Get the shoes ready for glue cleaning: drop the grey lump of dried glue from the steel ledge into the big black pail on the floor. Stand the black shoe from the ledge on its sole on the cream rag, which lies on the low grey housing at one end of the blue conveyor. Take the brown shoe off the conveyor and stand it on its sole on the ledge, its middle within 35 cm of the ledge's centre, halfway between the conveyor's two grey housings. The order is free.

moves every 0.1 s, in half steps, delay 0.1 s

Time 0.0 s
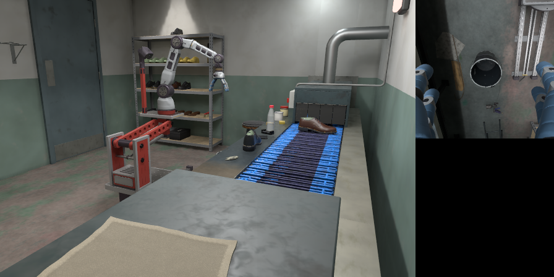C514 R524554879499600500410499544126t518426647i518574647m482574647r482426647e439457902

hold
B500500498
B498500492
B497500483
B495500474
B494500465
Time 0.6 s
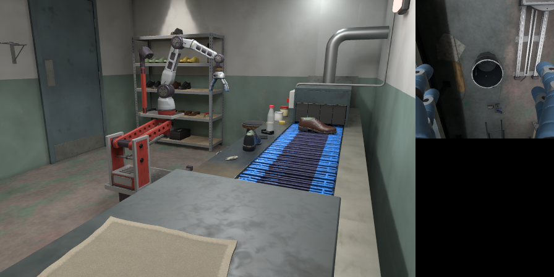C514 R525554873499600500412499547126t518426647i518574647m482574647r482426647e441457898

B491500457
B490499450
B489498444
B488498437
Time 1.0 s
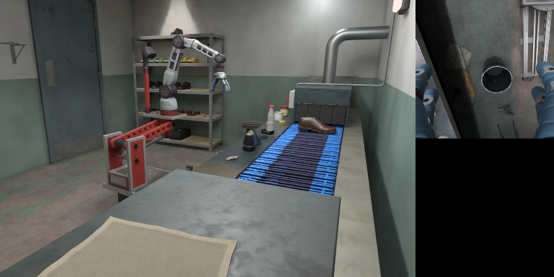C514 R527554849499600501419499559126t518426647i518574647m482574647r482426647e447457884

B486498432
B484497427
B484495423
B484493420
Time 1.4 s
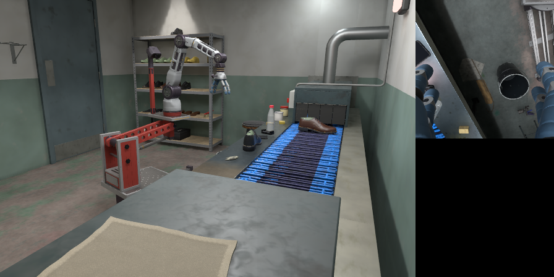C514 R523554811500600501433499574126t518426647i518574647m482574647r482426647e453457860

B484493418
B483492416
B484491416
B485490417
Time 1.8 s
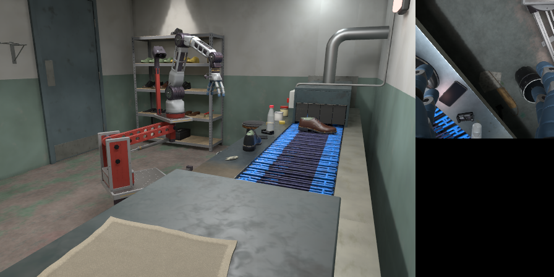C514 R510554766500600501453499588126t518426647i518574647m482574647r482426647e454457831

B486489419
B487488421
B488488424
B490489429
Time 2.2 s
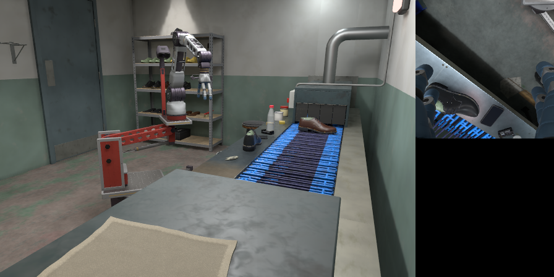C514 R489554727500600501475499597126t518426647i518574647m482574647r482426647e451457803

B492490434
B493491440
B494491446
B496492453
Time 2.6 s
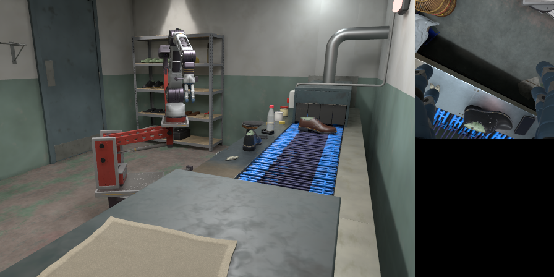C514 R467554699500600501494499600126t518426647i518574647m482574647r482426647e445457782

B496493460
B497495468
B498496477
B499498486
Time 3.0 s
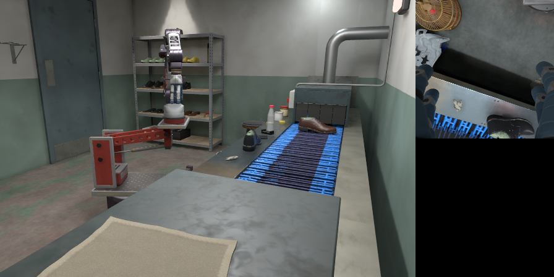C514 R452554685500600501506499600126t518426647i518574647m482574647r482426647e440457772

hold
hold
hold
hold
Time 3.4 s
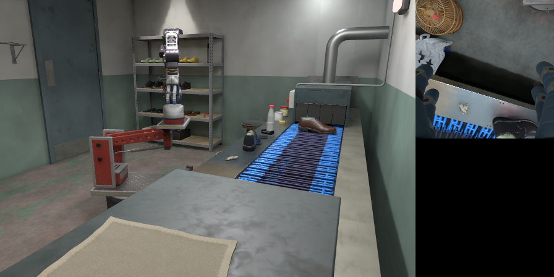C514 R450554683500600501507499600126t518426647i518574647m482574647r482426647e440457771

hold
R509504496500508500500t500503500i500497500m500497500r500503500
R522510490500520500500t500507500i500493500m500493500r500507500
R541520480500536500500t500509500i500491500m500491500r500509500
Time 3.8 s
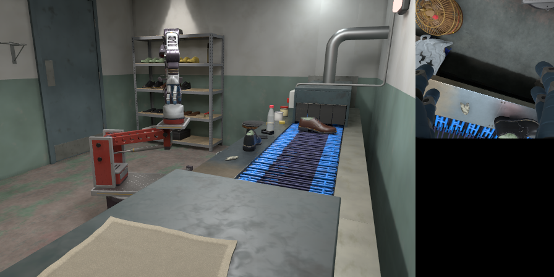C514 R452555682500600501514499599124t518430647i518570647m482570647r482430647e440458769

R558528472500552500500t500510500i500490500m500490500r500510500
R576538464499564498500t500509500i500491500m500491500r500509500
R585540459499574498500t500506500i500496500m500496500r500504500
R588544458499578498500t500501500i500497500m500497500r500503500
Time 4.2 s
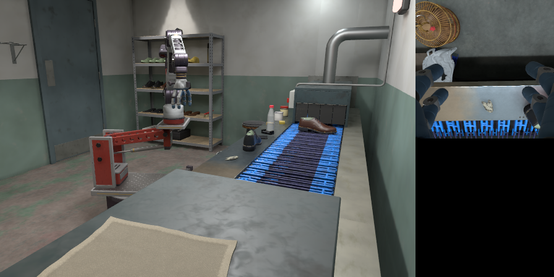C514 R467562675500600501556499583101t518442647i518559647m482559647r482441647e447462759

R588544458499580498500t500502501i500488501m500488501r500512501
R590544457499580498500t500496500i500500499m500500499r500500499
R592542456500580500500t500500499i500501499m500501499r500499499
R592544456500582500500t500501499
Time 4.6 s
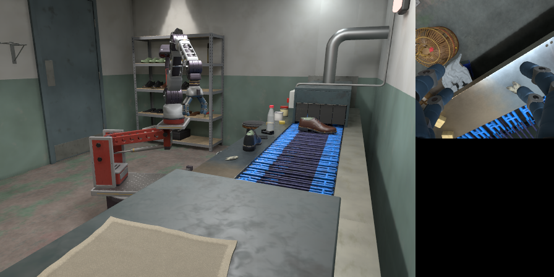C514 R487572666500600501593500538099t518440647i518556647m482556647r482444647e457470747

R590544457499582498500
R590544457499582498500
R590544457499582498500
R592546456499580498500
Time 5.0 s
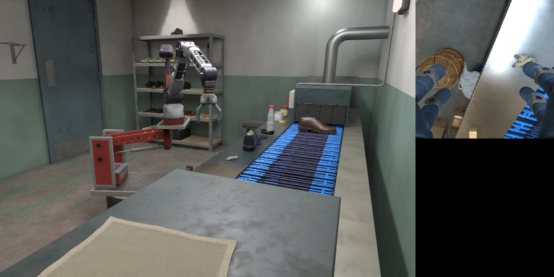C514 R506581656500600501598500478098t518443647i518557646m482557646r482443646e468483736

R592544456499580498500
R592544456499582498500
R588542458499580498500
R581540461499574498500
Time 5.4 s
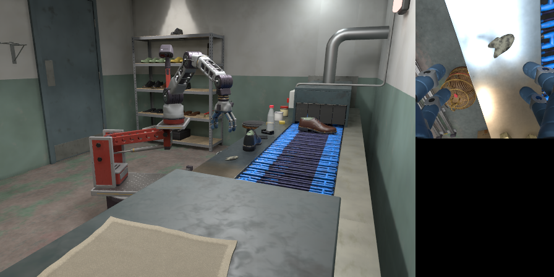C514 R526591647500600501569501427098t518443647i518557646m482557646r482443646e480500726

R570534466497564499500
R550524474497546499500
R531516485499528498500
R514508493
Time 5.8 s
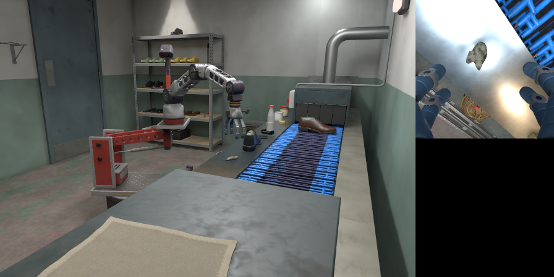C514 R537596642500600500539500408098t518443647i518557646m482557646r482443646e488515721

R505502497500504500500
hold
hold
R496508502500504500500t500504500i500498500m500498500r500502500
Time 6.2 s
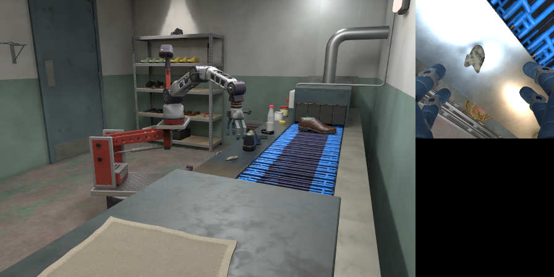C514 R538596641500600500537500407098t518443647i518557646m482557646r482443646e488516720

R495518504500510500500t500508500i500494500m500494500r500506500
R493534508500518500500t500510500i500491500m500491500r500509500
R490548511500526500500t500509500i500494500m500494500r500506500
R487564515500532500500t500506500i500494500m500494500r500506500
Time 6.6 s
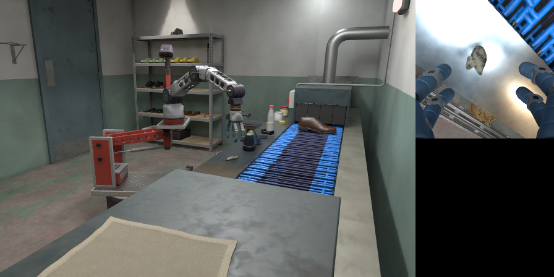C514 R536603643500600500525500403080t518453647i518549646m482549646r482451646e488515721

R487572515499534498500t500495500i500498500m500498500r500502500
R490576511499528498500t500502500i500485499m500485499r500515499
R493572508500522500500t500497500i500498500m500498500r500502500
R496564506500514500500t500502500i500500501m500500501r500500501
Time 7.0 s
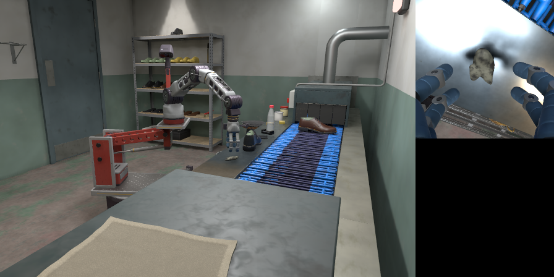C514 R534619646500600500504500400070t518454647i518540646m482540646r482460646e488518719

R497554504t500503500i500498500m500498500r500502500
R498542501t500503500i500502500m500502500r500498500
R500530500i500502500m500502500r500498500
R500518500
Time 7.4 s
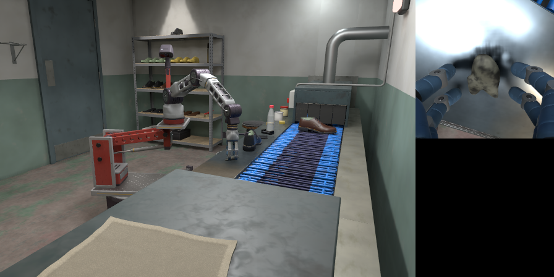C514 R534628646500600500501500400071t518456647i518543647m482543647r482457647e489522718

R502510499
R500504500
hold
hold
hold
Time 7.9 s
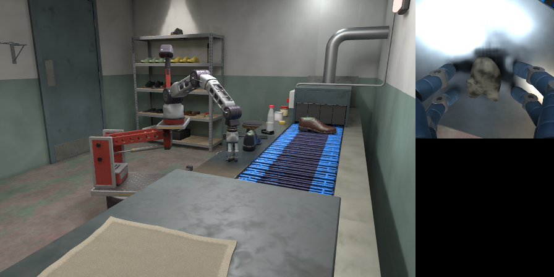C514 R534629646500600500501500400072t518456647i518544647m482544647r482456646e489523718

Rt500503500i500497500m500497500r500504500
Rt500505500i500495500m500495500r500505500
Rt500505500i500495500m500495500r500505500
Rt500505500i500495500m500495500r500505500
Rt500505500i500495500m500495500r500505500
Rt500505500i500495500m500495500r500505500
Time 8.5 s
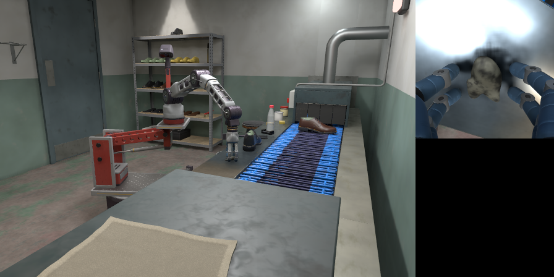C514 R534629646500600500501500400060t518462647i518538647m482538647r482460646e489523718

R502502499t500505500i500495500m500495500r500505500
Rt500505500i500495500m500495500r500505500
Rt500505500i500495500m500495500r500505501
Rt500505500i500495500m500495500
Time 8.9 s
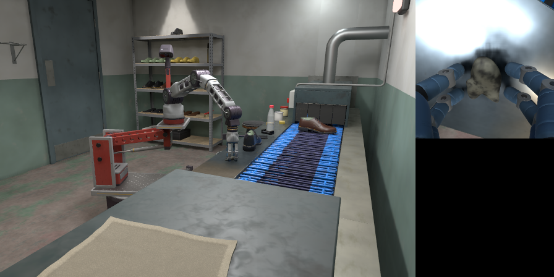C514 R534629646500600500501500400048t518468647i518532647m482533647r482464646e489523718

Rt500505500i500495500m500495500r500505500
Rt500505500i500495500m500495500r500505500
Rt500505500i500495500m500495500r500505500
Rt500505500i500495500m500498500r500505500
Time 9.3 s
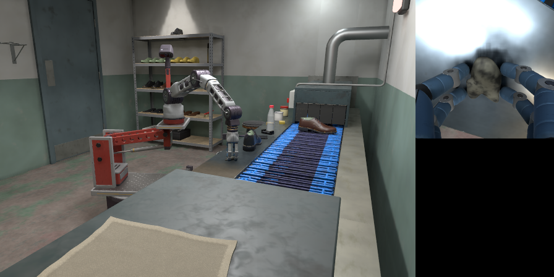C514 R534629646500600500502500400036t518474647i518527647m482527647r482467647e489523718

Rt500500499i500499500m500500499r500505500
Rt500507498i500491498m500491498r500508499
Rt500520493i500473490m500472490r500526492
Rt500530486i500459478m500458479r500541482
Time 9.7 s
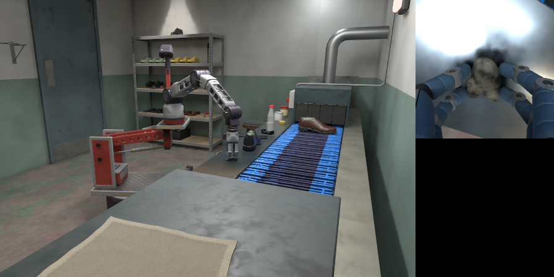C514 R534629646500600500502500400031t519477646i518524647m482525646r482470646e489523718

Rt500532483i500456474m500456475r500544478
Rt500531484i500458476m500458477r500541481
Ri500461478m500460478r500538482
Ri500463480m500462479
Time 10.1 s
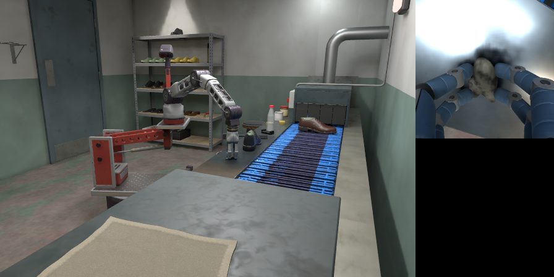C514 R534629646500600500502500400021t519480645i518517643m482518644r482477644e489523718

Ri500465482m500464480r500535483
R500502500
R500500500i500469483m500466481
R500494500t500528486i500472485m500469484r500534483
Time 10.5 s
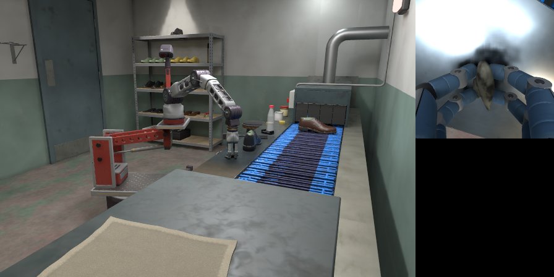C514 R534629646500600500502500400000t519494640i518501638m482505639r482488641e489523718

R500482500t500515493m500478489r500526487
R497470504t500509497i500487495m500486495r500518493
R497454508i500487494
R492444521t499509496i500487493m500485493r500519491
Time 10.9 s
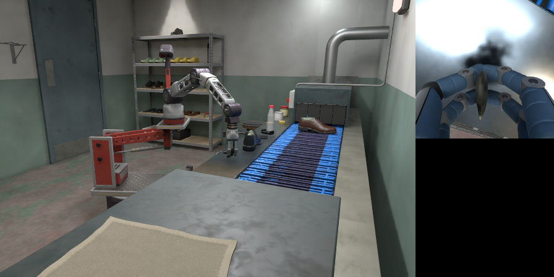C514 R533623647500600500502500400000t519495641i518502640m482505640r482488643e488518719

R487438542500502500500t499511495i500485492m500484492r500520490
R478442566t499512494i500485491m500483491r500521489
R471454587t499512493i500484490r500522488
R466470600503502501500
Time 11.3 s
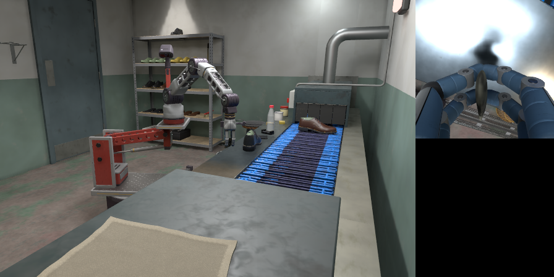C514 R529611660500600499501499400000t519495642i518502640m482504640r482488643e484500729

R465482608t499514492i500482489m500481490r500524487
R468492613500502500500t499516490i500478486m500477487r500527484
R471496616500502500500t499518488i500476483m500475484r500529481
R478502617
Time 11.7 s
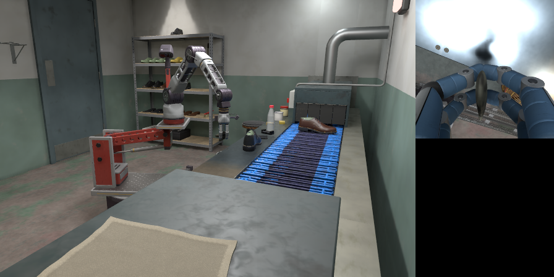C514 R522609684501600499499499400000t519495641i518502640m482504640r482488643e480483742

R485506618503502501500
R494508618503504501500m500476485
R503510618
R511514616
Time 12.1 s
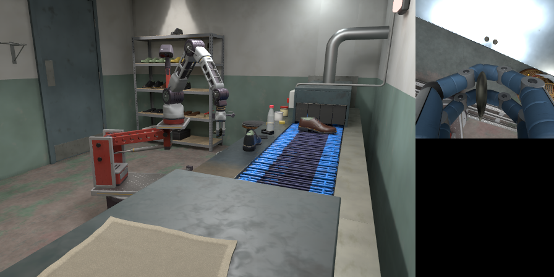C514 R520610709500600500497500400000t519495641i518502640m482504640r482488642e480475754

R519516615500502500500
R528518613
R532520613502502499500
R532520604
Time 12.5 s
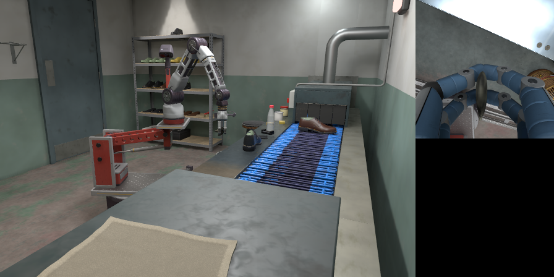C514 R526614734500600499496499400000t519495641i518502640m482504640r482488642e485472765

R532518589502502499500
R526516568
R518512547
R512506525
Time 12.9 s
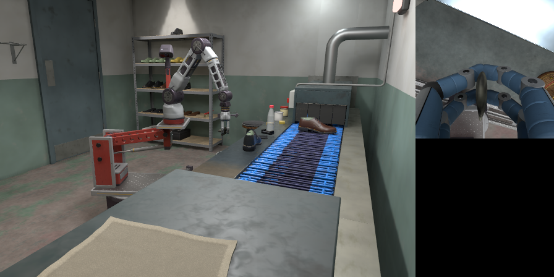C514 R531617749500600500495500400000t519495641i518502640m482504640r482488642e490472772

hold
hold
hold
B501501504
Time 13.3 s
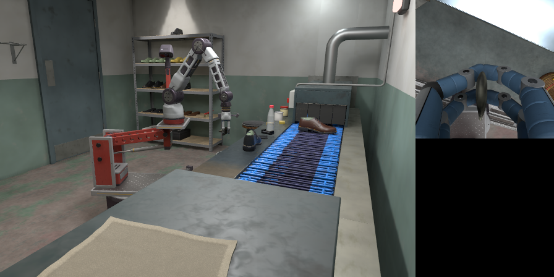C514 R532618750500600500495500400000t519495641i518502640m482504640r482488642e490472773

B503506515
B505513530
B508519545
B511524557
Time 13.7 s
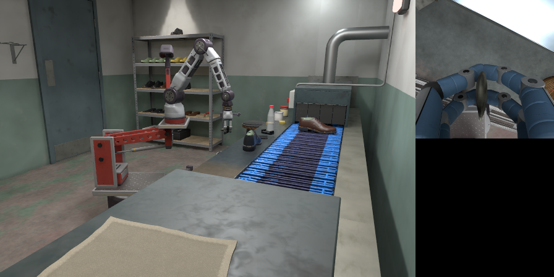C514 R538618768500600500503500400000t519495641i518502640m482504640r482488642e495472788

B514527566
B516529571
B517528571
R498498501 B518525568
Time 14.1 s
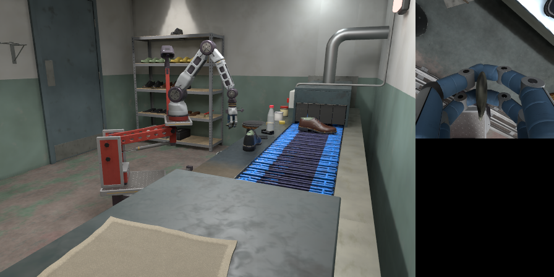C514 R549618818500600500523500403000t519495641i518502640m482504640r482488642e503472828

B518522562
B515518552
B512513539
B507507523
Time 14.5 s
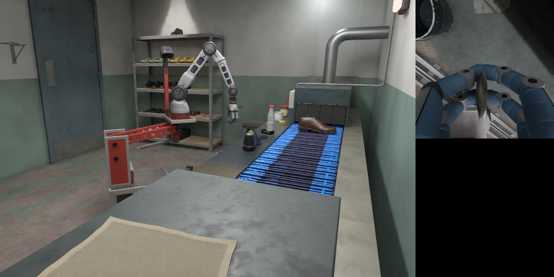C514 R552618857500600500538500408000t519495641i518502640m482504640r482488642e506472860

hold
hold
hold
hold
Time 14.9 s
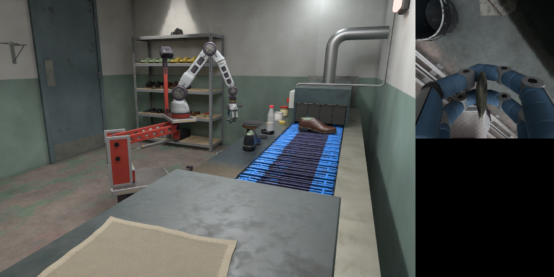C514 R552618860500600500540500408000t519495641i518502640m482504640r482488642e505472862

hold
R501506511
R500516529
R503530552
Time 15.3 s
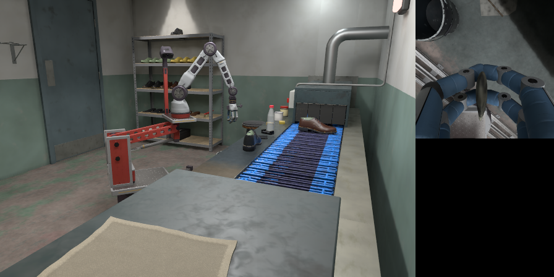C514 R552619862500600500539500408000t519495641i518502640m482504640r482488642e507473863

R503542572500502500500
R504554591
R503560603502502499500
R503564607502502499500
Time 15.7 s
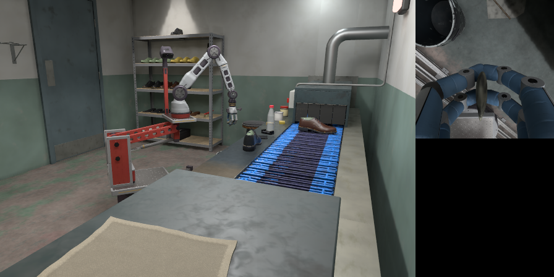C514 R553630881500600500538500408000t519495641i518502640m482504640r482488642e515480875

R503564607
R503566609500502500500
R503568607500504500500t499517490m500476486r500530481
R504570605
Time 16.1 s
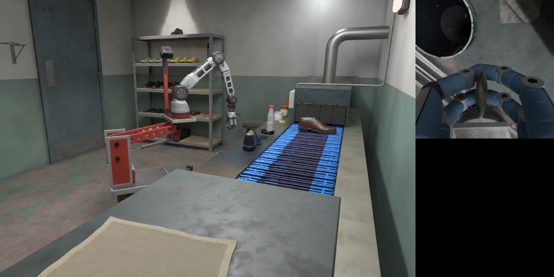C514 R554644904500600499536499407000t519495641i518502640m482504640r482488642e522493893

R503572603502502499500
R502574601502502499500
R503576598
R504580596502502499500
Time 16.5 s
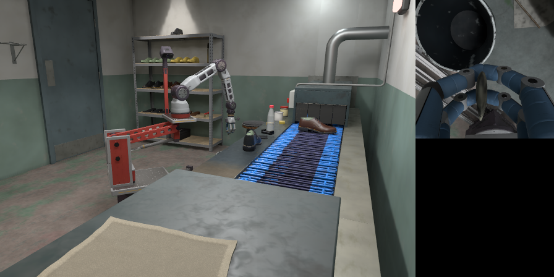C514 R554660925500600499535499406000t519495641i518502640m482504640r482488642e526508910

R504584591503504501500
R503590581
R501596568
R500602551
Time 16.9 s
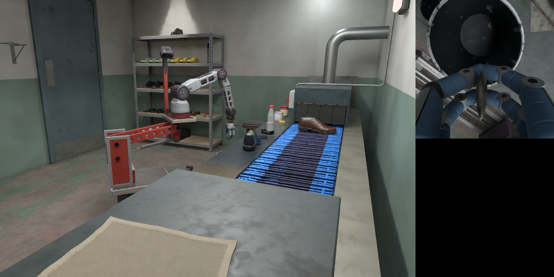C514 R555680943499600500533500406000t519495641i518502640m482504640r482488642e527528923

R500602533502502499500
R501592517
R501578506
R501556502
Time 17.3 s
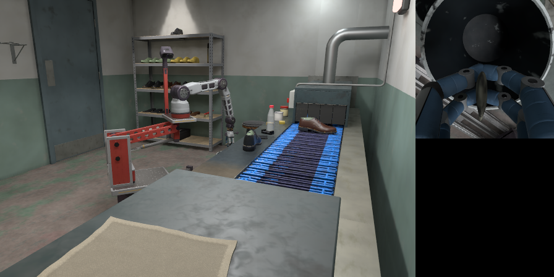C514 R555700947499600500532500405000t519495641i518502640m482504640r482488642e529548928

R500534500
R502514499
hold
hold
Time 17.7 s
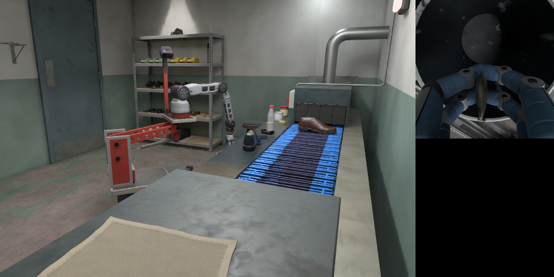C514 R555704947500600500533501405000t519495641i518502640m482504640r482488642e529552928

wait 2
Rt499513492i500482489m500482490r500524486
Rt500505498i500493497m500493497r500509496
Rt500499500i500500501m500499500r500500501
Ri500501500m500501500r500499500
Rt500500499
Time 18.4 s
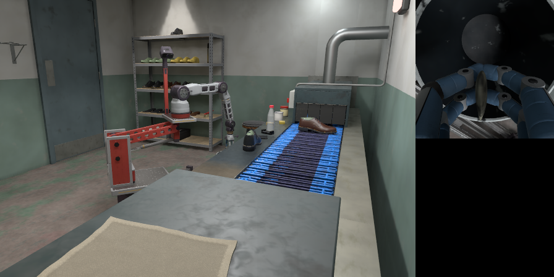C514 R555704947500600501533501405000t519493642i518503641m482505641r482486644e529552928

hold
Rt500498500i500502500m500502500r500499499
Rt499489502i500513503m500510503r500492501
Rt499480503i500521504m500519504r500484502
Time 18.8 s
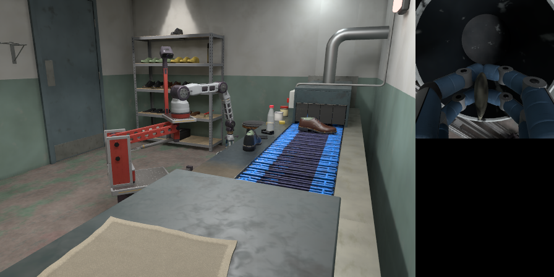C514 R555704947500600501533501405000t519491642i518505641m482508641r482484643e529552928

Rt499482503i500520504m500519504
Rt500489502i500514503r500491502
Rm500506502r500497502
Rt500499501r500500501
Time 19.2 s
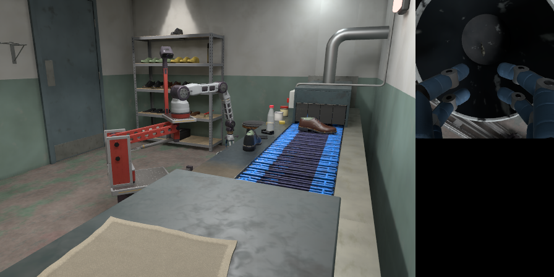C514 R555704947500600501533501405039t519472646i518527646m482527646r482470646e529552928

Rr500502501
Rr500502500
hold
hold
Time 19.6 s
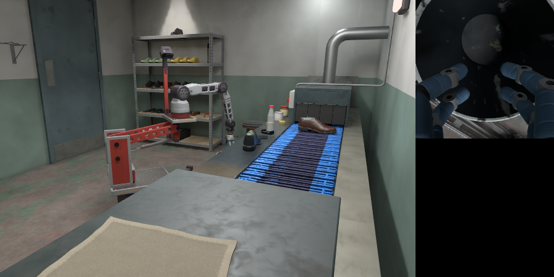C514 R555704947500600501533501405041t519471646i518528646m482529647r482471647e529552928

R502488499499500498500t500496500i500504500m500504500r500497500
R507472497500500496500t500493500i500508500m500507500r500493500
R513446494502502495500t500490500i500510500m500510500r500490500
R518426491503504492500t500490500i500511500m500511500r500489500
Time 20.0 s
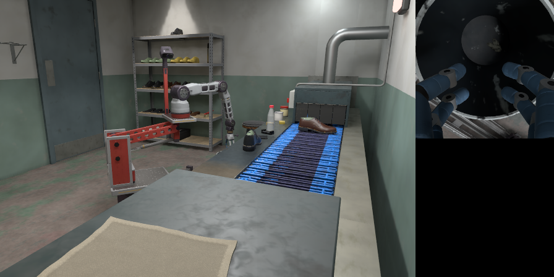C514 R556700947502600501532500405051t519466646i518533646m482533647r482467647e529546927

R525404488504504489500t500489500i500512500m500512500r500488500
R529390486504504489500t500489500i500512500m500512500r500488500
R529382486503504488500t500489500i500512500m500512500r500488500
R529384486503504488500t500489500i500511500m500511500r500489500
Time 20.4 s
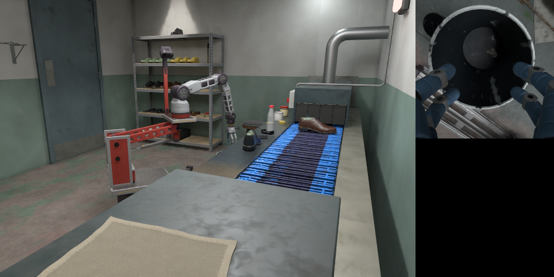C514 R562679944510599503529500404080t519452647i518548646m482547647r482452647e527525922

R529384486503504488500t500492500i500509500m500509500r500491500
R531384485503506488500
R529384486503506488500
R529384486503504488500
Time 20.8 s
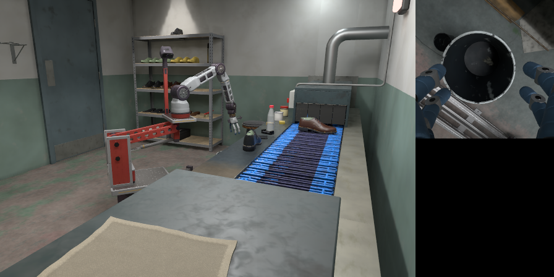C514 R568654942520598506526500403099t519442647i518558647m482558647r482442647e520504915

R529384486503504488500
R529384486503504488500
R531384485501504488500
R529386486501504488500
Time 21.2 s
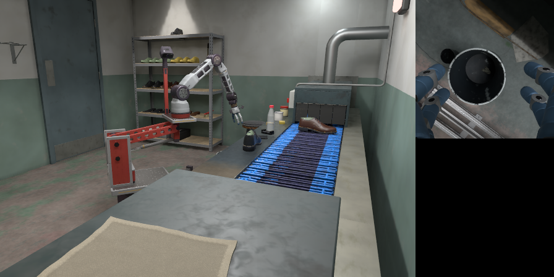C514 R575628939529595507523500403100t519442647i518558647m482558647r482442647e511487906

R526398490501504488500
R523414491502504490500
R516440492501504493500
R511462495
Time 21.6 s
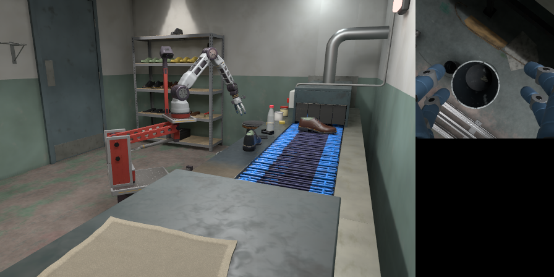C514 R580608937536593508520500402100t519442647i518558647m482558647r482442647e503477900

R505482497
hold
hold
R500502500502500499500
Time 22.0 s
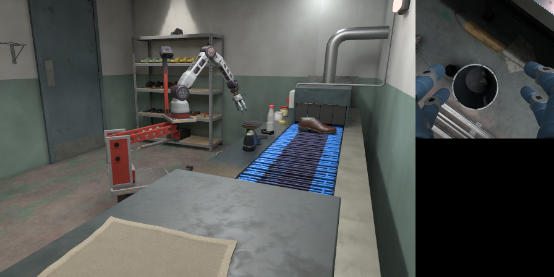C514 R581604936537593507520500402100t519442647i518558647m482558647r482442647e502477899

hold
R500500500
hold
B503502496
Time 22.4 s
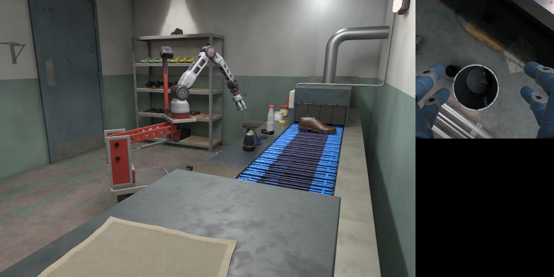C514 R581604936538592508520500402100t519442647i518558647m482558647r482442647e502476899

B508507490
B515513482
B521519475
B526525468
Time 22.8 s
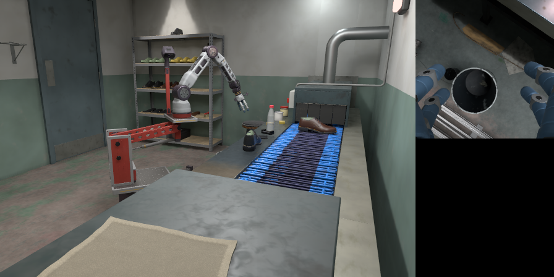C514 R589605932538592506515500401100t519442647i518558647m482558647r482442647e508476899

B531531462
B535536456
B538541451
B539546447
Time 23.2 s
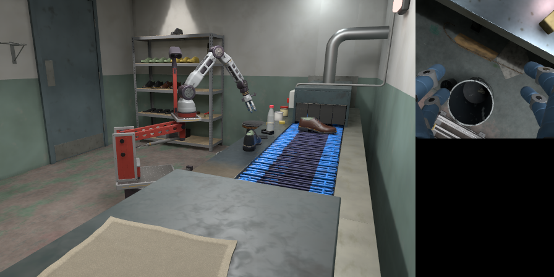C514 R608604923538592501503500400100t519442647i518558647m482558647r482442647e524476900

B540552444
B540556442
B539559440
B537561439
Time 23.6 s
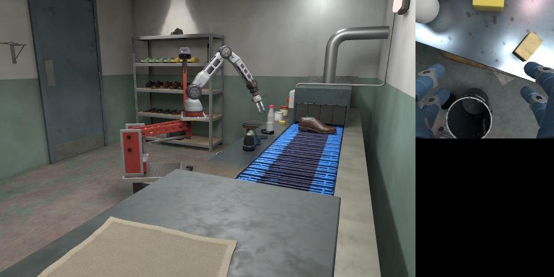C514 R628605910538592495485500401100t519442647i518558647m482558647r482442647e541476902

B534563439
B530563441
B526561443
B522558446
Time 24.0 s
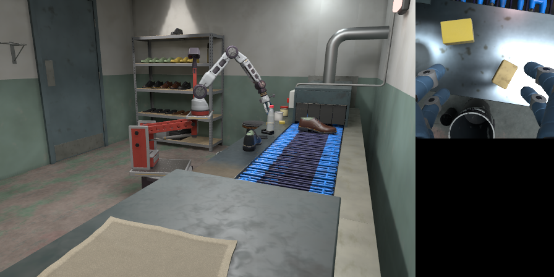C514 R642605895536592488468500405100t519442647i518558647m482558647r482442647e555476903

B518554450
B514550455
B510544460
B508537466
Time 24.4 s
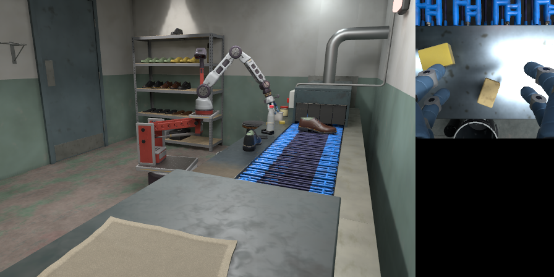C514 R647605884534592483455500411100t519442647i518558647m482558647r482442647e562476903

B506530472
B503522479
B501514487
hold
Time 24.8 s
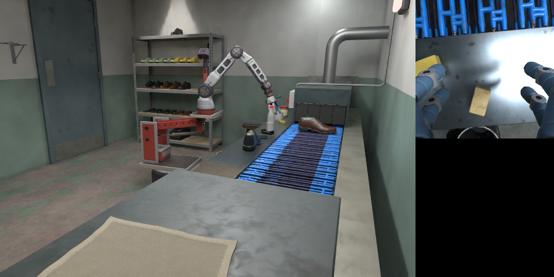C514 R647605878533592481449500414100t519442647i518558647m482558647r482442647e564476903

hold
hold
hold
hold
R509492496499500498500
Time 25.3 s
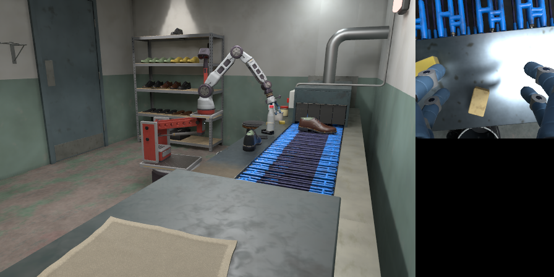C514 R647604878533592481449500414100t519442647i518558647m482558647r482442647e564476903

R520484491498502496500
R539472479497502493500
R555462471493504490500
R572452461492504488500
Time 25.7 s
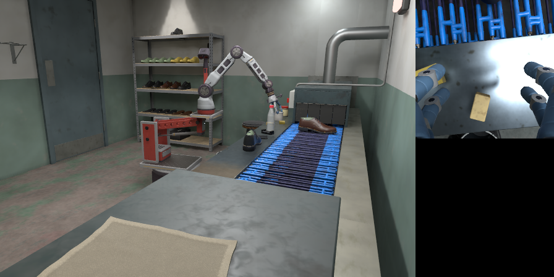C514 R654600875537591479448501414100t519442647i518558647m482558647r482442647e564477902

R587450454491506486500
R595456448490506485500
R597462447489504485500
R598468444488504484500
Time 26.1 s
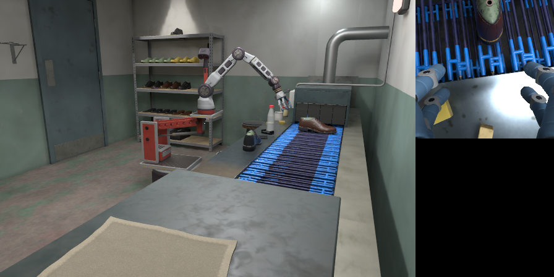C514 R672590865544585471445500416100t519442647i518558647m482558647r482442647e570483900

R599476444490506483500
R600484441490506483500
R598490440489506485500
R588494447489506487500
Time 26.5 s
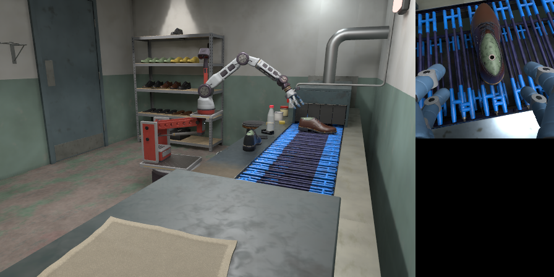C514 R694585852552577463442500419100t519442647i518558647m482558647r482442647e581496896

R575498457492504488500
R553500468493502490500
R534502479495502494500
R515500490
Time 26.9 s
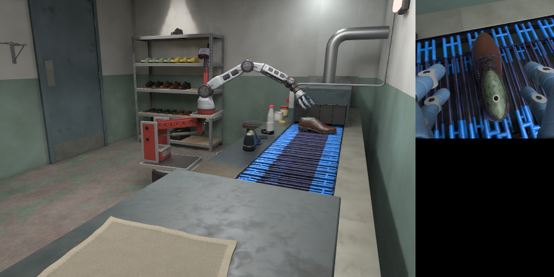C514 R708585844556572458440500420100t519442647i518558647m482558647r482442647e588508893

R505500497499500498500
hold
hold
R504510494500496500500t500503500i500498500
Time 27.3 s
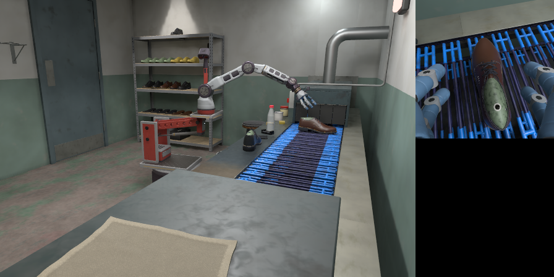C514 R709585843556571457439500421100t519442647i518558647m482558647r482442647e588508893

R511522486500492500500t500504500i500496500m500497499r500503499
R522542472500486500500
R527556465500482500500t500499500i500499500m500501500r500499500
R527574463500482500500t500505501i500491501m500493501r500507501
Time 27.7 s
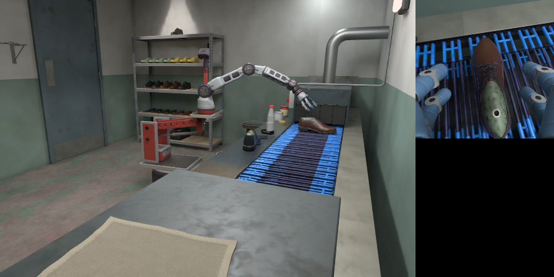C514 R713591839559571462445500416093t519446647i518555647m482555646r482445646e591517888

R523582469499484498500t500499500i500499500m500498500r500502500
R516586481499490498500t500501500i500497500m500497500r500503500
R507580492t500499500i500503500m500502500r500498500
R502566499500498500500
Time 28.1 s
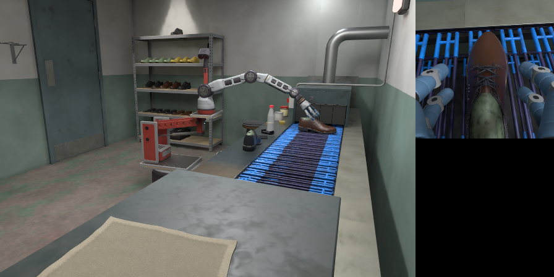C514 R717608834563571467453500412089t519446647i518551647m482553647r482447647e594531883

R500552500
R500532500
R500520500
hold
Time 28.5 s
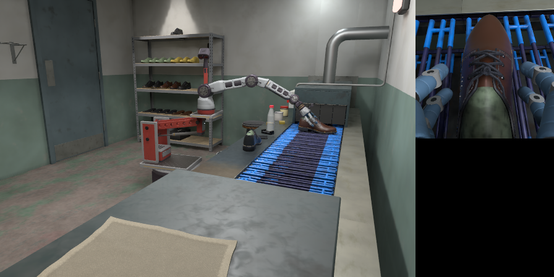C514 R717618834563571468454500411091t519446647i518553647m482554647r482446647e596536883

R500502500
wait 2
Rt500504499i500498499m500498499r500502499
Rt500506499i500496499m500496499r500504499
Ri500496500m500496500r500504500
Rt500502500i500495500m500494500r500505500
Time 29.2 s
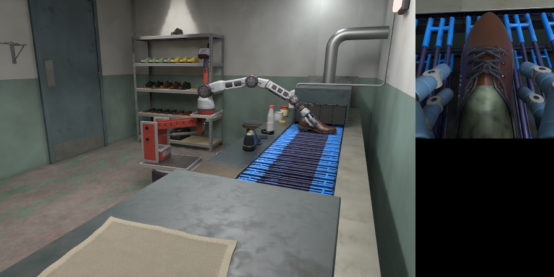C514 R717619834563571468454500411083t519451646i518550646m482551646r482449646e596536883

Ri500494500m500494500r500506500
Rt500501500i500495500m500495500r500505500
Rt500502500i500495500m500495500r500505500
Rt500503500i500495500m500495500r500505500
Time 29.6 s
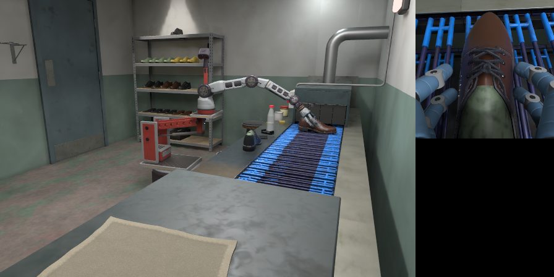C514 R717619834563571468454500411076t519452646i518545646m482545646r482455646e596536883

Rt500503500i500495500m500499500r500505500
Rt500504500i500495500r500501500
Rt500505500i500495500r500500501
Rt500505500i500495500r500499500
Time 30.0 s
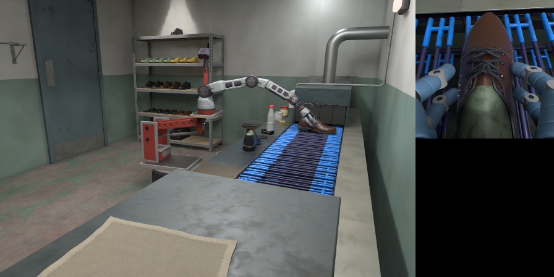C514 R717619834563571468454500411066t519457646i518539646m482545646r482456647e596536883

Rt500505500i500495500
Rt500505500i500501500
Rt500505500i500501500
Rt500505500
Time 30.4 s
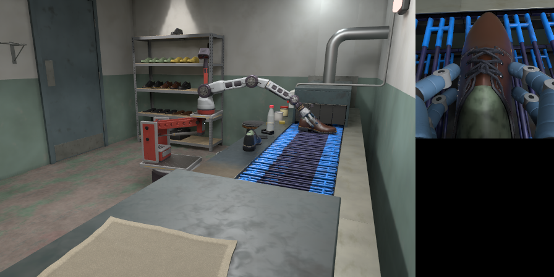C514 R717619834563571468454500411058t519463646i518537647m482544646r482455647e596536883

Rt500505500
Rt500505499i500491499m500490500r500509500
Rt500518495i500472493m500471495r500529495
Rt500530490i500456484m500455487r500545487
R500498500t500533488i500454481m500452483r500549483
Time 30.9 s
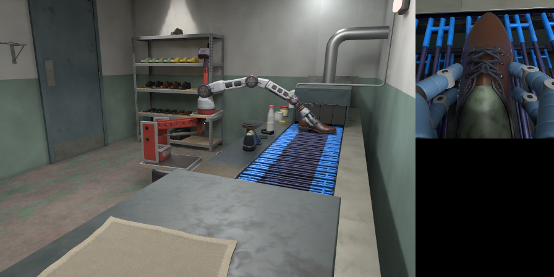C514 R717619834563571468454500411051t519467646i518534646m482540646r482458647e596536883

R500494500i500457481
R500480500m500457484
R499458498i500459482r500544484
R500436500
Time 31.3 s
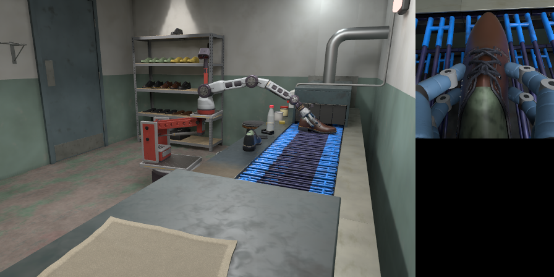C514 R717618834562571468454500411044t519471646i518531646m482537646r482462646e595535883

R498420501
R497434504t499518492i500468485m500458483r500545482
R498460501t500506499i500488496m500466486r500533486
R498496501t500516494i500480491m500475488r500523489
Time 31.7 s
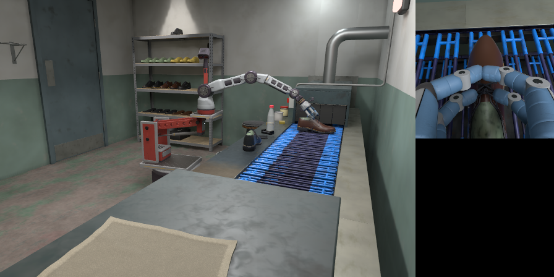C514 R717602834563570467454500411000t518492638i518503636m482506637r482495637e593526884

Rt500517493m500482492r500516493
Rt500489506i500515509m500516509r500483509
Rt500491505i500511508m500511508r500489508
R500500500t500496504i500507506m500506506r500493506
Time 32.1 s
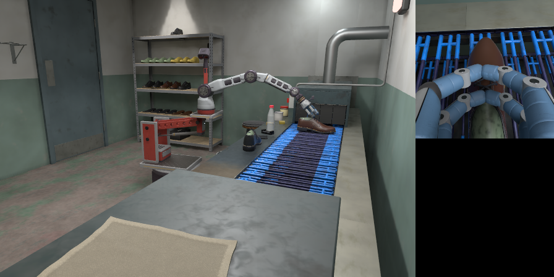C514 R717602834563571468454500411002t518488644i518507643m482510643r482489643e593526884

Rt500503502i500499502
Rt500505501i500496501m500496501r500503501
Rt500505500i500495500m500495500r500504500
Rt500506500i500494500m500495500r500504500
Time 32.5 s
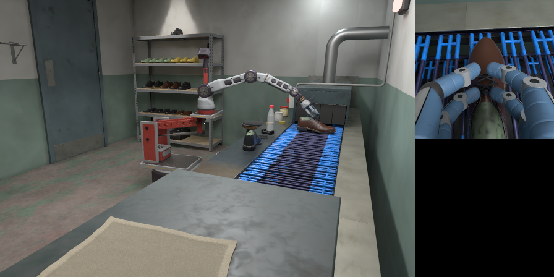C514 R717602834563571468454500411004t518489647i518509647m482512647r482486647e593526884

Rt500498500i500503500m500500499r500501500
Rt500493500i500508500m500505500r500496500
Rt500490499i500512499m500510499r500492500
Rt500489500i500512500m500511500r500490500
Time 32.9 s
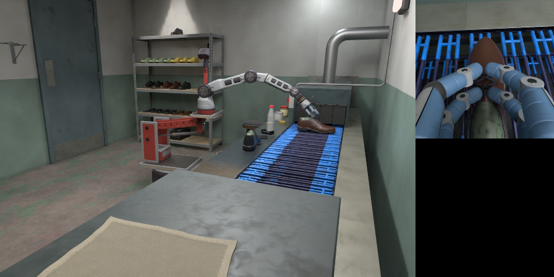C514 R717602834563571468454500411009t518487647i518512647m482513646r482487646e593526884

Rt500489500i500512500m500511500r500489500
Rt500489500i500512500m500511500r500489500
Rt500490500i500512500m500511500r500488500
Rt500490500i500512500m500512500r500488500
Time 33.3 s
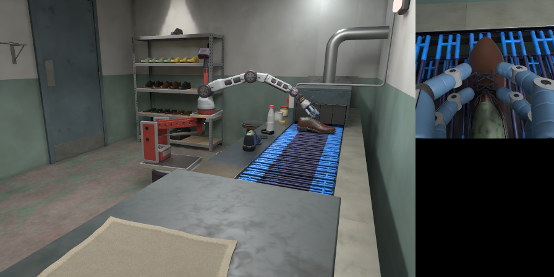C514 R717602834563571468454500411038t518473647i518526647m482526646r482474646e593526884

Rt500489500i500512500m500512500r500488500
Rt500489500i500511500m500512500r500489500
Rt500489500i500511500m500511500r500489500
Rt500489500i500511500m500511500r500489500
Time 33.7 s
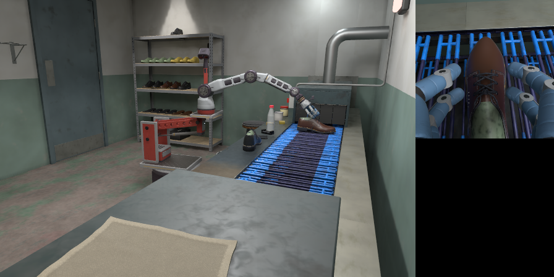C514 R717602834563571468454500411065t518459647i518540647m482541646r482460647e593526884

Rt500489500i500512500m500511500r500488500
Rm500508500
Rm500505500
hold
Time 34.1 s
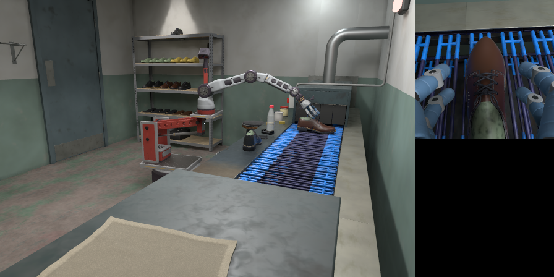C514 R717602834563571468454500411091t518447647i518553647m482553647r482447647e593526884

hold
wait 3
R500498500501500502500
R497498499503500505500
R496498500503500507500
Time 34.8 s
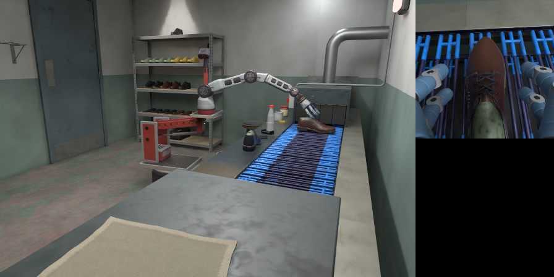C514 R717602834562572468454500411091t518446647i518554647m482554647r482446647e593527884

R496498500504500509500
R496496502505500511500
R496496500506500513500
R496496500505500511500
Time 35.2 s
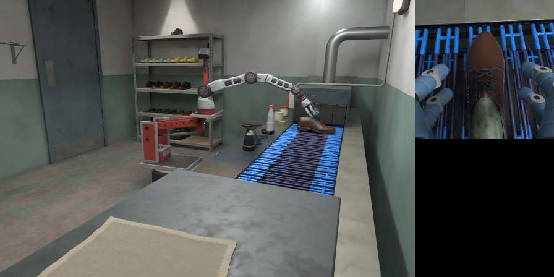C514 R716601834556578471454500411091t518446647i518554647m482554647r482446647e594530883

R496508500504500509500
R496522502504500509500
R498540501
R498554501
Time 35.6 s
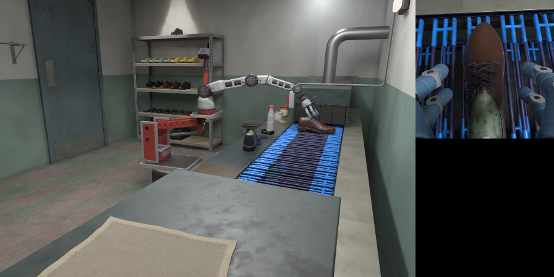C514 R715606834551582473454500411091t518446647i518554647m482554647r482446647e595536882

R500562500501500502500
R500560500
R500550500
R500534500
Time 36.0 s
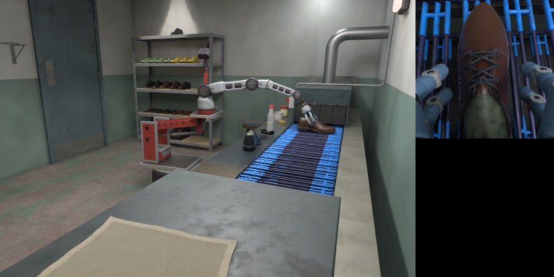C514 R715618834550582474454500411091t518446647i518554647m482554647r482446647e597543882

R500524500
R500516500
hold
hold
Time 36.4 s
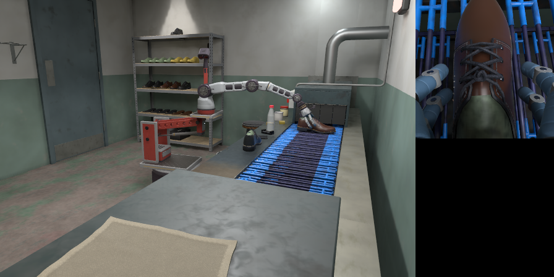C514 R715622834550582473454500411091t518446647i518554647m482554647r482446647e597545882

R500500500
hold
Rt500503500i500499500m500499500r500501500
Rt500506500i500496500m500495500r500505500
hold
Ri500495500m500495500r500505500
Ri500495500m500495500r500505500
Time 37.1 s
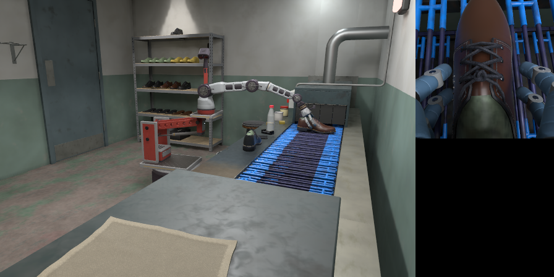C514 R715622834550582473454500411083t518452647i518550647m482550647r482450647e597545882

Ri500495500m500495500r500505500
Rt500502500i500495500m500495500r500505500
Rt500503500i500495500m500495500r500501500
Rt500503500i500495500m500495500r500499500
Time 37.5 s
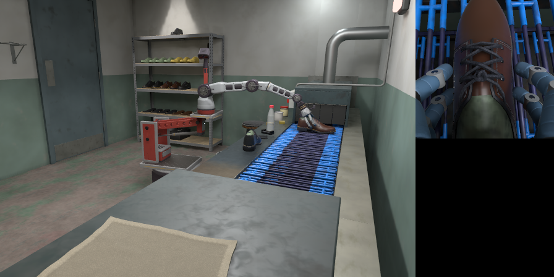C514 R715622834550582473454500411075t518453647i518544647m482544647r482454647e597545882

Rt500503500i500495500m500495500
Rt500499500i500495500m500499500
Ri500495500m500501500
Rt500512499i500485498m500484498r500517499
Rt500526496i500466491m500465491r500537493
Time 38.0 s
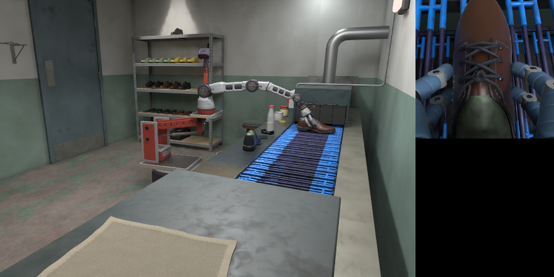C514 R715622834550582473454500411068t518455647i518539647m482540647r482454647e597545882

Rt500537491i500452481m500452482r500551484
Rm500453482
Rt500532491
Rr500545485
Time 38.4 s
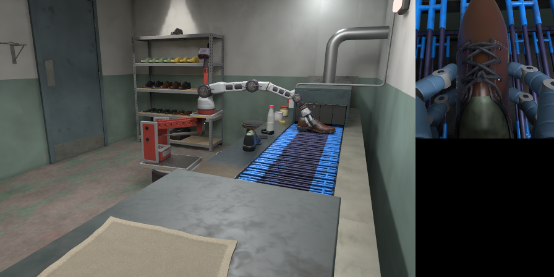C514 R715622834550582474454500411057t518461646i518534646m482535646r482461646e597546882

Rr500544485
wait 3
R501496502
hold
hold
R500494500
R500490500
R500482500
R500468500
R502450499
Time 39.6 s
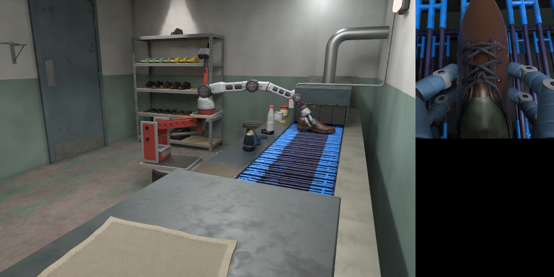C514 R715621834550582474454499411057t518461646i518534646m482535646r482461646e597544882

R500436500
R498434501
R498440501
R498460501
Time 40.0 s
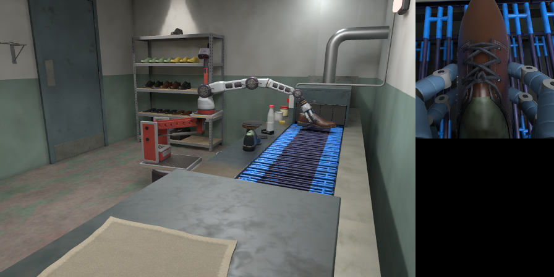C514 R715609834550582474454499411057t518461646i518534646m482535646r482461646e596537882

R500472500
R500484500
hold
hold
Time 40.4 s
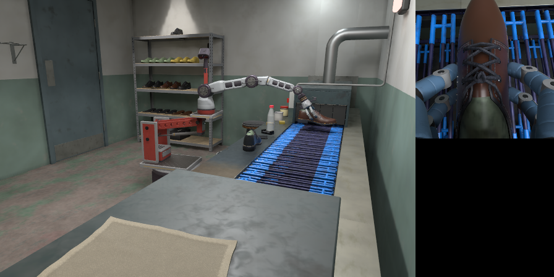C514 R715605834550582474454500411057t518461646i518534646m482535646r482461646e595536882

hold
B500498500
B500494501
B499490501
B498486502
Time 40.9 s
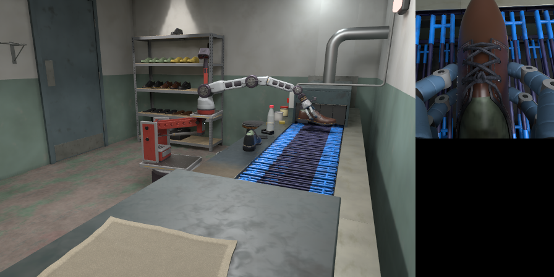C514 R714605833550582474454499411057t518461646i518534646m482535646r482461646e595536880

R498492501501500497500 B498482502
B498477503
B497473504
B496470504
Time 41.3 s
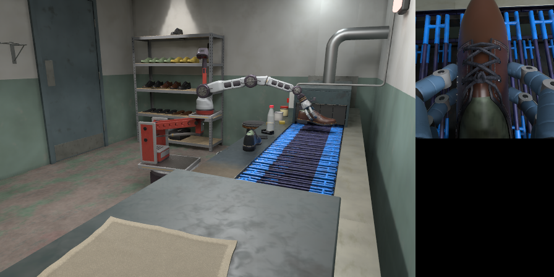C514 R711605828551582474455500411057t518461646i518534646m482535646r482461646e591535873

B496467504
B496463505
B495459506
B494455506
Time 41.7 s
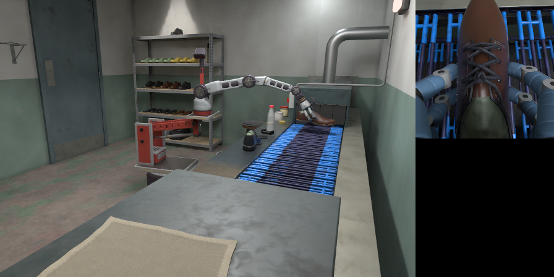C514 R706605819552582475456500410057t518461646i518534646m482535646r482461646e585535862

B493452506
B492449507
B492446507
B492443508
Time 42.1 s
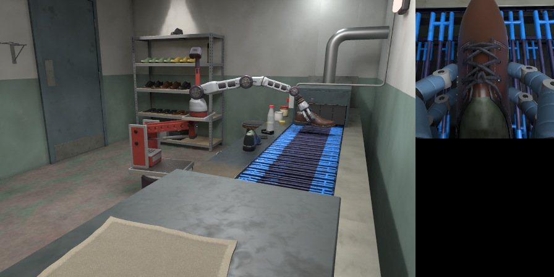C514 R699605805552582476458500409057t518461646i518534646m482535646r482461646e576535846

B491440508
B490438508
B489436508
B488434509
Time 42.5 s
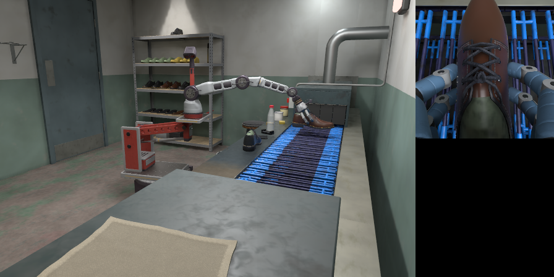C514 R690605789553582477460500408057t518461646i518534646m482535646r482461646e566535826

B488432509
B487430509
B486428510
B485427510
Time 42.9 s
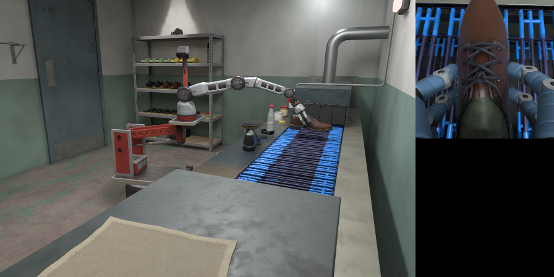C514 R679605770553582479463500407057t518461646i518534646m482535646r482461646e554535803

B484427510
B484426510
B484425510
B482425510
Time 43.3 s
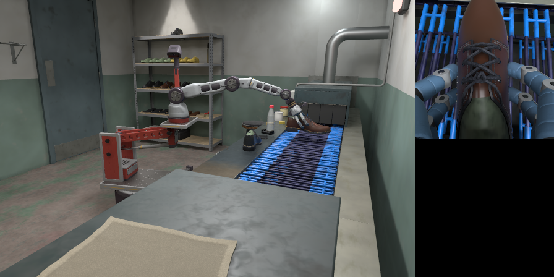C514 R667605750554582480465500406057t518461646i518534646m482535646r482461646e541535779

B481425510
B482425510
B481426510
B480427510
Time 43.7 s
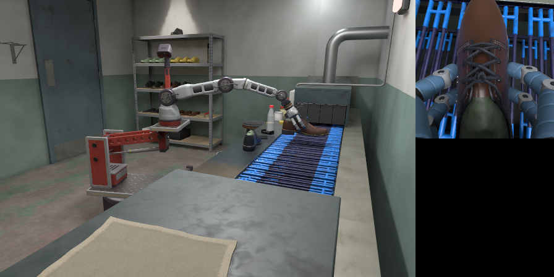C514 R655605729554582482468500405057t518461646i518534646m482535646r482461646e527535755

B480428510
B480429510
B480430510
B480431509
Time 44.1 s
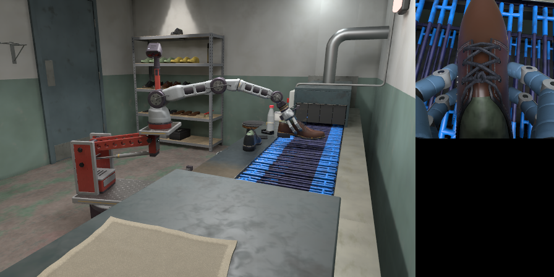C514 R642605710555582484471500404057t518461646i518534646m482535646r482461646e514535732

B479433509
B479435509
B480437509
B481440508
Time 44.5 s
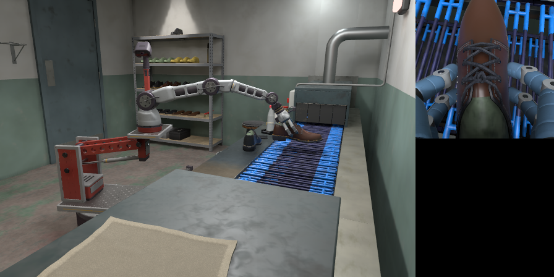C514 R631605691555582485474500404057t518461646i518534646m482535646r482461646e502535710

B481443508
B481445508
B482447507
B482451506
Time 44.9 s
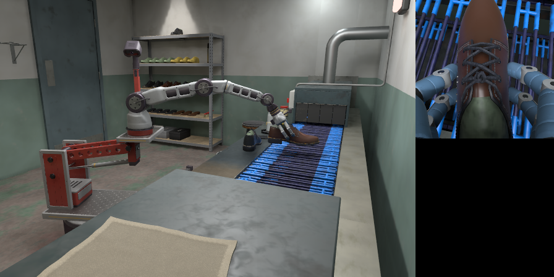C514 R620605675556582487476500403057t518461646i518534646m482535646r482461646e492535692

B483454506
B485457507
B485460506
B486464505
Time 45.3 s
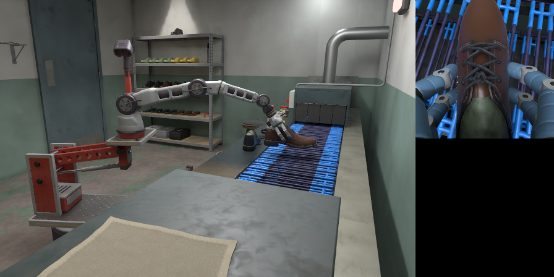C514 R612605662556582488478500402057t518461646i518534646m482535646r482461646e483535677

B488467504
B489471504
B490475504
B491479503
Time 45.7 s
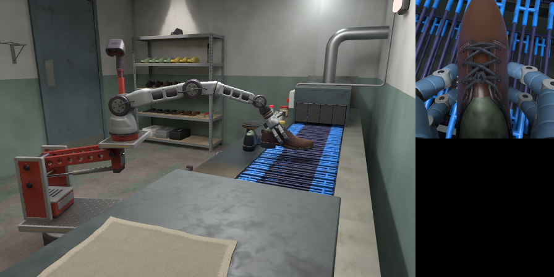C514 R606605653556582488479500402057t518461646i518534646m482535646r482461646e478535667

B493482502
B495486502
B496490502
B497494501
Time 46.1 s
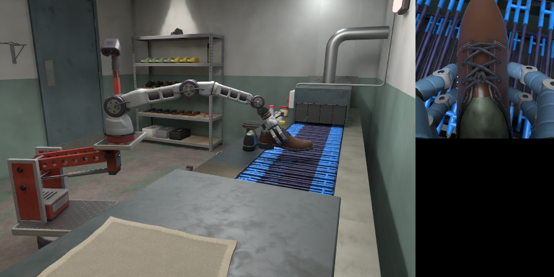C514 R603605648556582489480500402057t518461646i518534646m482535646r482461646e475535662

hold
hold
hold
hold
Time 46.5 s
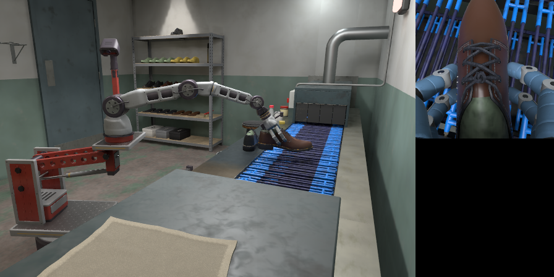C514 R602605648556582489480500402057t518461646i518534646m482535646r482461646e474535661

hold
R490492498500496500500
R479492497500490500500
R462488494500482500500
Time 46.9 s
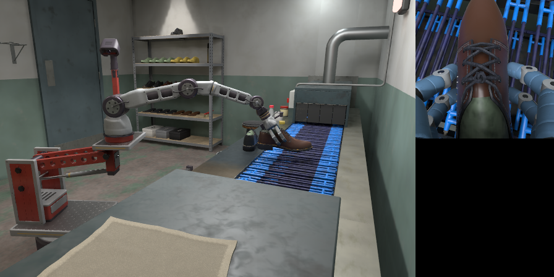C514 R600605648556582491483500401057t518461646i518534646m482535646r482461646e473531661

R447488492500476500500
R434484487500470500500
R427484486500466500500
R425486487500464500500
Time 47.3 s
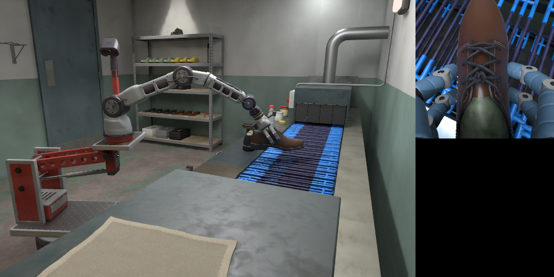C514 R588603646557582503504500400057t518461646i518534646m482535646r482461646e466513656

R425488487500464500500
R422490486500462500500
R420488485500460500500
R413490484500458500500
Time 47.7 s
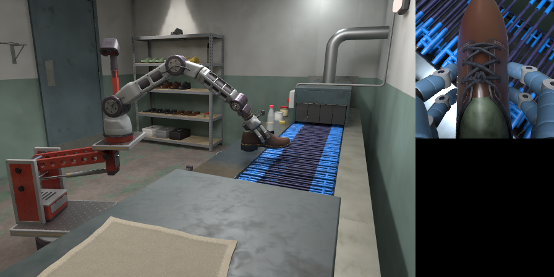C514 R571602643555582518531500405057t518461646i518534646m482535646r482461646e458501649

R406494485501454502500
R404498484501452502500
R401504483500450500500
R401510483500450500500
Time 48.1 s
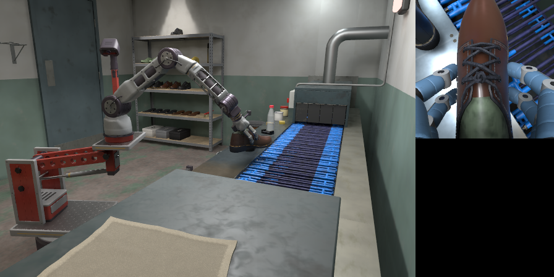C514 R551602640546582535561499421057t518461646i518534646m482535646r482461646e450493642

R405520483499450503500
R415532485499452503500
R430546487501456502500
R449552491501466502500
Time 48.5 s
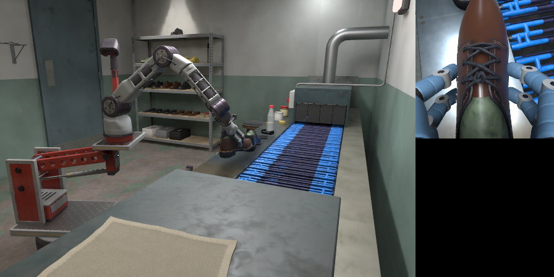C514 R533610637532582548584499446057t518461646i518534646m482535646r482461646e448494635

R469550495501476502500
R484538499501486502500
R495526498500494500500
R499512498
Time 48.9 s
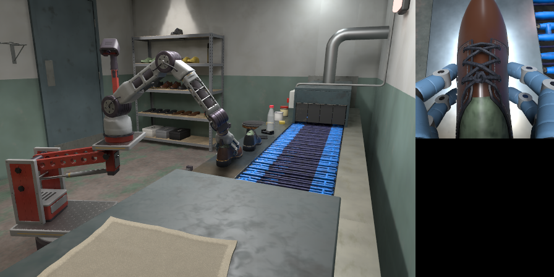C514 R528619637525582551590500456057t518461646i518534646m482535646r482461646e452500632

R499506498
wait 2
R498504501t500522495i500466488m500466489r500534490
Rt500508499i500488498m500488498r500512498
R498502501t500499500i500500501m500500501r500500501
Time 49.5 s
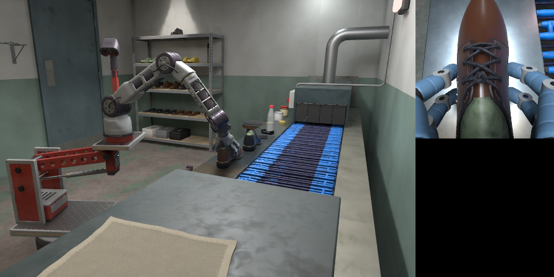C514 R529620637525582551590500456058t518461646i518535646m482536646r482460646e452501632

R498500501i500500501m500500501r500500501
R499500503i500499500m500499500r500501500
R499500503t500501500i500499499m500499499r500501500
Rt500499500i500501499m500501499r500499500
R500496500t500495500i500506500m500506500r500495500
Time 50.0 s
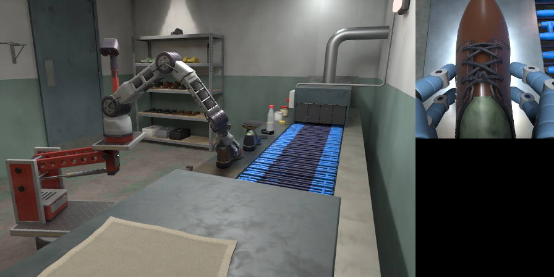C514 R528619637525582551590500456065t518458646i518539647m482540646r482457647e452500632

R500488500t500490500i500512500m500511500r500491500
R500478500t500489500i500514499m500514499r500489499
R500462500t500490500i500512500m500512500r500489500
R501444502t500493500i500509500m500509500r500492500
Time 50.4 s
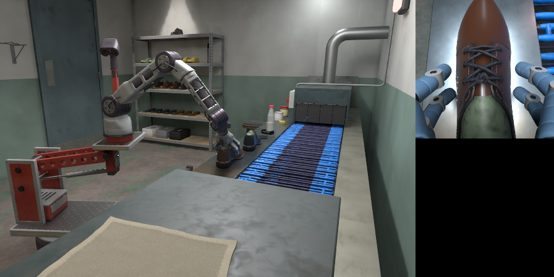C514 R528616637525582551590500456088t518447646i518551646m482552646r482447647e450497633

R504426509m500504500r500496500
R509416518500498500500t500499500r500499500
R519414535503496501500
R529420551503496501500
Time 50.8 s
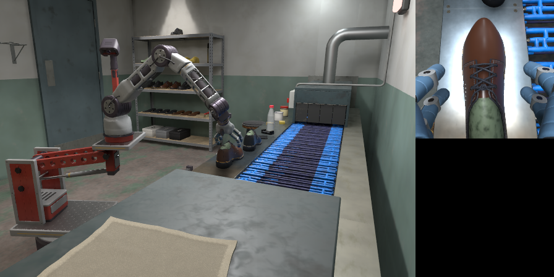C514 R530600640525582552590500457100t518442646i518558647m482558646r482442647e445489638

R538430570502496499500
R544438583502496499500
R551452593502496499500
R555462596504494498500
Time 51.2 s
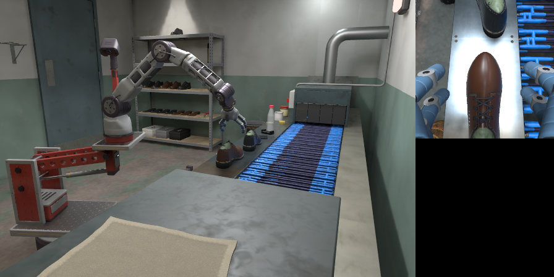C514 R538585655523581553591500460099t518442646i518558647m482558646r482442647e446486647

R555476600504494498500
R555488602504496498500
R556496604502496499500
R557504601502496499500
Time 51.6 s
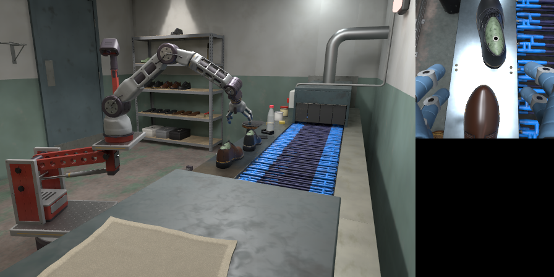C514 R550581677522580556593500463099t518442646i518558647m482558646r482442647e453492657

R557510601504496498500
R554514598504496498500
R549516588501496497500
R542514573501496497500
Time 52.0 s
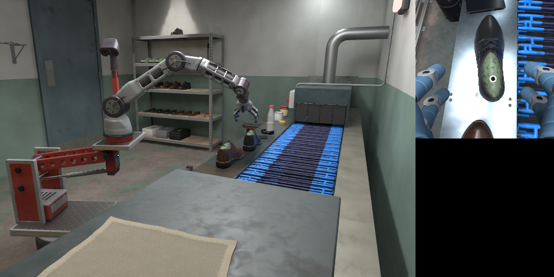C514 R562583699520579557594501466100t518442646i518558647m482558646r482442647e461502667

R529512552
R518508533
R509502514
R502500504502500499500
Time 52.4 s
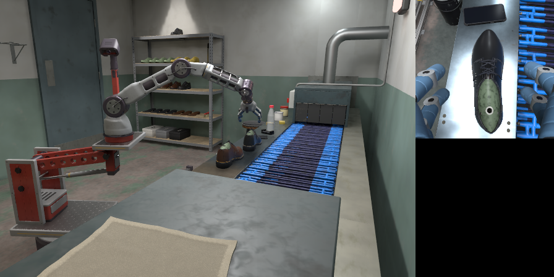C514 R567585709520579558595500468100t518442646i518558647m482558646r482442647e464508671

hold
R500500500
R501502502t500503500i500498500m500497500r500501500
R504512503t500502500i500499500m500498500r500501500
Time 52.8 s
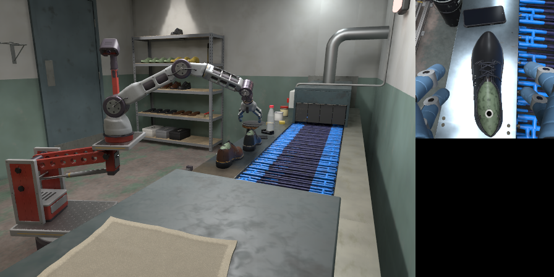C514 R567585709520579558595500468099t518442646i518558647m482558646r482442647e464508670

R505524506500502500500t500507501i500491501m500490501r500509501
R511544513t500501500i500499500m500498500r500501500
R515562517500504500500t500499500i500499500m500499500r500500499
R516580515t500505500i500490500m500490500r500510500
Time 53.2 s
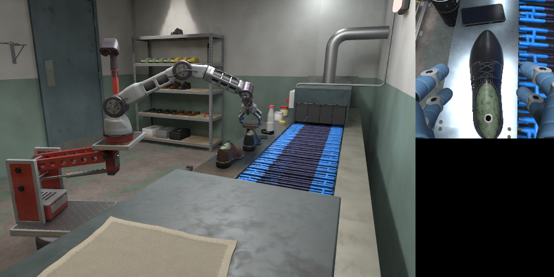C514 R569592711520579558594500467091t518446647i518553647m482552647r482446647e467514672

R512586512500504500500t500499500i500500499m500502500r500501500
R508586507t500499500i500502500
R504574503
R500560500
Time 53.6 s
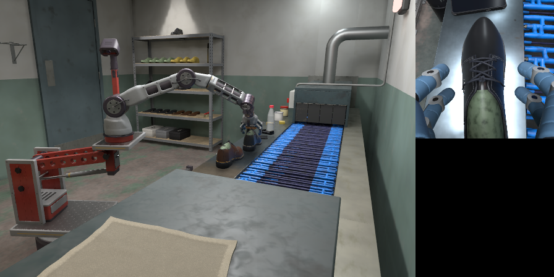C514 R571610713521579558594500465090t518446647i518552647m482553647r482447647e471524673

R500544500
R501528502
R500516500
R500508500
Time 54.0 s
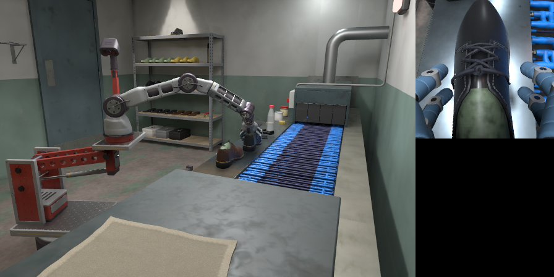C514 R571619713522579558594500465091t518446647i518553647m482554647r482446647e472528673

hold
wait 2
Rt500505500i500498500m500496500r500503500
Rt500506500i500496500m500495500r500504500
Rt500505500m500495500r500504500
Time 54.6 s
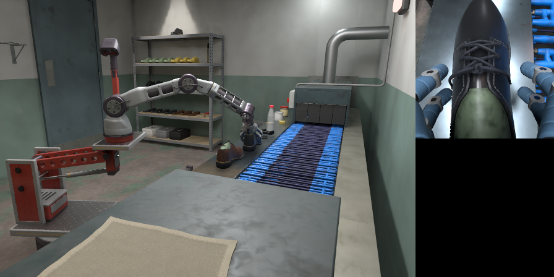C514 R571619713522579558594500465088t518449647i518553647m482552647r482448647e473528673

Ri500496500m500495500r500504500
Ri500496500m500495500r500504500
Rt500501500i500496500m500495500r500505500
Rt500502500i500496500m500495500r500505500
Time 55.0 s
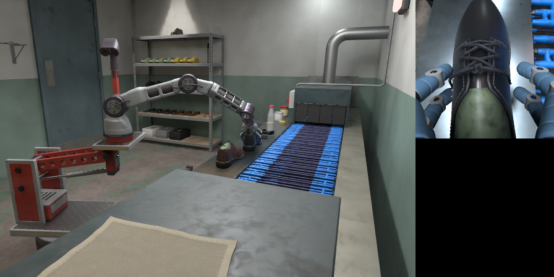C514 R571619713522579558594500465080t518452647i518548647m482546646r482452647e473528673

Rt500503500i500496500m500495500r500499500
Rt500503500i500496500m500495500r500499500
Rt500503500i500495500m500495500
Rt500499500i500495500m500495500
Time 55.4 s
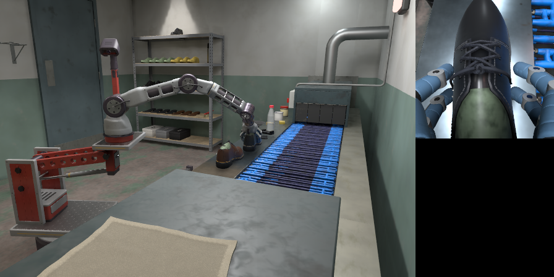C514 R571619713522579558594500465073t518454647i518543647m482541647r482452647e473528673

Ri500495500m500501500
Ri500495500m500501500
Ri500495500
Rt500501500i500499500m500499500
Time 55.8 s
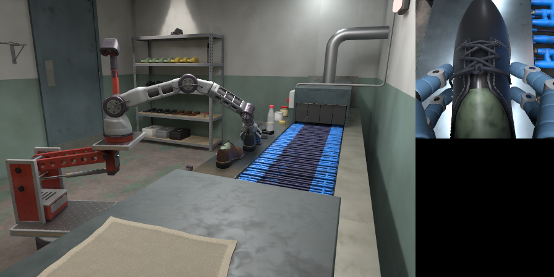C514 R571619713522579558593500465068t518453647i518538647m482541647r482452647e473528673

Rt500514499i500482496m500481497r500519499
Rt500528496i500464489m500463490r500539493
Rt500536491i500452480m500452482r500551485
hold
Rr500547485
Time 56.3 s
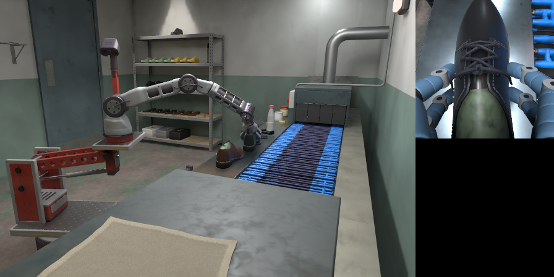C514 R571619713521579558594500465057t519460646i518532646m482534646r482458647e473528673

hold
Ri500458481m500458483
hold
R500496500
R500494500
R500486500
R500474500
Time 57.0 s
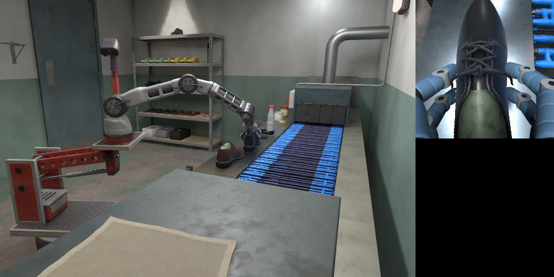C514 R571619713521579557594501465055t518461646i518531646m482533646r482459647e472528673

R500450500501502497500
R499430498501508497500
R499406494500516500500
R500392491500524500500
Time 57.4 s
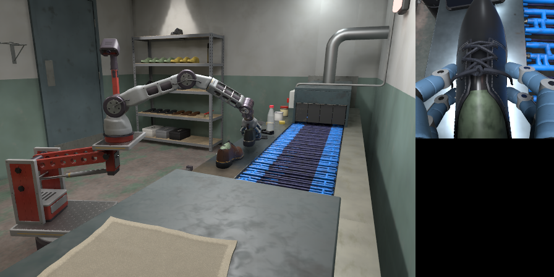C514 R571607713525579556591500459055t518461646i518531646m482533646r482459647e469518673

R506388480502532499500
R511396464502538499500
R520404444500542500500
R526412430500544500500
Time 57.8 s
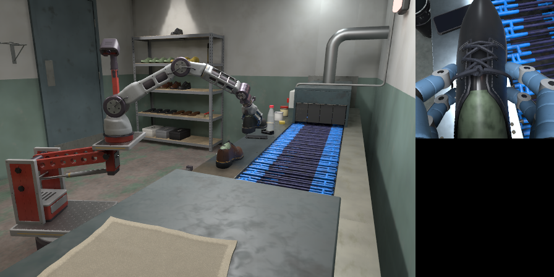C514 R574585705539579547577500436055t518461646i518531646m482533646r482459647e461502672

R533422416500544500500
R535428410502542499500
R536430409502542499500
R538432409500544500500
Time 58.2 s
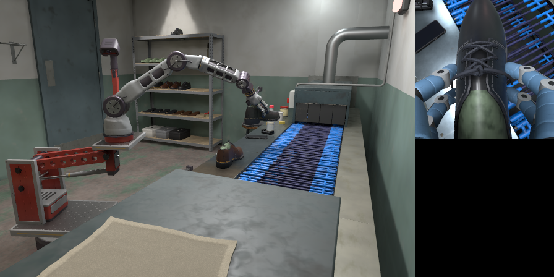C514 R582571687552579533553501415055t518461646i518531646m482533646r482459647e458498667

R538434409499544498500
R536434408499544498500
R534438413499540498500
R531446425500536500500
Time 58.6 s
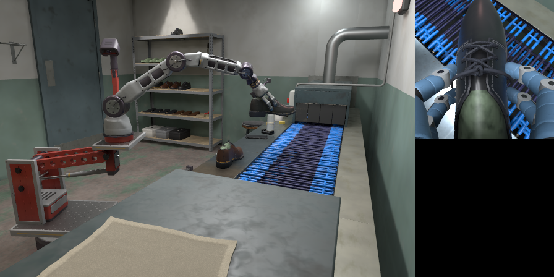C514 R591558667559579515524500403055t518461646i518531646m482533646r482459647e459500663

R523458442502528499500
R515470462501518497500
R508480480499510498500
hold
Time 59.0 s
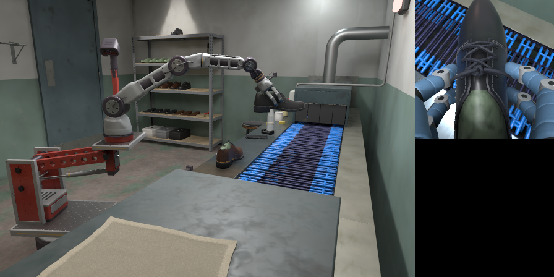C514 R595552657561579506509500400055t518461646i518531646m482533646r482459647e462505661

hold
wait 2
R497494499
B499497499
B497492496
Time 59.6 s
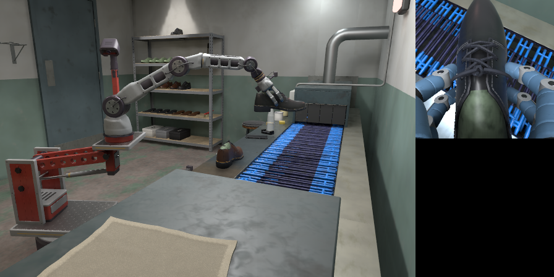C514 R595552657561579506509500400055t518461646i518531646m482533646r482459647e462505661

B494486493
B492480490
B490473487
B488468484
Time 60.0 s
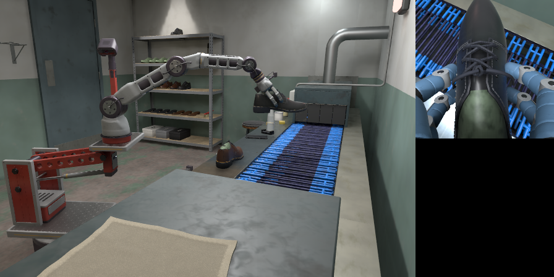C514 R592552644561579504507500400055t518461646i518531646m482533646r482459647e458505648

B486463482
B484457480
B483452478
B483447476
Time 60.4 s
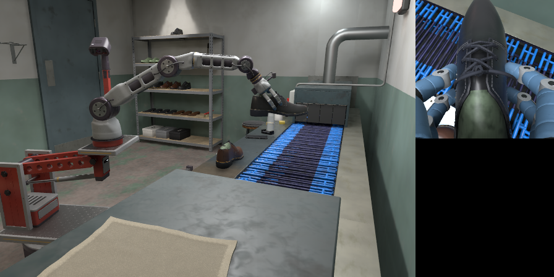C514 R582552611561579501501500400055t518461646i518531646m482533646r482459647e448505621

B483443474
B483439472
B483436470
B484433469
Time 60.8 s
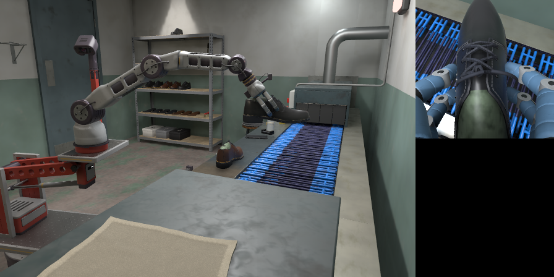C514 R566552563561579496493500400055t518461646i518531646m482533646r482459647e433505583

B485430469
B486428468
B488427468
B489427467
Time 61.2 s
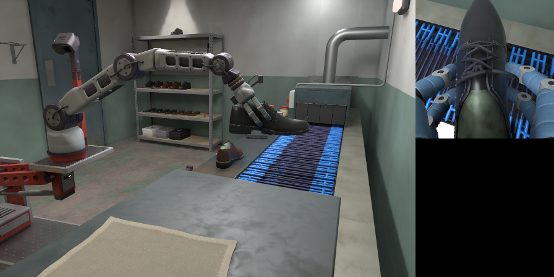C514 R545552508561579490484500401055t518461646i518531646m482533646r482459647e415505540

B491427468
B494427468
B495429469
B496431469
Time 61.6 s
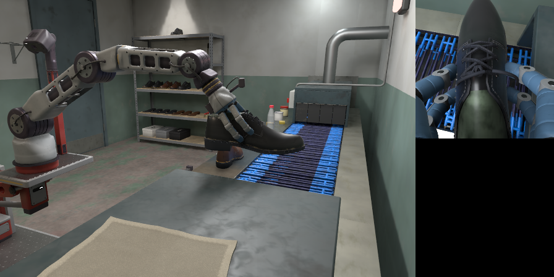C514 R521553452559579484474500403055t518461646i518531646m482533646r482459647e395505496

B499434471
B500437472
B501441474
B503446476
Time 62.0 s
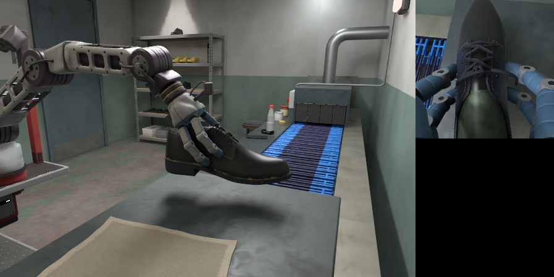C514 R497552403558579479466500406055t518461646i518531646m482533646r482459647e377505459

B503451478
B503456480
B504462483
B504467485
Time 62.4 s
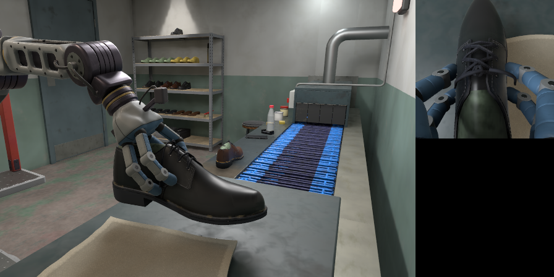C514 R479552368556579476460500408055t518461646i518531646m482533646r482459647e363505433

B503473488
B502479491
B502486494
B502493496
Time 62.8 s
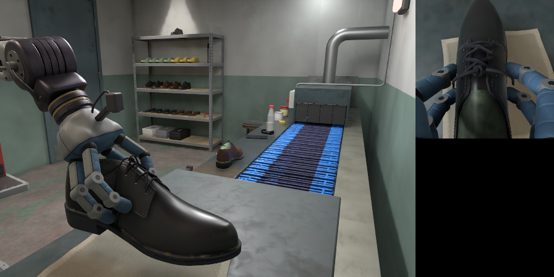C514 R468552350556579474457500410055t518461646i518531646m482533646r482459647e356505420

hold
hold
hold
hold
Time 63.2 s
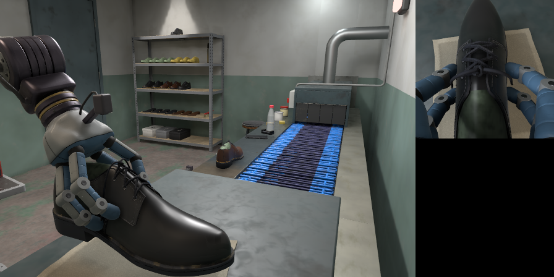C514 R467552348555579474457500410055t518461646i518531646m482533646r482459647e355505419

hold
R498498496
R501506493
R502518490
R501528488
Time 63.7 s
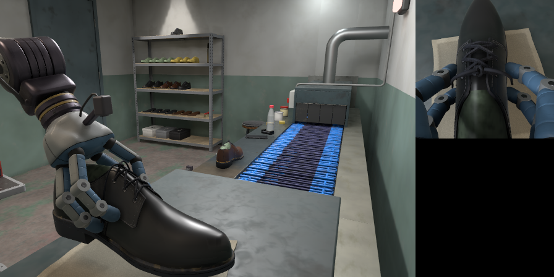C514 R468554347555579474457500410055t518461646i518531646m482533646r482459647e356507418

R499534489
R499534494
R499526498
R500516500
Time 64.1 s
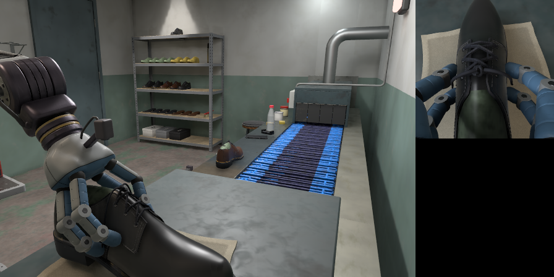C514 R468562345555579473457500410055t518461646i518531646m482533646r482459647e357509417

R498506501
R498502501
hold
hold
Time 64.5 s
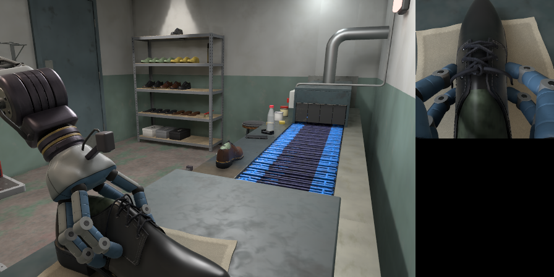C514 R468565345555579473457500410055t518461646i518531646m482533646r482459647e357509417

hold
R500500500t500516497i500477493m500477494r500524495
Rt499500500i500499500m500499500r500501500
R500498500t500499500i500501500m500501500r500499500
R500496500
R500496500t500501500i500499500m500499500r500501500
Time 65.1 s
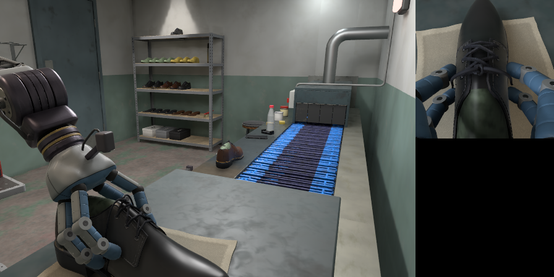C514 R468564344556579473457500410061t518458646i518535647m482536646r482456647e357509417

Rt501500500i500499500m500499500r500501500
R498498501t500496500i500503500m500503500r500497500
R499496503t500492500i500511500m500511500r500494500
R497490504t500489500i500518499m500516499r500489499
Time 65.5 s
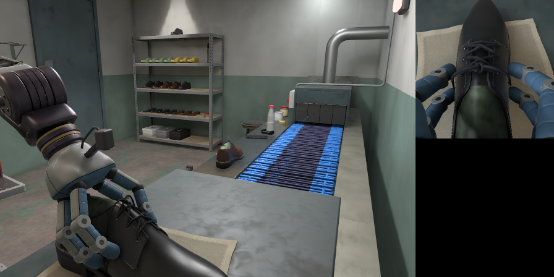C514 R468563345556579473457500410069t519454646i518539647m482541647r482453647e357509417

R495482503t500490500i500517499m500515499r500489499
R488464503t500490500i500513500m500511500r500490500
R482450509t500490500i500510500m500509500r500490500
R468436517t500489500i500510500m500509500r500490500
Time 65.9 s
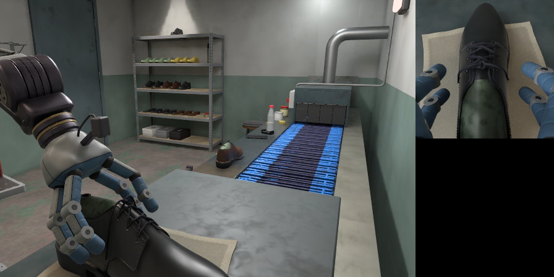C514 R466556346556579473457500410102t519440646i518558647m482558646r482439647e354504419

R455434522i500510500m500510500r500490500
R439432529t500495500r500494500
R429440536r500498500
R421440540r500501500
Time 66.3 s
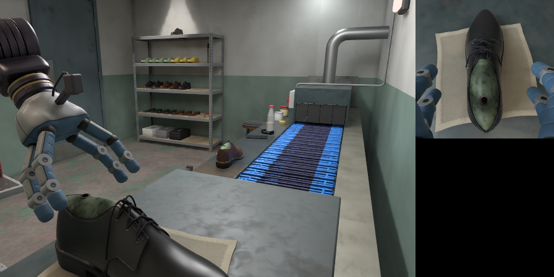C514 R454542352556578473457500410120t519431646i518568647m482568646r482430646e343486426

R419448539t500501500r500502500
R426452535t500501500r500502500
R437462530
R457474521
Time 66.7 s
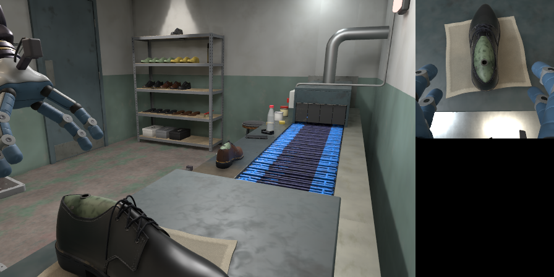C514 R438532359556578473457500410120t519432646i518568647m482568646r482432647e329472435

R473482513
R488492508
hold
hold
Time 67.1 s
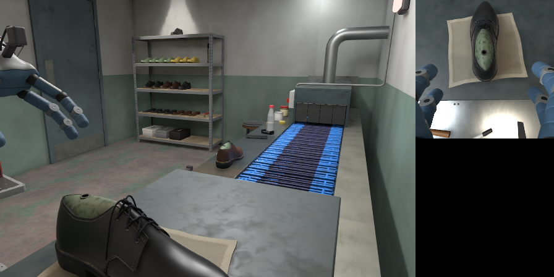C514 R434530361556579473457500410120t519432646i518568647m482568646r482432647e326469437

hold
hold
hold
R502502499
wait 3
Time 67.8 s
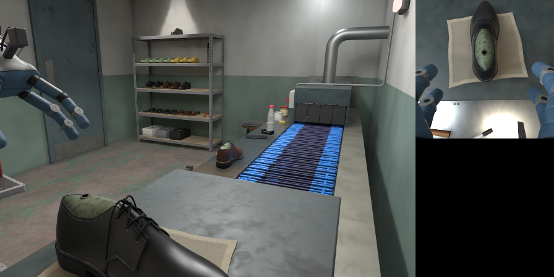C514 R435530361556579473457500410120t519432646i518568647m482568646r482432647e326469437

hold
hold
hold
hold
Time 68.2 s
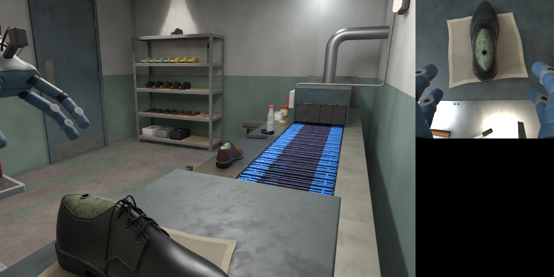C514 R435530361556579473457500410120t519432646i518568647m482568646r482432647e326469437

hold
hold
hold
hold
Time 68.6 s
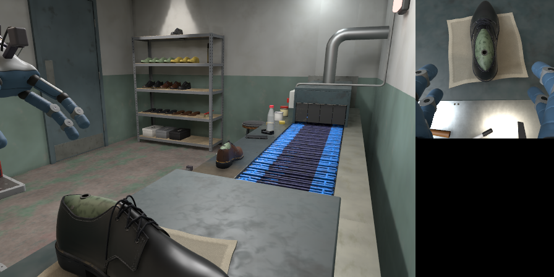C514 R435530361556579473457500410120t519432646i518568647m482568646r482432647e326469437

done
